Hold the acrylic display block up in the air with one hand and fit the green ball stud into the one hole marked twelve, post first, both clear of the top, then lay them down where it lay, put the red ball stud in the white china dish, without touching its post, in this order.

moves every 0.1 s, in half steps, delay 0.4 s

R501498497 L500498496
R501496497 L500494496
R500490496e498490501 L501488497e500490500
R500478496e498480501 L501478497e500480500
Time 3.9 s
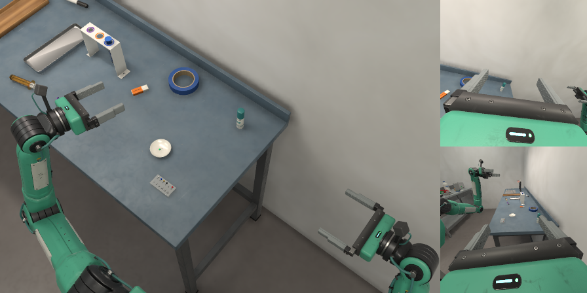C559 R568761362423512563562486578110e601829273 L432736432581508558558473423110e368821385

R500468496e498470501 L500468496e502472499
R499462498e498464501 L500460496e500464500
R499454498e501456502 L500452496e498456501
R500446496e503452505 L500446496e495448503
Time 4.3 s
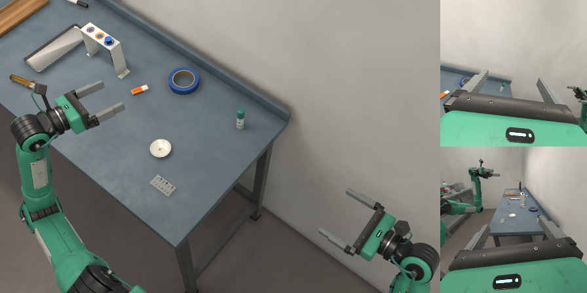C559 R568759362423512563562486578110e601828273 L432735432581508558558473423110e368820385

R500448496e502452504 L498448496e495448503
R501456497e501458502 L500454496e498456501
R501462497e498462501 L501460497e502464499
R500458496e498460501 L501458497e500460500
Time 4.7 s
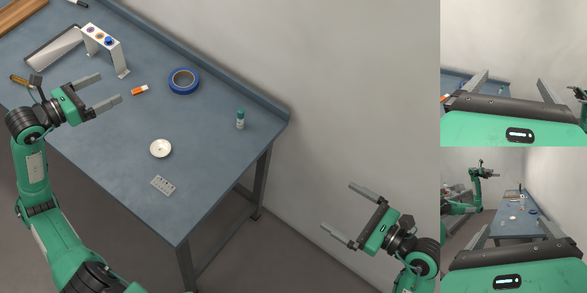C559 R568750362423512563562486578110e601820273 L432725432581508559558473423110e368812386

R500458496e500460500 L500458496e500460500
R500460496e500462500 L500460496e502464499
R501458497e498460501 L500458496e500460500
R501456497e499458503 L500454496e500456500
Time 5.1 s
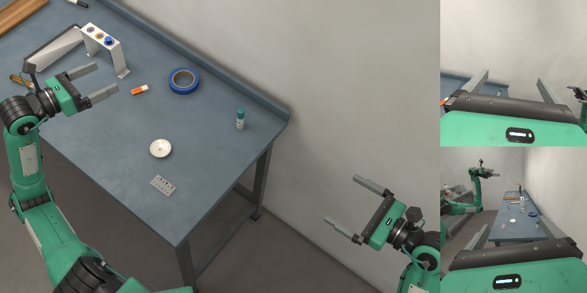C559 R568741362423512563562487578110e601810273 L432716432581508558558473423110e367802386

R500456496e499458503 L500454496e500456500
R500458496e498460501 L500458496e500460500
R500458496e500460500 L500458496e500460500
R501460497e500460500 L501458497e500462500
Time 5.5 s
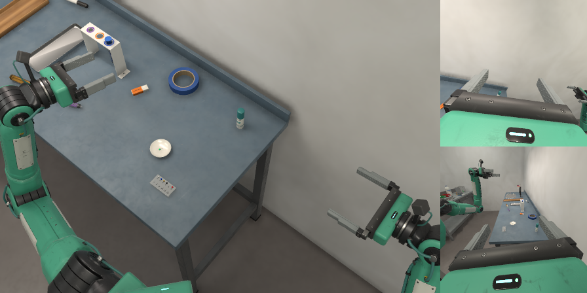C559 R568732362423512563562486578110e601801273 L432707432581508559558473423110e367793386

R501460497e498460501 L501458497e500460500
R500456496e499458503 L500456496e500458500
R500456496e499458503 L500456496e500460500
R500458496e498460501 L500456496e500460500
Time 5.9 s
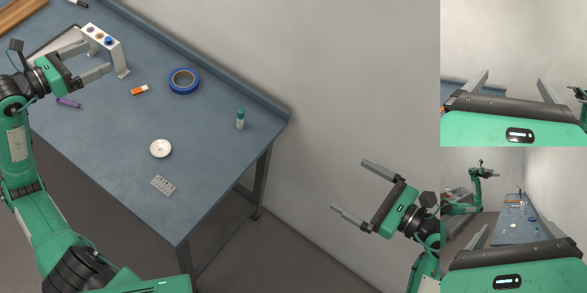C559 R568722362423512563562486578110e601792273 L432697432581508559558473423110e367784386

R500458496e498458501 L500456496e500458500
R500456496e500456500 L500456496e500458500
R501456497e501458502 L500456496e500460500
R501462497e498462501 L500460496e502464499
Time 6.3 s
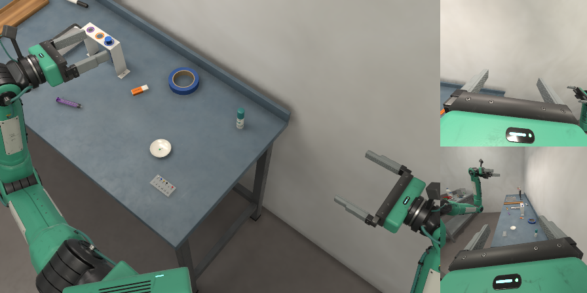C559 R568713362423512563562486578110e601783273 L432688432581508559558473423110e367775386

R500470496e495468498 L500470496e505474497
R500480496e496480497 L500480496e505484497
R500490496
hold
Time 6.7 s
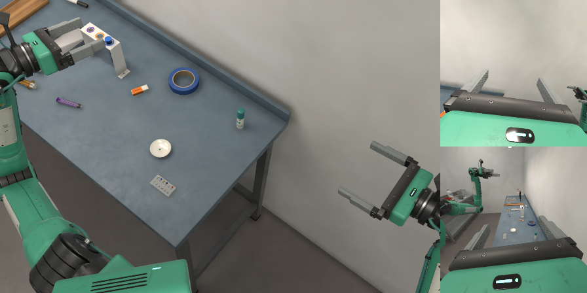C559 R568704362423512563562486578110e601773273 L432679432581508559558473423110e367766386

hold
hold
hold
L502506495502500504460
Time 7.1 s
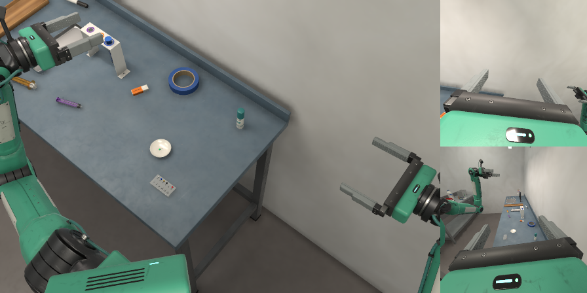C559 R568701362423512563562486578110e601769272 L432676432581508558558473423110e368762385

L505520493503500510460
L510538493505502520464
L512556492507502528500
L513568489507502532500
L513576489508502536500
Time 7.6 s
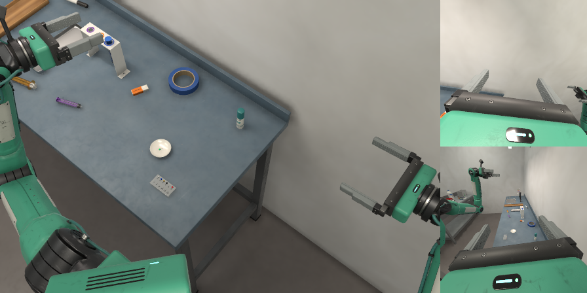C559 R568701362423512563562486578110e601769272 L432676432581508559558473423108e368762385

L514576489509502538500
L513576489507502537500
L513576489507504537500
L513576489508504536500
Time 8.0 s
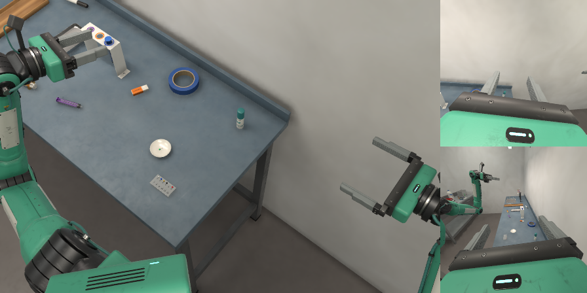C559 R568701362423512563562486578110e601769272 L434689431579521558561489422062e367766382

L513576489508502536500
L513576489507502537500
L513574489506506535500
L513574489504508536500
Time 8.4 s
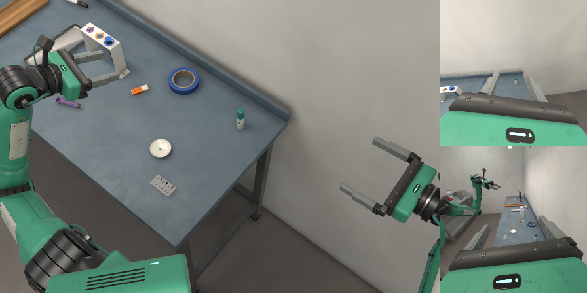C559 R568701362423512563562486578110e601769272 L437707429571539558559511420062e365770377

L512576488501510535500
L512574488500514533500
L512574488499514534500
L512574488499514536500
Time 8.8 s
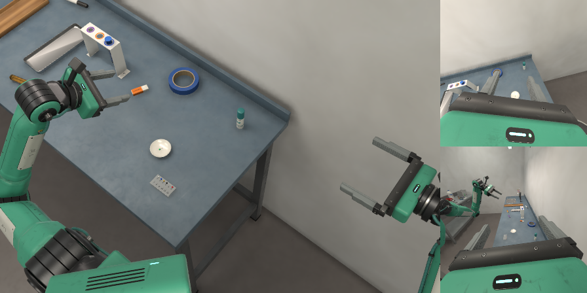C559 R568701362423512563562486578110e601769273 L440724428560554559551530420062e362773372

L512574488499514534500
L510574489499514534500
L510574489499516534500
L510572489499516534500
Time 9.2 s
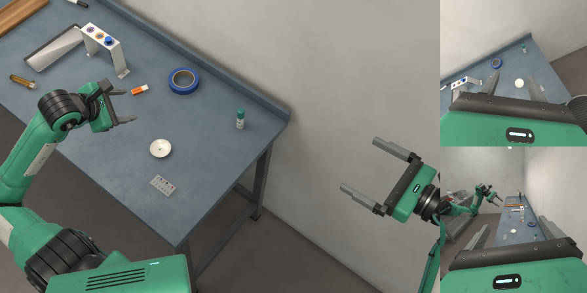C559 R568701362423512563562486578110e601769273 L443741426549568554534542416062e358772368

L510574489499514534500
L512572488498516532500
L512572488494518529500
L512572488492518528500
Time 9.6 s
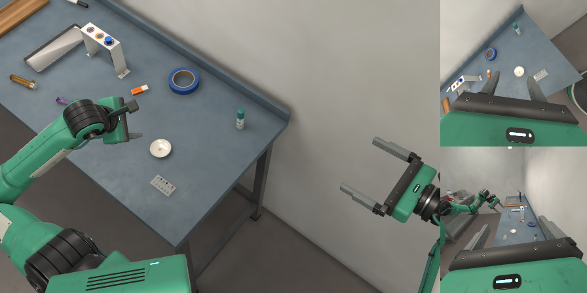C559 R568701362423512563562486578110e601769273 L445759424535580548512547413062e354766368

L511572486490520529500
L511572486487520528500e529496537
L509572487486520527500e543540526
L511572486486522527500e549558519
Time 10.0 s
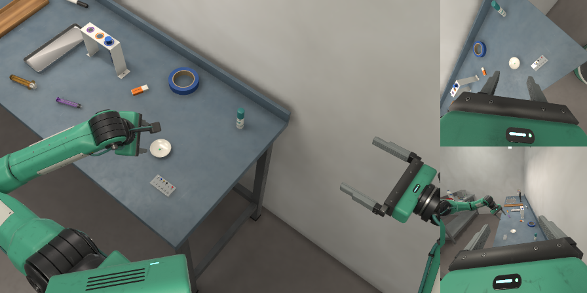C559 R568701362423512563562486578110e601769273 L448776423520588543489545412062e352755373

L511570486487522528500
L512570488489520528500
L512570488489520528500
L510570489488520526500
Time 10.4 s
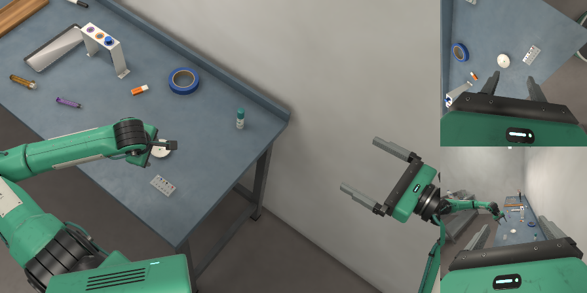C559 R568701362423512563562486578110e601769273 L450790421507594534470534411062e357753381

L505570491489516523500
L502568495493512517500
R498498496 L496562500496508511500e517506507
L491554504498504505500
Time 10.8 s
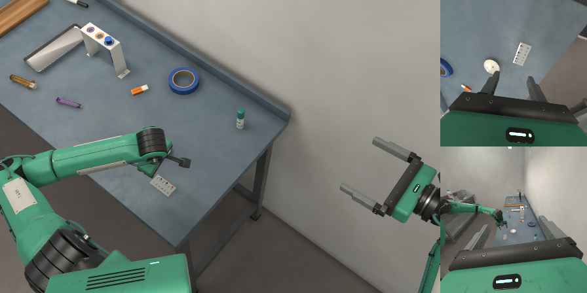C559 R568701362423512563562486578110e601769272 L452809418489597523448514416062e368764384

L491538504
L494524501
hold
L499500498
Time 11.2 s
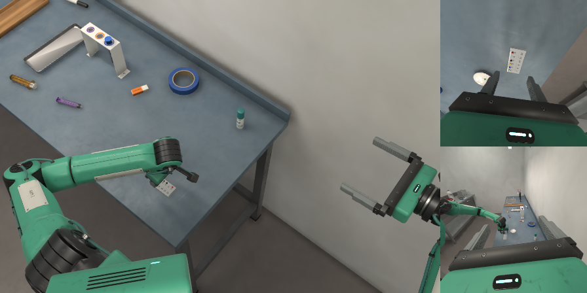C559 R568701362423512563562486578110e601769272 L452824418477596518439501421062e374770385

hold
hold
hold
hold
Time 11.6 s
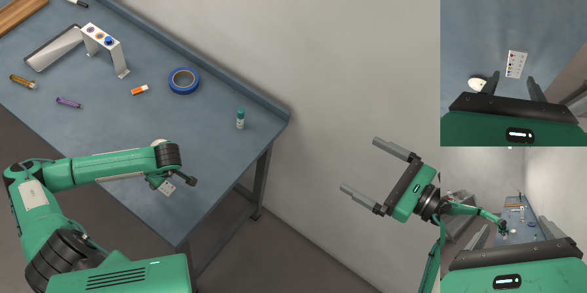C559 R568701362423512563562486578110e601769272 L451830419477596518439500421062e374770384

hold
L500496496
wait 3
L496502500
L493510503
L487520506500502500500
L486526507
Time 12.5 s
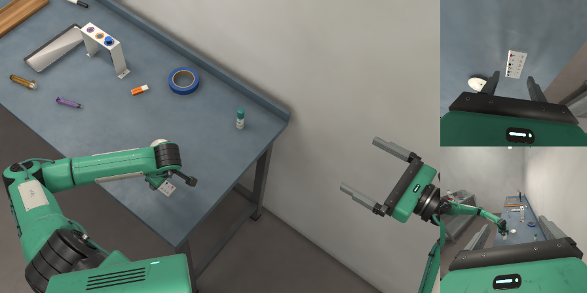C559 R568701362423512563562486578110e601769272 L451830419477596518439500421062e374770384

L489526505
L493522503
L496516502
L498512501
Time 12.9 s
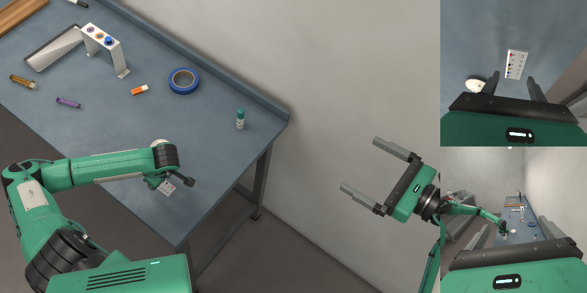C559 R568701362423512563562486578110e601769272 L449833420477596518438500421062e373770384

hold
hold
L498496496500500500460
L498498496500500500460
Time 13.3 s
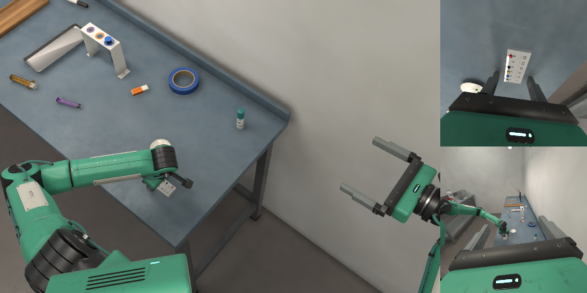C559 R568701362423512563562486578110e601769272 L448839421477596518438500422062e373770383

L499498498500500500460
L499498498500500500490
L499498498500500500490
L499498498500500500490
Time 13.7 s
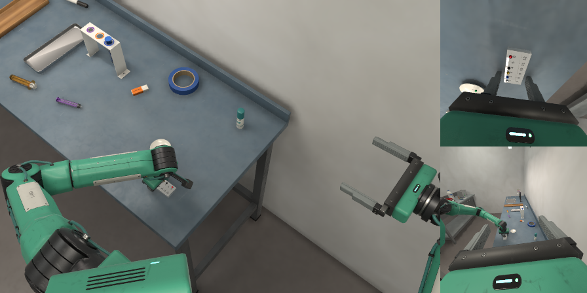C559 R568701362423512563562486578110e601769272 L447839421477596518438500422043e373770383

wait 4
R494506501500500500460 L501490497
R488516503502500499460 L501480497
R478532509501498497460 L501464497
R468546513500496496500 L507452497501498497500
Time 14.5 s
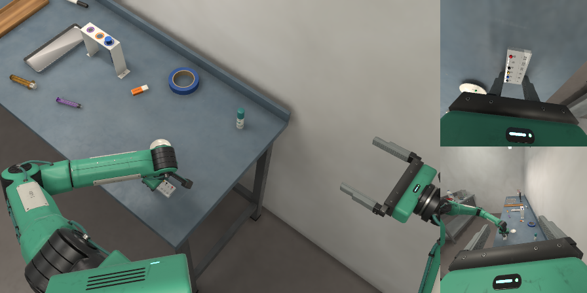C559 R568701362423512563562486578110e601769272 L447839421477596518438500422040e372770383

R464554517 L521450492502496490500
R461560521501498497500 L534454488504492485500
R460560519500496496500 L550462485505490478500
R460560519500496496500 L565470482504488471500
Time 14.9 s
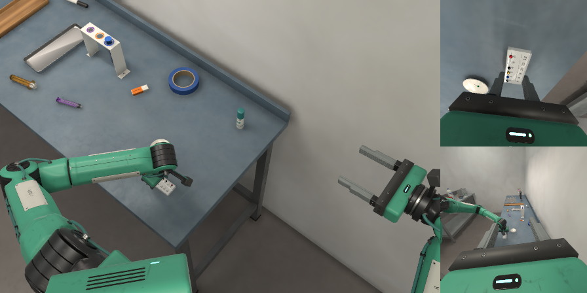C559 R565705364423513563561486578070e599771272 L447835421477596518438500422040e372769384

R461562521500496496500 L570474480505486469500e518532491
R459562522502496495500 L570472480507486468500
R459560520502498495500 L562476481506488471500
R459560520500498496500e467530505 L554478483504490476500
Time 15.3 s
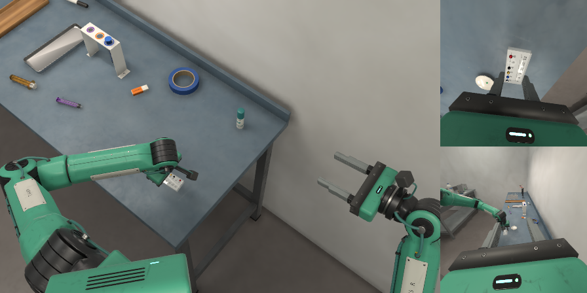C559 R556720369422515560558484580058e594778272 L457825419489597520444511418040e372768385

R459562520500496496500 L538484486503492483500
R460562519500496496500 L522490491504494489500
R460562519500496496500 L511496495
R461562521500498496500
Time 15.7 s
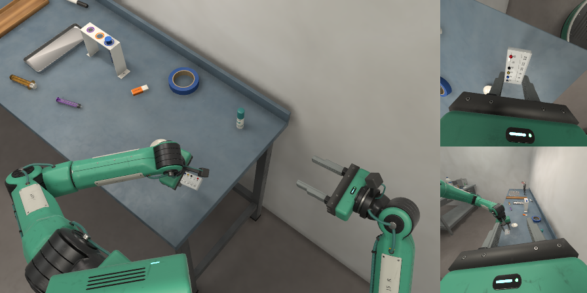C559 R546734374421517558556481581058e588785272 L471820416509597524456526414040e375774383

R459560522500498496500
R459560520500496496500
R460560519
R460562519501498497500e464520508
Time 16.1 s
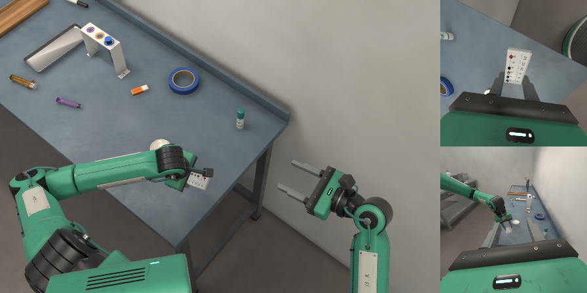C559 R537748380419520556552479583058e582790273 L476819414515595526461530413040e377776382

R460562519502496495500e465518510
R461560521502496495500e468514513
R461562521500496496500
R461560521500498496500
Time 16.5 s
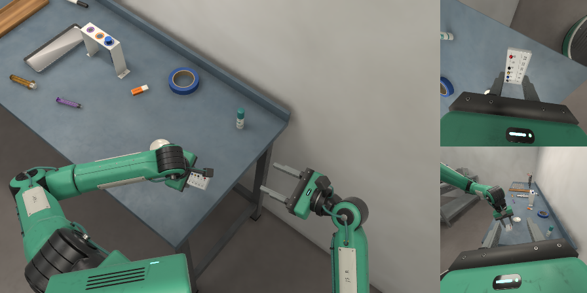C559 R528762385419522554550478584058e575795274 L476819414515595526461530413040e377776382

R460560519500498496500
R459560520500496496500
R459560520500496496500
R460560519502498495500
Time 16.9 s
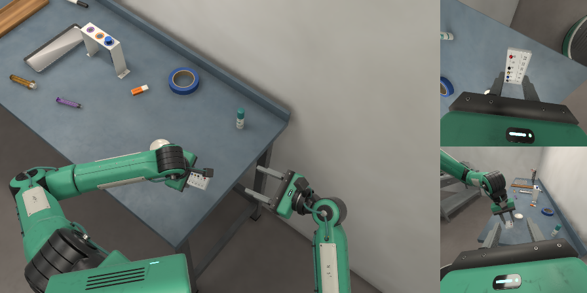C559 R519775390418524552546475585058e568799276 L476819414515595526461530413040e377776382

R460562519502498495500
R460560519500496496500e463506520
R461560521500496496500
R461560521500498496500
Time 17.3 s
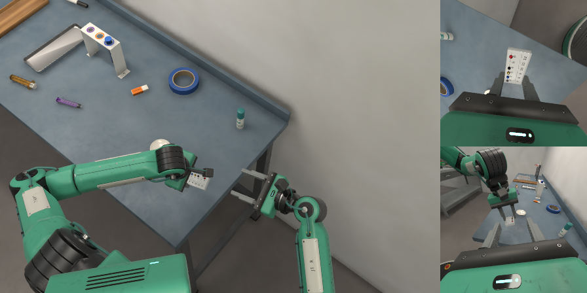C559 R510789395417527549543474586058e562801278 L476819414515595526461530413040e377776382

R464554517500498496500
R469546515
R478530510501498497500
R487518504
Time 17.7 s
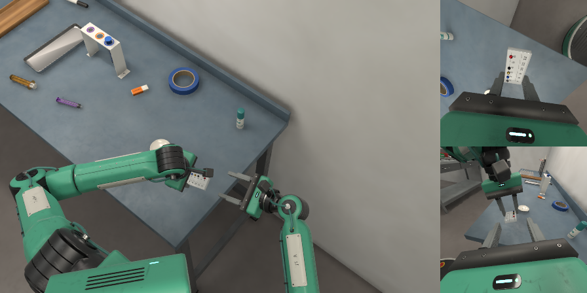C559 R501803401417529547540472587058e554802282 L476819414515595526461530413040e377777382

R496506500
hold
hold
hold
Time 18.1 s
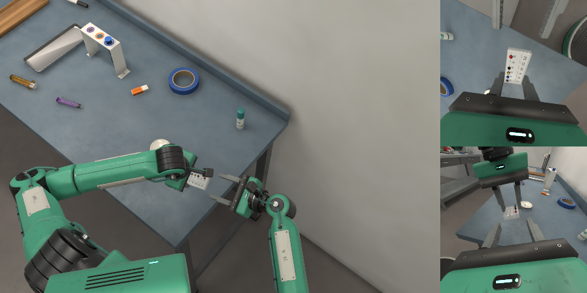C559 R495812404417531546538471588058e549802285 L476819414515595526461530413040e377777382

hold
hold
hold
R500494496
hold
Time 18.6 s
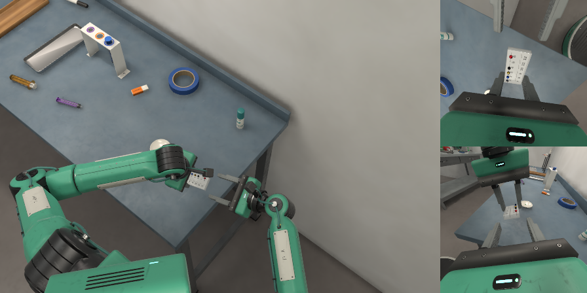C559 R495813404417531546538471588058e548802286 L476819414515595526461530413040e377777382

hold
hold
R495500498
R487500500
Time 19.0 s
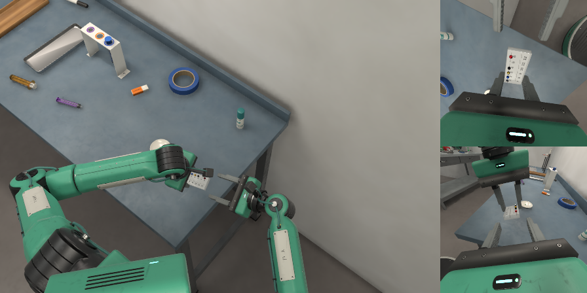C559 R495813404417531546538471588058e549802286 L476819414515595526461530413040e377777382

R478502504
R472504507
R473506509
R476506509
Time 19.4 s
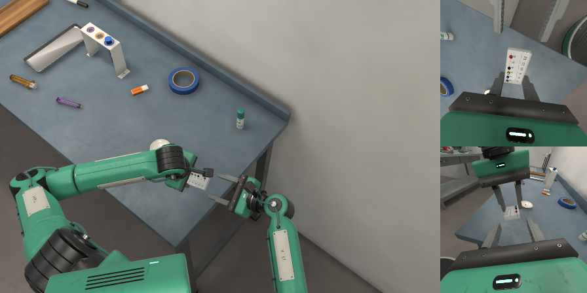C559 R494813404417531546538471588058e548802286 L476819414515595526461530413040e377777382

R483504506
R488500503
L501496497
hold
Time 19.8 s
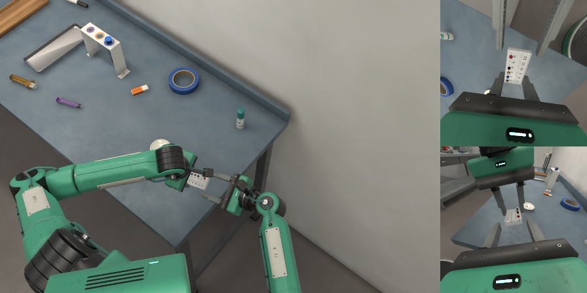C559 R488815406417531546538471588058e545802288 L476819414515595526461530413040e377777382

R500498496500500500460
R500498496500500500460
R501498497500500500460
hold
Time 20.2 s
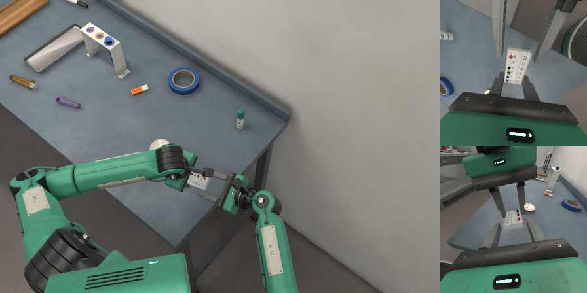C559 R486815408417531546538471588058e543801289 L476818414515595526461530413040e377777382

hold
R498498496500500500460
R498498496
hold
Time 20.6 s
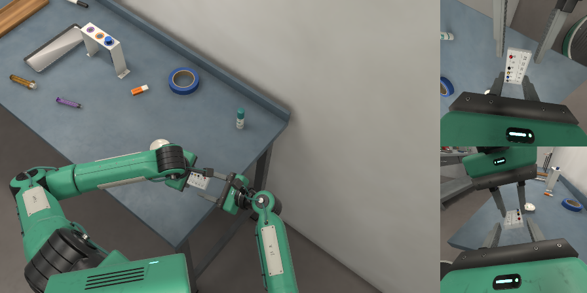C559 R486815407417531546538471588058e543801289 L476818414515595526461530413040e377777382

hold
hold
hold
L501498497500500500514
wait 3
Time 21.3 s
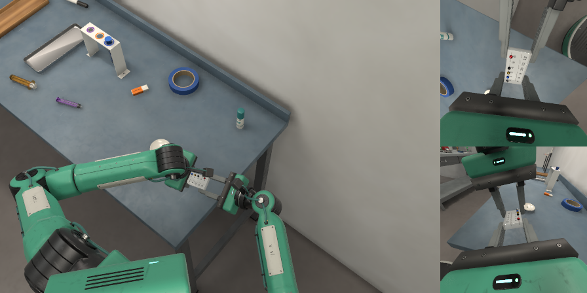C559 R486815408417531546538471588040e543801289 L476819414515595526461530413040e377776382

L498494496
L497486495
L495476494500498500500
L492468493498496501500
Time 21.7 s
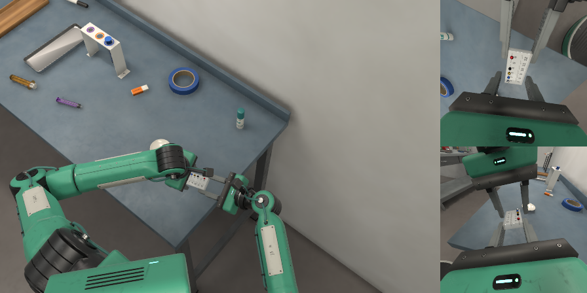C559 R486815408417531546538471588040e543801289 L476819414515595526461530413054e377776382

L485470501496490500500
L479480512492484502500
L476494523490478503500
L475506532487472502500
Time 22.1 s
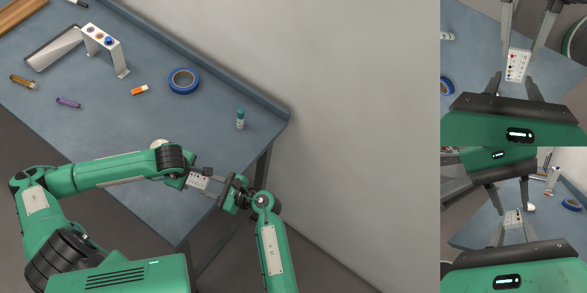C559 R486815408417531546538471588040e543801290 L475817414515595526461530413054e377775382

L473514535487468504460
L471514536487468504460
L472512538487468504469e513510500
L471512536487468506500
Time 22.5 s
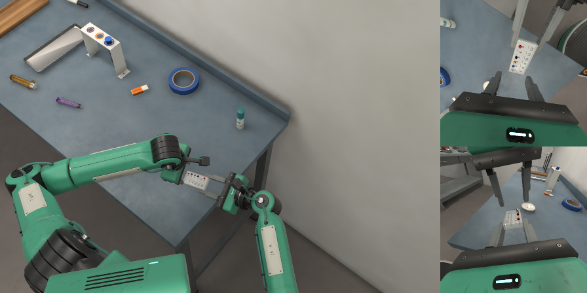C559 R486815408417531546538471588040e543801290 L471812417511597522472524407054e376773383

L473512535490468507500
L472512538490468507500
L472514538490468507500
L472512538491468509500
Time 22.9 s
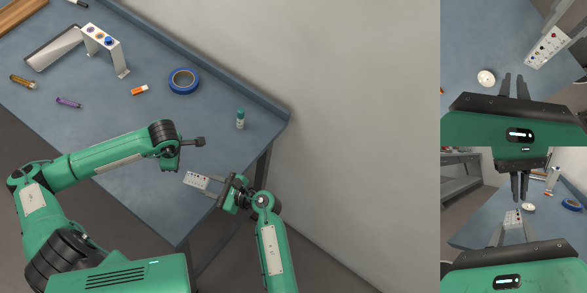C559 R486815408417531546538471588040e543801289 L465815425504599513495513401013e377774384

L469512537492468511500
L471512536492468511500
L471512536492466511500
L473512537492468511500e523490520
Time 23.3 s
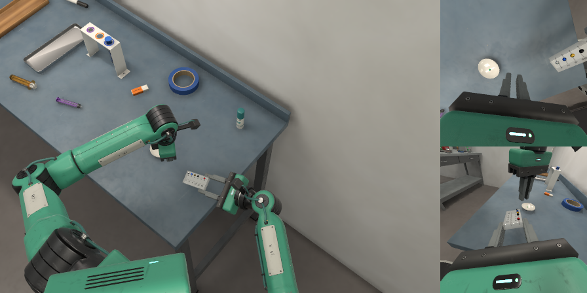C559 R486815408417531546538471588040e543801289 L458819434497600505519505402012e380775385

L474516534494470510500e521486521
L475520532495472509500
L482526522496480506500
L488534512497488504500
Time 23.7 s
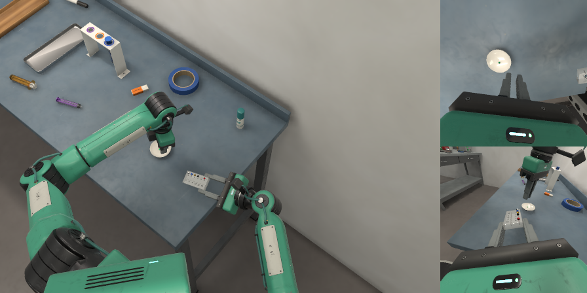C559 R486815408417531546538471588040e543801289 L452822443489599496543501410012e385775387

L495532504499494503500
L500524500
L499512498
hold
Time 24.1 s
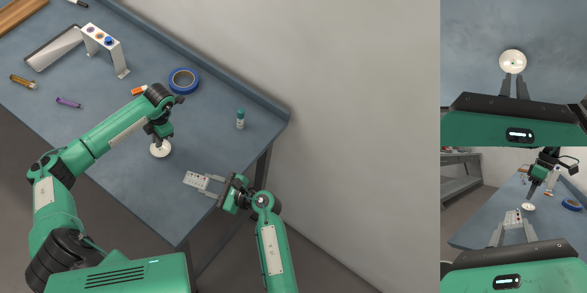C559 R486815408417531546538471588040e543801289 L446827450485598488560500420012e389774390

L501498497
hold
hold
hold
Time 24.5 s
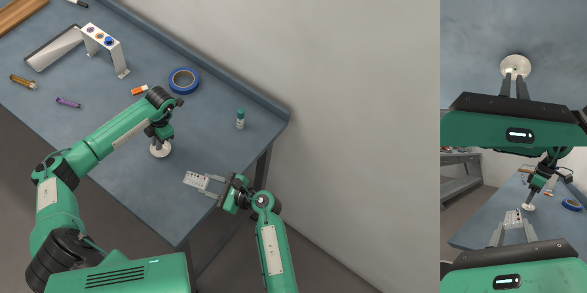C559 R486815408417531546538471588040e543801289 L446833451484598487563500422012e390776390

L501502497
L500508496500502500500
L502514495
L502516495500502500500
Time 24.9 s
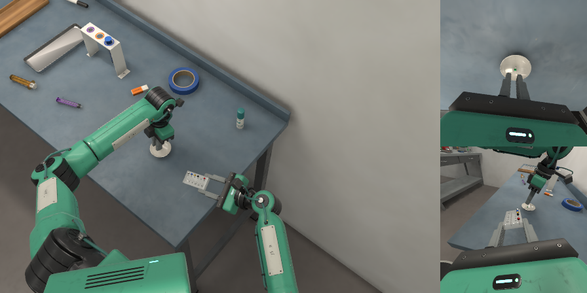C559 R486815408417531546538471588040e543801289 L446833451484598487563500422012e390776390

L503514496
L501510497
L501504497
hold
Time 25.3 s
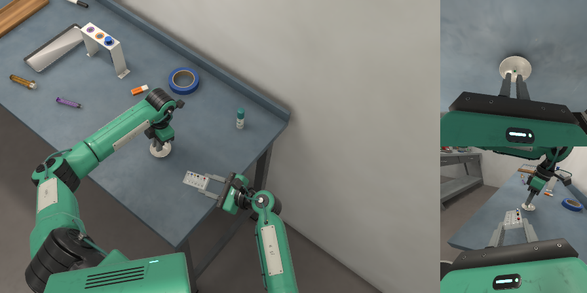C559 R486815408417531546538471588040e543801289 L446835451484598487562500421012e391776390

L499498498
hold
hold
hold
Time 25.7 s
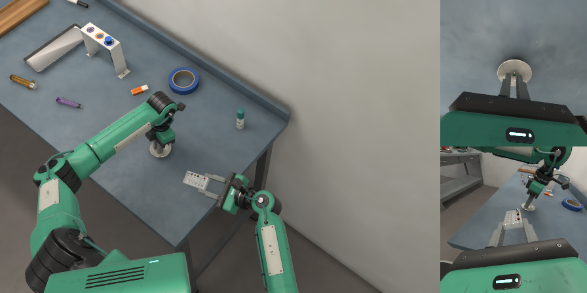C559 R486815408417531546538471588040e543801289 L446838450484598487561500421012e392777389

hold
hold
hold
L500498496502500499495
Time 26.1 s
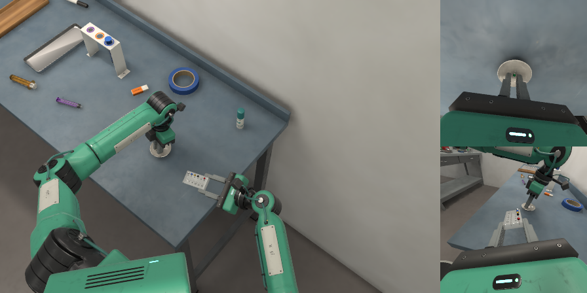C559 R486815408417531546538471588040e543801289 L446839451484598487561500421012e392777389

hold
L501496497500500500497
hold
L501498497
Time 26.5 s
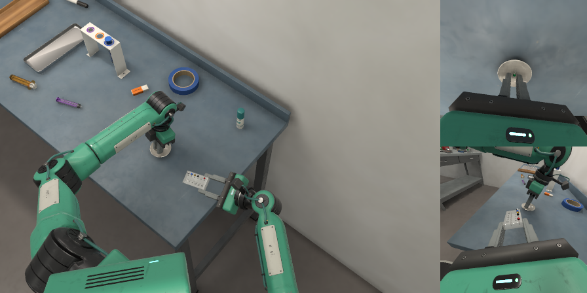C559 R486815408417531546538471588040e543801289 L446838451484598487561500421012e392777389

hold
hold
hold
hold
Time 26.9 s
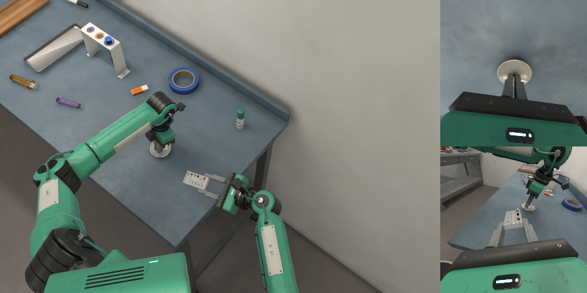C559 R486815408417531546538471588040e543801289 L446838451484598487561500421004e391777389

hold
L501488497
L500478496
L500462496
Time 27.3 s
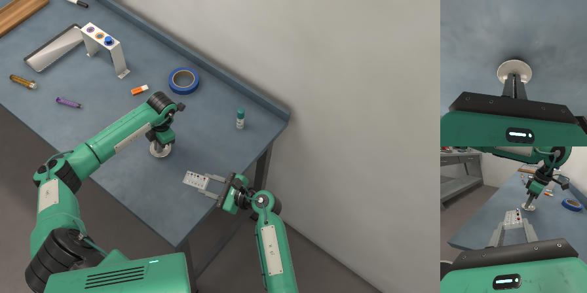C559 R486815408417531546538471588040e543801289 L446839451484598487561500421004e391777389

L502452495500496500500
L505448491500490496500e497496504
L511452486499484494500
R505496496501502502500 L516460479500476491500e491494500
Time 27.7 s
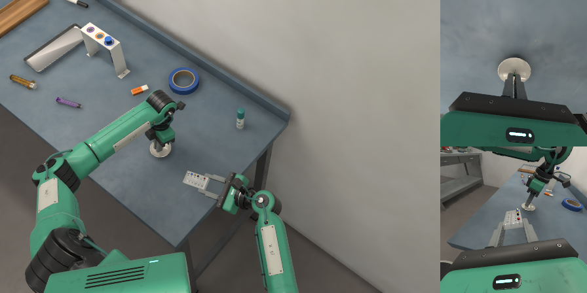C559 R486815408417531546538471588040e543801289 L446836450484598487561500421004e391776390

R508496494500504504500 L522466476498470487500e483486502
R511494490497506508500 L523470474498468486500
R514494487494508512500 L523472474498466486500
R517492485494510514500e490516478 L525472473496466487500
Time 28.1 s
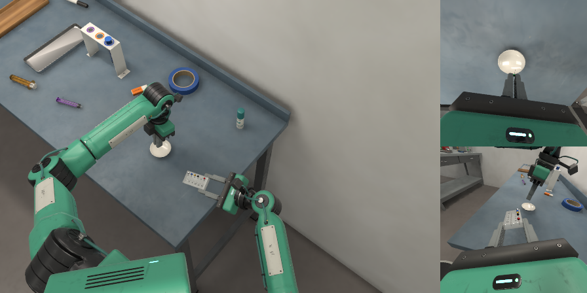C559 R486815408417531546538471588040e543801289 L448825449489598486568498427004e389775390

R520492486494512516500e488516475 L525472473494466487500
R518492487494512516500 L525472474494468487500e490500494
R520492486494512516500 L525472474494468487500e481488498
R520492486494512516500 L525472474493468486500e484496494
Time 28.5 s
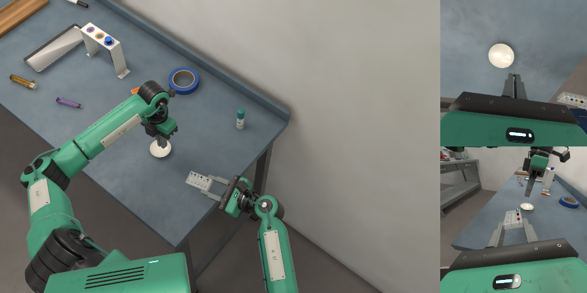C559 R489815406417527550544476586040e544803286 L453819444503599484584489447004e385774389

R520492486494512516500 L526472472491468486500
R520494486494512516500 L526474472489468487500
R522494485494512516500 L527474474488468488500
R522492485493512517500 L527476474488468488500
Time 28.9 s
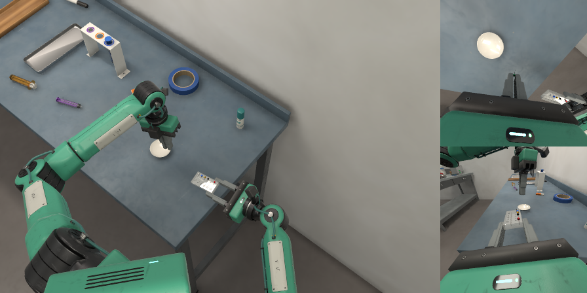C559 R493813403420519556554487583040e542807280 L459814439516597483593479470004e381774387

R520492486492512515500 L527476474487468486500
R520492486494512514500 L527476474485470487500
R520494486494512516500 L527478474485470487500
R520494486494512516500 L529480473485470487500
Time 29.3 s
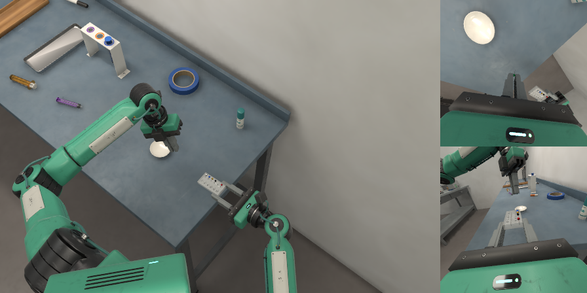C559 R498812401423513563563498578040e541810274 L465808433530593481595468496004e380776384

R520492486494512516500 L529480473483470488500e510528480
R522492485494512516500 L527478474481472489500e513528481
R523494487494512516500 L529480473481472489500
R520494486494512516500 L532482474481472487500
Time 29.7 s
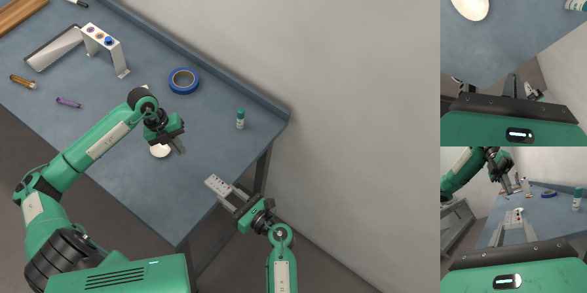C559 R502811398428508569569510571040e540812268 L471804428544588480589460522004e379780380

R522494485494512514500 L532484474479474488500
R520494486494512514500 L529486473479474488500
R518494487495510513500 L531484472479474488500
R513494489498508510500 L533484471476476487500
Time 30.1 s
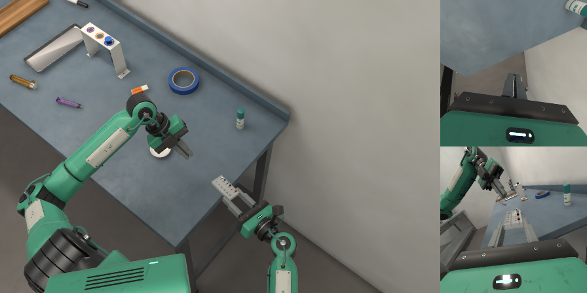C559 R507810396434503575574522564040e537814262 L478800423556580480578457546004e381785376

R508496494498504505500 L532486474476476487500
R504498498499502503500 L533488475476476487500e525532473
R501498497 L534488473474478488500e526532472
L534488473474480488500e526530472
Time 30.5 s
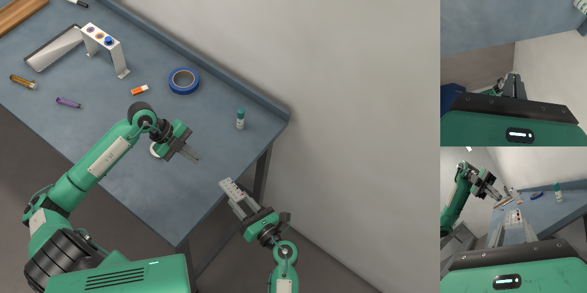C559 R511809393440500580576532557040e536816257 L485797417567571479563461567004e383791371

L534490473474480488500
L534490473472480489500
L533490471472482489500
L534492473472482487500
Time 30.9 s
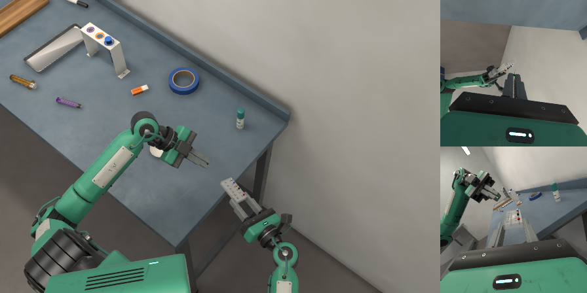C559 R512809393441500581576534555040e535816256 L491795413576562479548469582004e388798364

L534492473472482487500
L534492473470484488500
L534492473470486488500
L534492473470486488500
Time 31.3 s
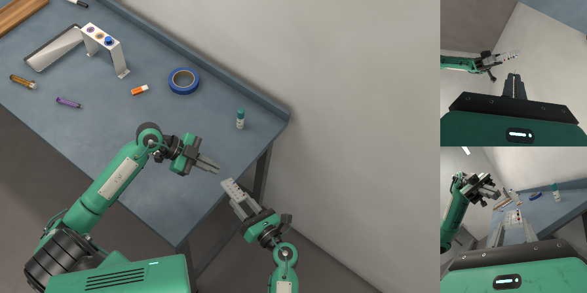C559 R512809393441500581576534555040e535816256 L500793406585549480530486594004e393804357

L534494473470488488500e537524458
L533502475474488488500
L529510477478490491500
R501498497 L519520480486494494500
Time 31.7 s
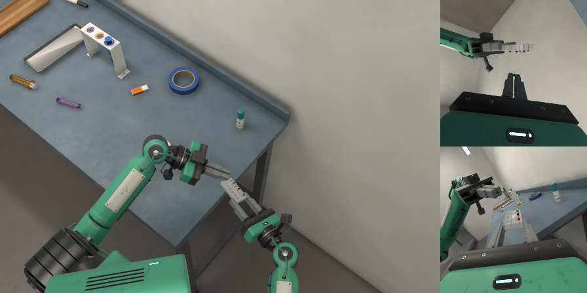C559 R512809393441500581576534555040e535816256 L507792401591536481518506598004e399809349

L515526484494498496500
L510522489
L505516491
hold
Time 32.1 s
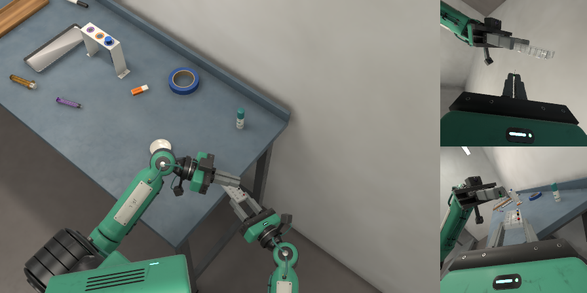C559 R512809393441500581576534555040e535816256 L514794396595525483511523597004e405814340

L501500497
hold
hold
hold
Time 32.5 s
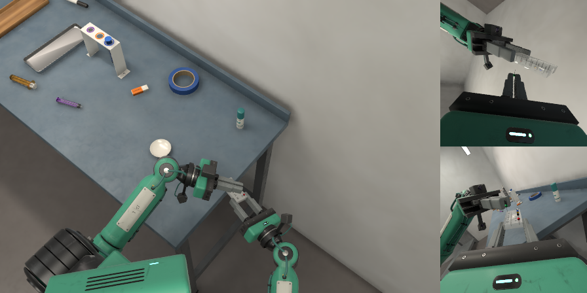C559 R512809393441500581576534555040e535816256 L516799394596524483511525596004e406815336

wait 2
L499502494501500502500
L498508492
L500514491502500504500
L500516491
L498512492
L499506494
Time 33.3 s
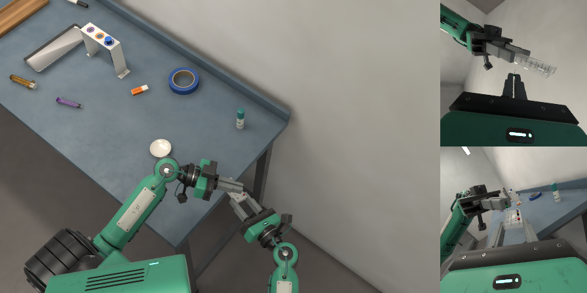C559 R512809393441500581576534555040e535816256 L516799394595525483511524596004e406815336

hold
hold
hold
hold
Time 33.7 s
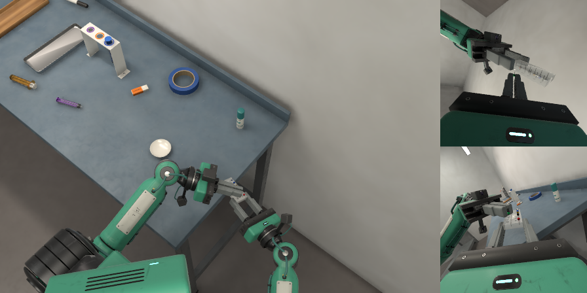C559 R512809393441500581576534555040e535816256 L516802393595526483511524597004e405815334

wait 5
L498500496
hold
L499500498
L499500498
hold
L498500496
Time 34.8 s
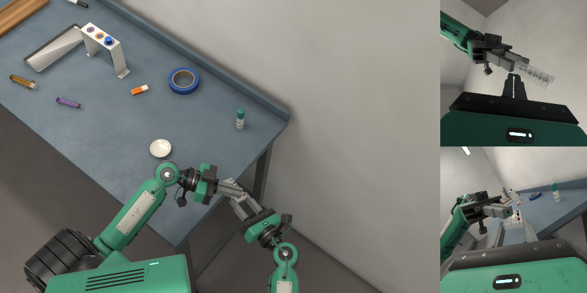C559 R512809393441500581576534555040e535816256 L515803393595526483511524596004e405815334

hold
L500502496
L500502496
L498502496
L498502496
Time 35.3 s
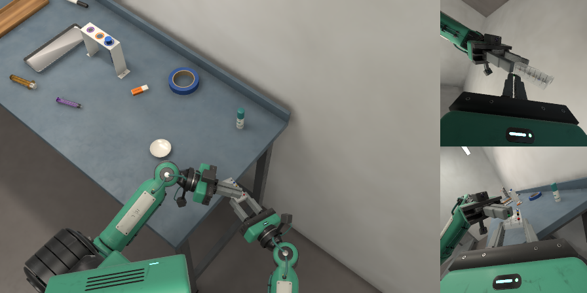C559 R512809393441500581576534555040e535816256 L515803393595526483511524596004e405815334

L498504496
L498504496
L498504496
hold
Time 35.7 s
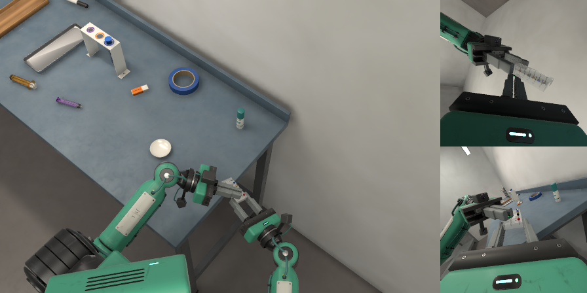C559 R512809393441500581576534555040e535816256 L515804393595526483511524596004e405815333

hold
hold
L498500496501500502510
L498500496501500502507
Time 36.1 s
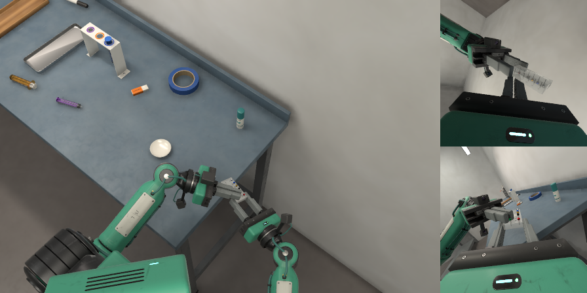C559 R512809393441500581576534555040e535816256 L515805392595526483511524596004e404815333

L501498497
L501498497
hold
hold
L501496497
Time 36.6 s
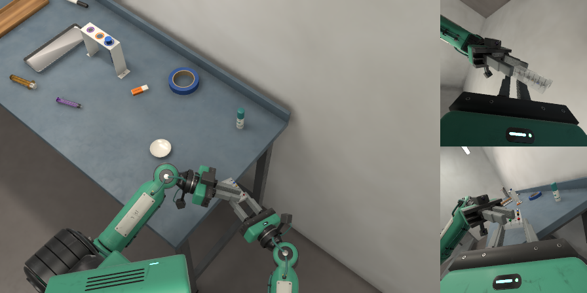C559 R512809393441500581576534555040e535816256 L514805392595527483510524597012e404815333

L502492499
L501480502
L500470504
L493468508506500504500
L485474510511500510540e492492526
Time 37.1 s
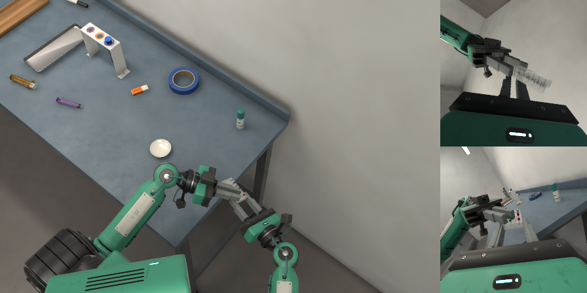C559 R512809393441500581576534555040e535816256 L515805392595527483510524597011e404815333

R496498500501498497500 L477486511516498519540
R492500502502496495500 L470498512520498524534
R486500507505492491500 L468506511524500526500
R478502510508488485500e502494528 L466510512525500528500
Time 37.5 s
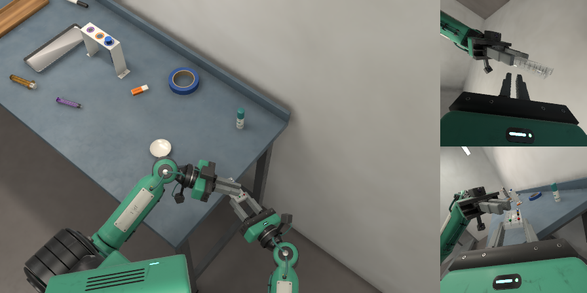C559 R512809393441500581576534555040e535816256 L514800394594530484510521597013e404815336

R473502513508484480500 L467510514525500528500
R473506513507484479500 L466510512525502528500
R473504513509484478500 L466510512523502529500
R471504514510484480500 L465510510521502530500
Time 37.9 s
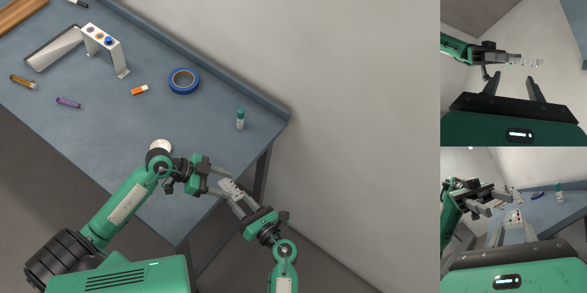C559 R510809395438501578575528560040e536816258 L507800398587548491506507600058e398811343

R469504515510484480500 L465510510521504530500
R471504514509482478500 L464508513521504530500
R473506513509482478500 L464508513519504531500
R473506513509484478500 L464506513520506533500
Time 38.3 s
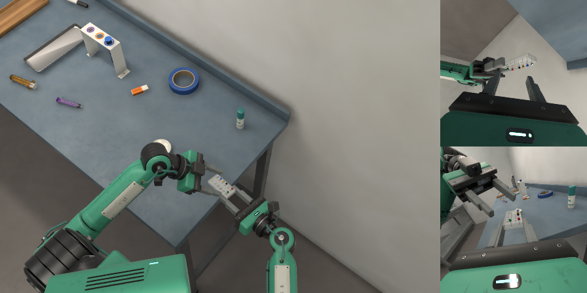C559 R503811398429507570571512570040e538813266 L499803401574567500508491599058e391806350

R471506514509484478500 L463506511518506533500
R474504515510484480500 L461506512517506532500
R474504515508484480500 L461508512516508532500
R473504513507484479500 L461506512516508532500
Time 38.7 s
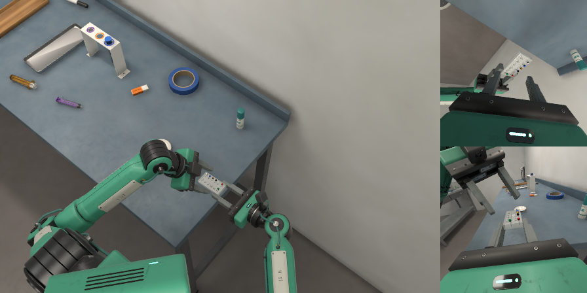C559 R497813402422514561561495579040e541810274 L491805405557582510515478597058e386801358

R475504512508484480500 L464506513514508533500
R480504510507486483500 L468508511513506532500
R486502507506492488500 L474514510509506524500
R490500503505496491500 L482520509506504517500
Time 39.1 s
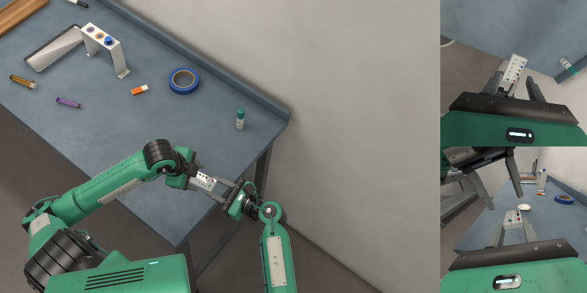C559 R491814406418523553549481585040e542805283 L482807408536591518526471592058e383794366

L492518506503502510500
L501514502502500504500
hold
R501498497 L501500497
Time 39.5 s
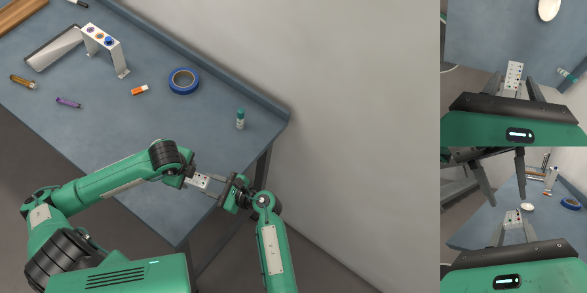C559 R487816409417530547539472588040e543801290 L475810411518595525537470588058e382789372

hold
hold
hold
L501504502
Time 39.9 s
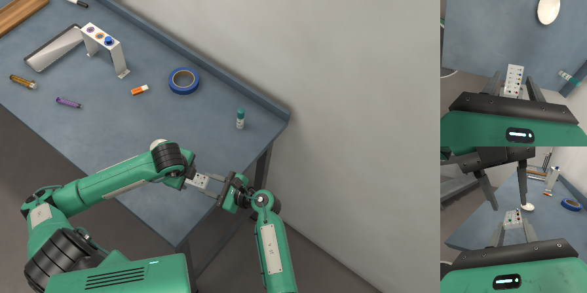C559 R486816409417531547538470588040e543801290 L475812412515596526538471588058e383789373

L502512508500502500500
L501522511
L503526510
L503522505
L503514501
L502508499
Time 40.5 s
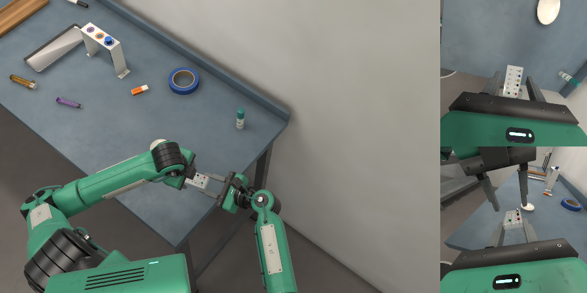C559 R486816409417531547538470587040e543801290 L475814413515596525538471588058e382789372

hold
hold
L498496496500500500460
L499496498500500500460
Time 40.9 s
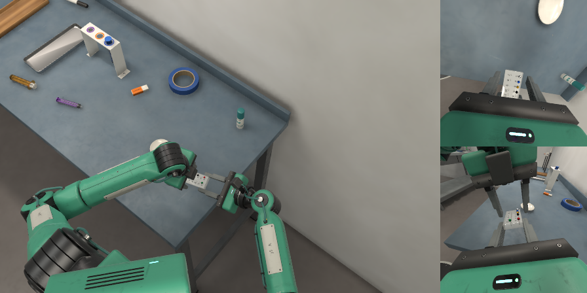C559 R486816409417531547538470588040e543801290 L476819415515596525539471587058e382790371

L501498497500500500460
R501498497500498500500 L501498497501500502490
L501498497501500502490
L501498497500500500490
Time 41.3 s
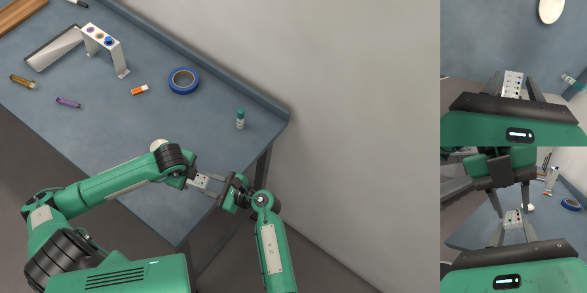C559 R486816409417531547538470588040e543801290 L476820416515596525539471587058e382790371

hold
hold
hold
hold
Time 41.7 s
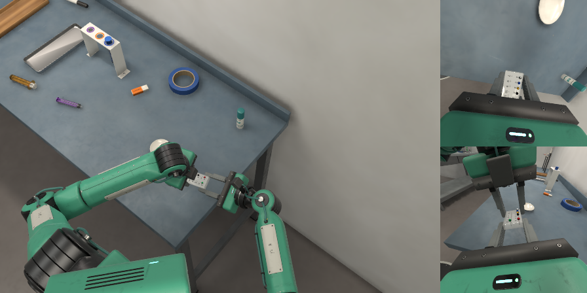C559 R486816409417531547538471588040e543801290 L476820416515596525539471588040e383790371

R498498496500500500516
hold
hold
hold
R505496496 L496498500
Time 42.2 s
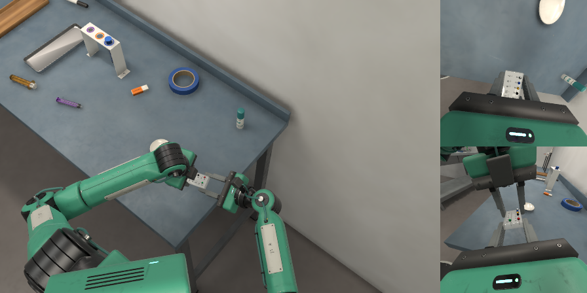C559 R486816409417531546538471588040e543800291 L476820416515596525538471588040e383790371

R508494494 L490500503
R516492488e504502494 L479502508501502502500
R524488482 L466504512500502504500
R533486477 L455506513499504512500
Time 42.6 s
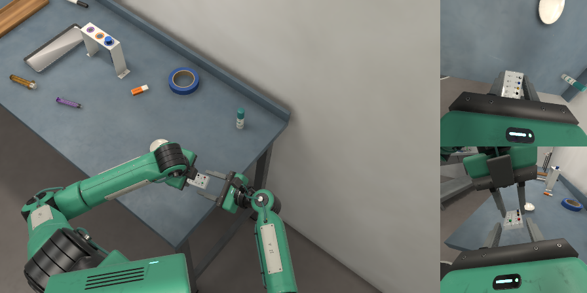C559 R486816409417531546538471588056e543800291 L476820416515596525539471588040e383790371

R540482476 L448508512498508519500
R542482476 L446510508496512524500
R538484477 L444510507494514529500
R529488482 L444508505493514532500e492466528
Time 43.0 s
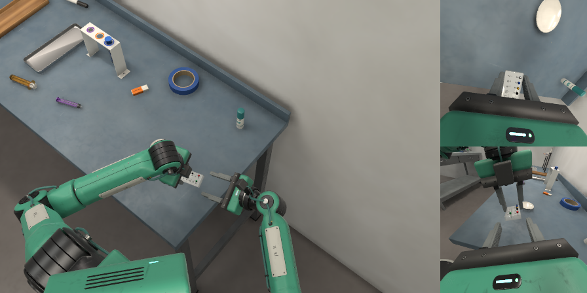C559 R490814406417531546538471588056e545801288 L470821418513596525540472587040e379788371

R518490487 L447510501495514531500e490458534
R509492491 L453516503496512529500e492464528
L463524502497510521500
L476534501498506514500
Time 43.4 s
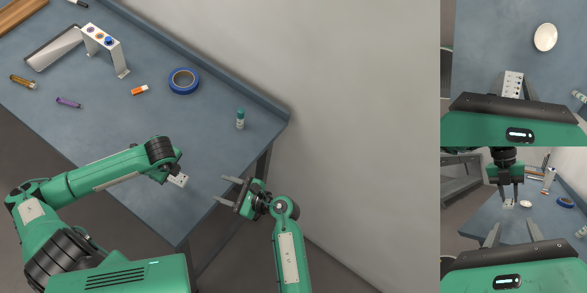C559 R499811402417531546538471588056e551802284 L457823420496598521553485584040e374782374

L489540496
L498536496
L501526497500500500500
L499514498
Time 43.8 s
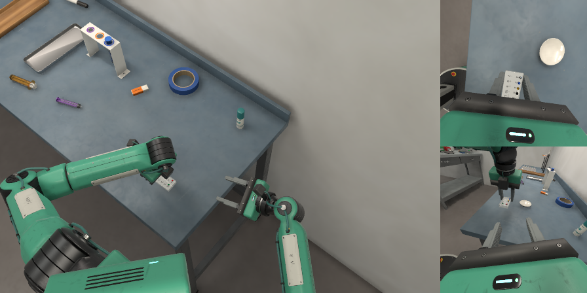C559 R501810401417531546538471588056e553802283 L448828421479596519561498579040e372775379

hold
hold
hold
hold
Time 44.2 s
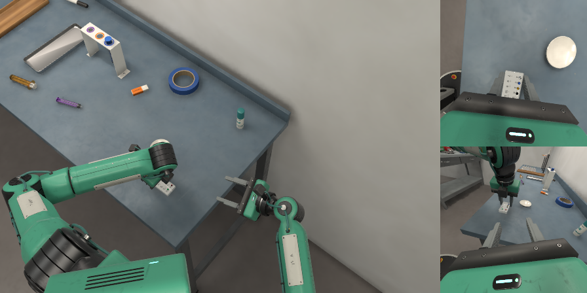C559 R501810401417531546538471588056e553802283 L447836421477596518562500579040e373777378

L501498497
L501500497
L501502497
L501504497
L501506497
L501506497
L501506497
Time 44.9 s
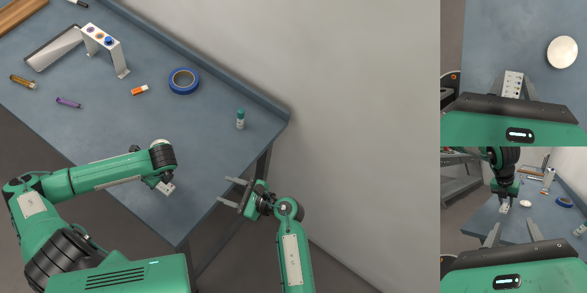C559 R501810401417531546538471588056e553802283 L447836421477596518562500579040e373777378

L501506497
L499504498
L501498497
hold
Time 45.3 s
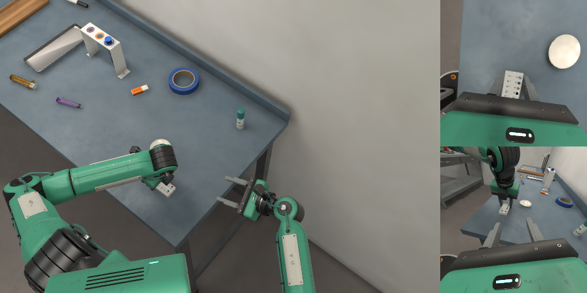C559 R501810401417531546538471588056e553802283 L447838421477596518562500579040e373778377

hold
hold
hold
L499498498
L499498498500500500514
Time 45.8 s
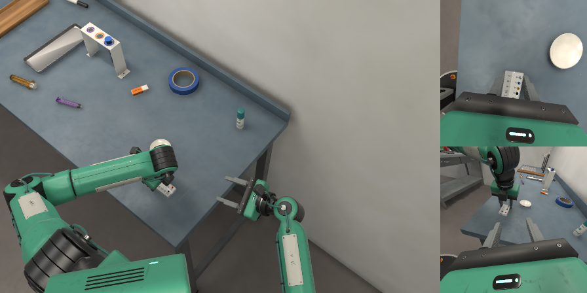C559 R501810401417531546538471588056e553802283 L447839421477596518562500579040e374778377

hold
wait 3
L500492496
L500484496
L501474497500502500500
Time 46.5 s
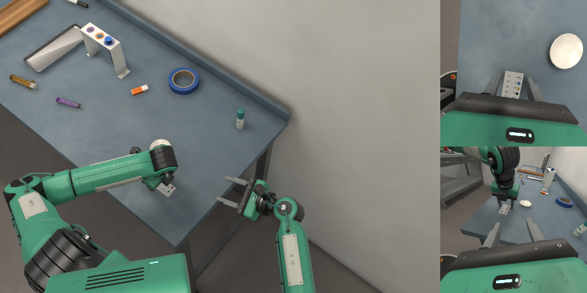C559 R501810401417531546538471588056e553802283 L447839421477596518562500579054e374778377

L501464497500504500500
L503464496500512500500
L506476495497520499500
L511488495496528497500
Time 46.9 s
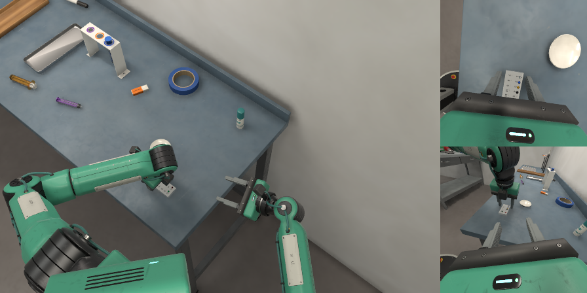C559 R501810401417531546538471588056e553802283 L447838421477596518562500579054e373778377

L513494494496534497462
L513496494497536499500
L514496491497536499500
L514496491497536499500
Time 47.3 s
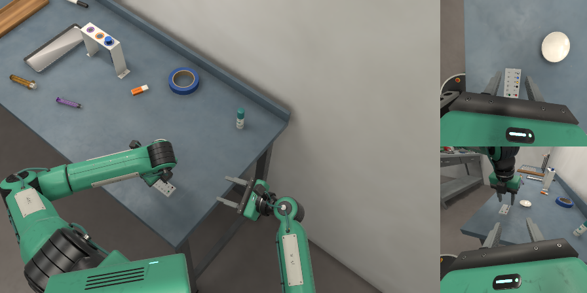C559 R501810401417531546538471588056e553802283 L448831421479596519569500573054e372775379

L514496493499536498500
L513498494499536498500
L514498491499536498500
L514496493501536497500
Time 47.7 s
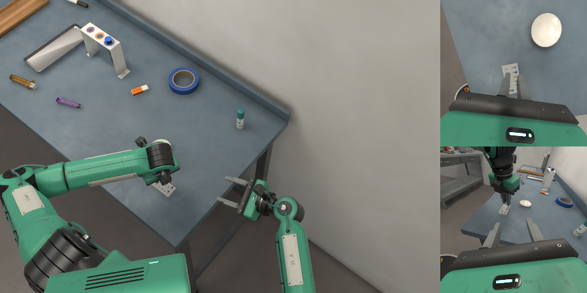C559 R501810401417531546538471588056e553802283 L451831420487597521587501549016e370772380

L513496494502538499500
L512496492502538499500
L514496493504536498500
L514496493504536498500
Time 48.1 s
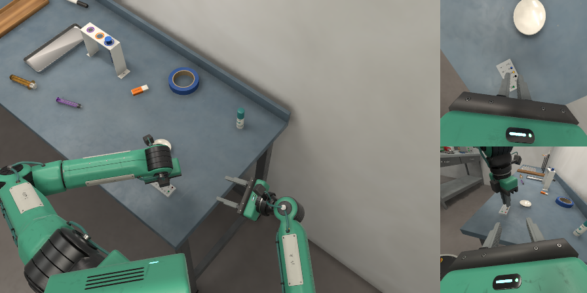C559 R501810401417531546538471588056e553802283 L454831419494597523597501523016e369769381

L512496492504536498500
L512498492504536498500
L514498491503534501500
L513502494503530501500
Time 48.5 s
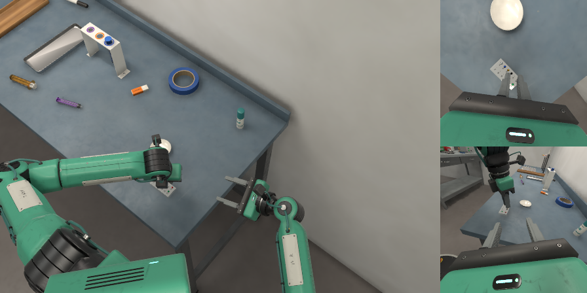C559 R501810401417531546538471588056e553802283 L457831418501597525600500495016e367766382

L509508496502522499500
L505512496502512499500
L503512496
L501508497500502500500
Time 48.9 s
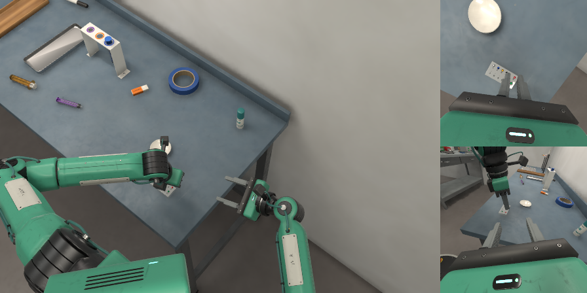C559 R501810401417531546538471588056e553802283 L460831417508596526595501469016e366763383

hold
hold
hold
hold
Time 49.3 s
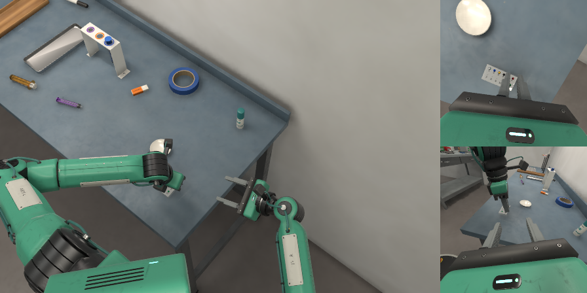C559 R501810401417531546538471588056e553802283 L461834417510596526592501461016e366764383

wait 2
L499502498500498500496
L499506498
L501508497
L501508497
L501506497
L501504497
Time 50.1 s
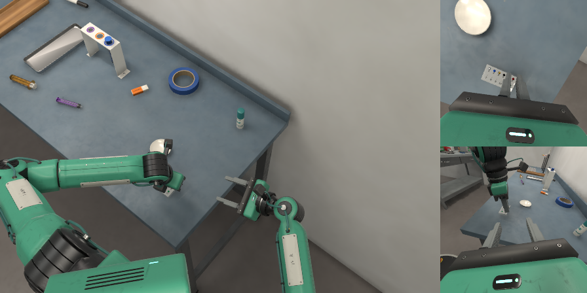C559 R501810401417531546538471588056e553802283 L461834417510596525592500461012e366764383

hold
hold
L501498497500500500497
hold
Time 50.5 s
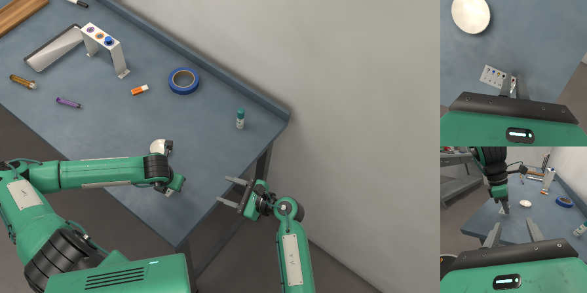C559 R501810401417531546538471588056e553802283 L461836417510596525592500461012e367765382

L499496498502500499497
hold
L501498497500500500500
hold
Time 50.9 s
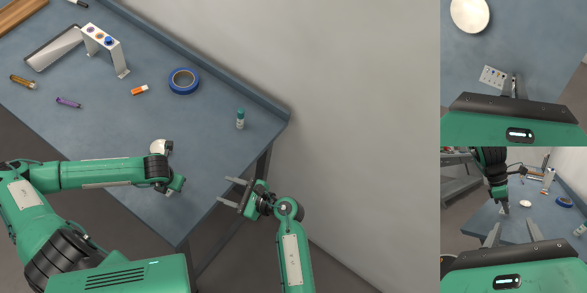C559 R501810401417531546538471588056e553802283 L461837417510596525592500461007e367765382

hold
L498498496500500500505
hold
hold
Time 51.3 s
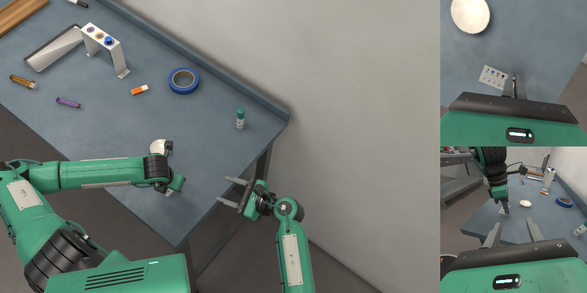C559 R501810401417531546538471588056e553802283 L461837417511596525592500461005e367765382

L501496497
hold
L501498497
hold
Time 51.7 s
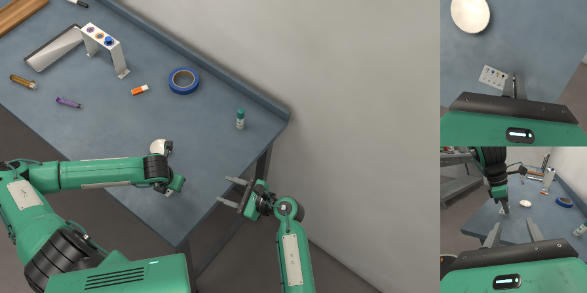C559 R501810401417531546538471588056e553802283 L461837417511596525592500461005e366765382

hold
hold
L501496497499500498500
L501494497499500494500
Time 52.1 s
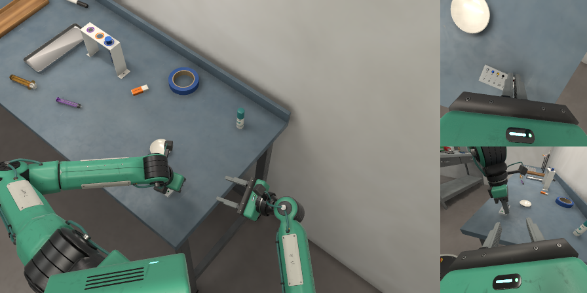C559 R501810401417531546538471588056e553802283 L461837417511596525592500461005e367765382

L499494498499500494500
L498492496499500494500
L499486498
L499484498
L501484497
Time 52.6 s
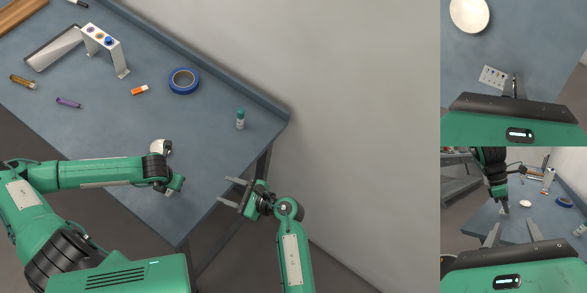C559 R501810401417531546538471588056e553802283 L461836417513596525592498461005e366764382

L501486497
L501490497
hold
hold
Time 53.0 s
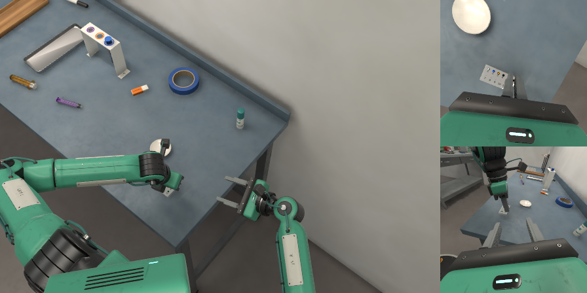C559 R501810401417531546538471588056e553802283 L461834417515596524592495461005e364762382

hold
L500490500
L497482504502502499500
L493478519507506497500
L488478539513510494500
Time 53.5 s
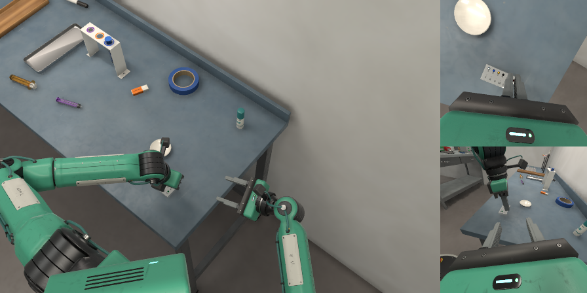C559 R501810401417531546538471588056e553802283 L461833417515596524592495461005e364762382

L482484560518514491500
L478492575522516490500
L475496583525518488500
L475496583527518487500
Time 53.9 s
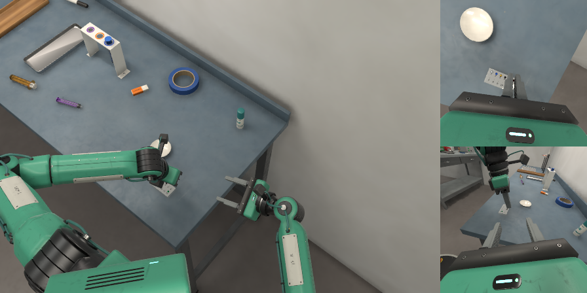C559 R501810401417531546538471588056e553802283 L460829421518595527591495458005e363759382

L476498578525518488500
L477498573523518489500
L483508557520514490500
L488516539514508493500
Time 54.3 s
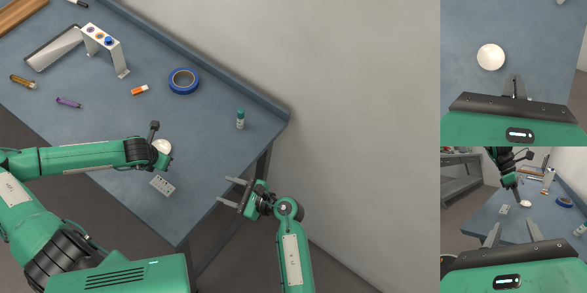C559 R501810401417531546538471588056e553802283 L455828438529587539584496446005e358751382

L495516518
L499512503
L500506496
hold
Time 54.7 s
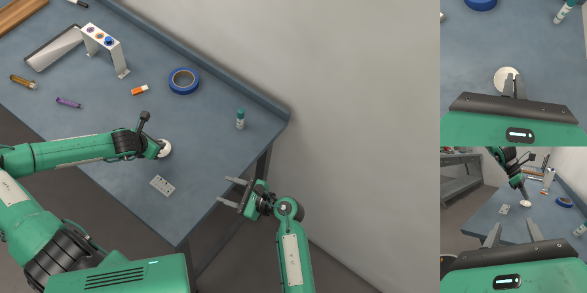C559 R501810401417531546538471588056e553802283 L450830452541578548577499436005e356748381

hold
hold
hold
L500504500500500500508
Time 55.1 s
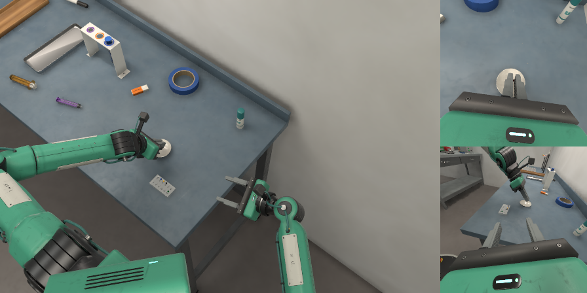C559 R501810401417531546538471588056e553802283 L450832454541577549576500435005e356750381

L499512503
L498514501
L499510498
L497508495
L497504493
L497502493e502496504
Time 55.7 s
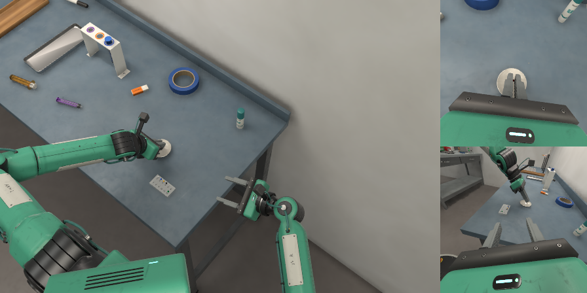C559 R501810401417531546538471588056e553802283 L450834455541577549576500436005e357751381

L497504493
L497504493
L497504495
hold
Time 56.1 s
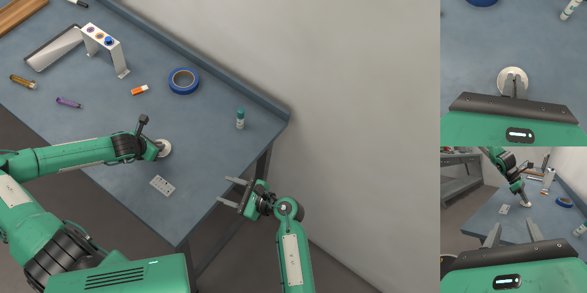C559 R501810401417531546538471588056e553802283 L449836454542577549576500435005e357753380

L501498497500500500510
L501498497500500500507
hold
hold
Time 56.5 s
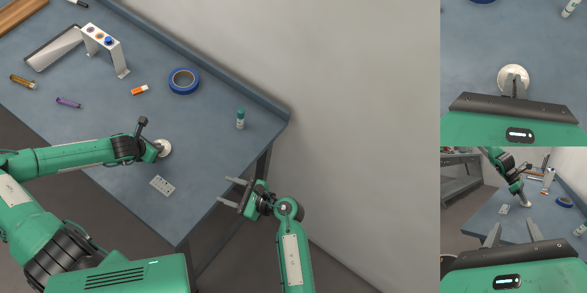C559 R501811401417531546538471588056e553802283 L448837454541577549576500435005e357752381

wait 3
L500490496
L500482496
L498468492499502503500
L496456487495502507538
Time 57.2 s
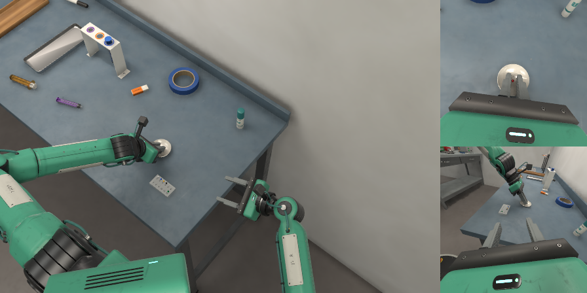C559 R501810401417531546538471588056e553802283 L448838454541577549576500435012e357752381

L494444478486500513500
L493438468479500517500
L491438462476500520500
L491442462478500519500
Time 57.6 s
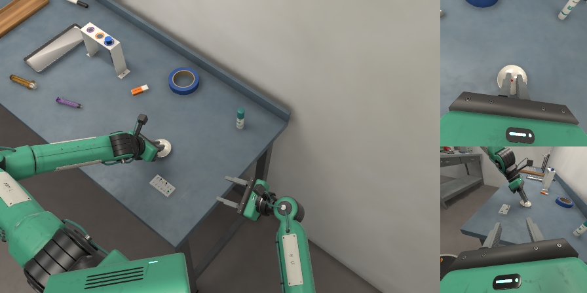C559 R501810401417531546538471588056e553802283 L448833453541578548576500435012e356749381

L494456469483502515500
L495470480487502511500
L497486490494500505500
L500494496
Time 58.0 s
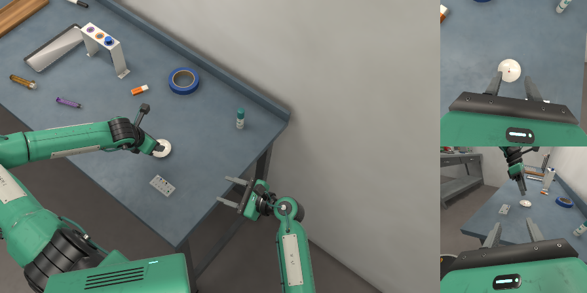C559 R501810401417531546538471588056e553802282 L446820447530589536576500435050e355739384

hold
hold
hold
hold
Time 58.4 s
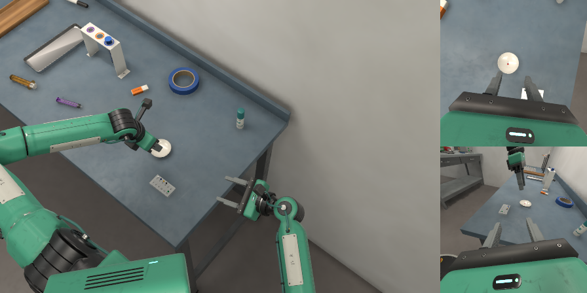C559 R501810401417531546538471588056e553802283 L446815443524593529576500435050e355736384

hold
hold
hold
hold
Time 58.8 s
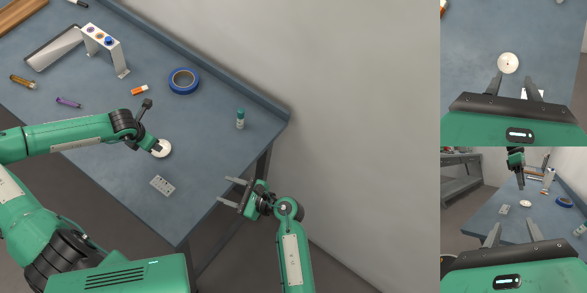C559 R501810401417531546538471588056e553802283 L446815443524593529576500435050e355736384

hold
hold
hold
hold
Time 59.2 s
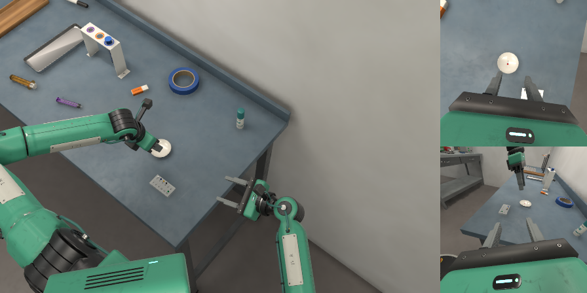C559 R501810401417531546538471588056e553802283 L446815443524593529576500435050e355736384

done
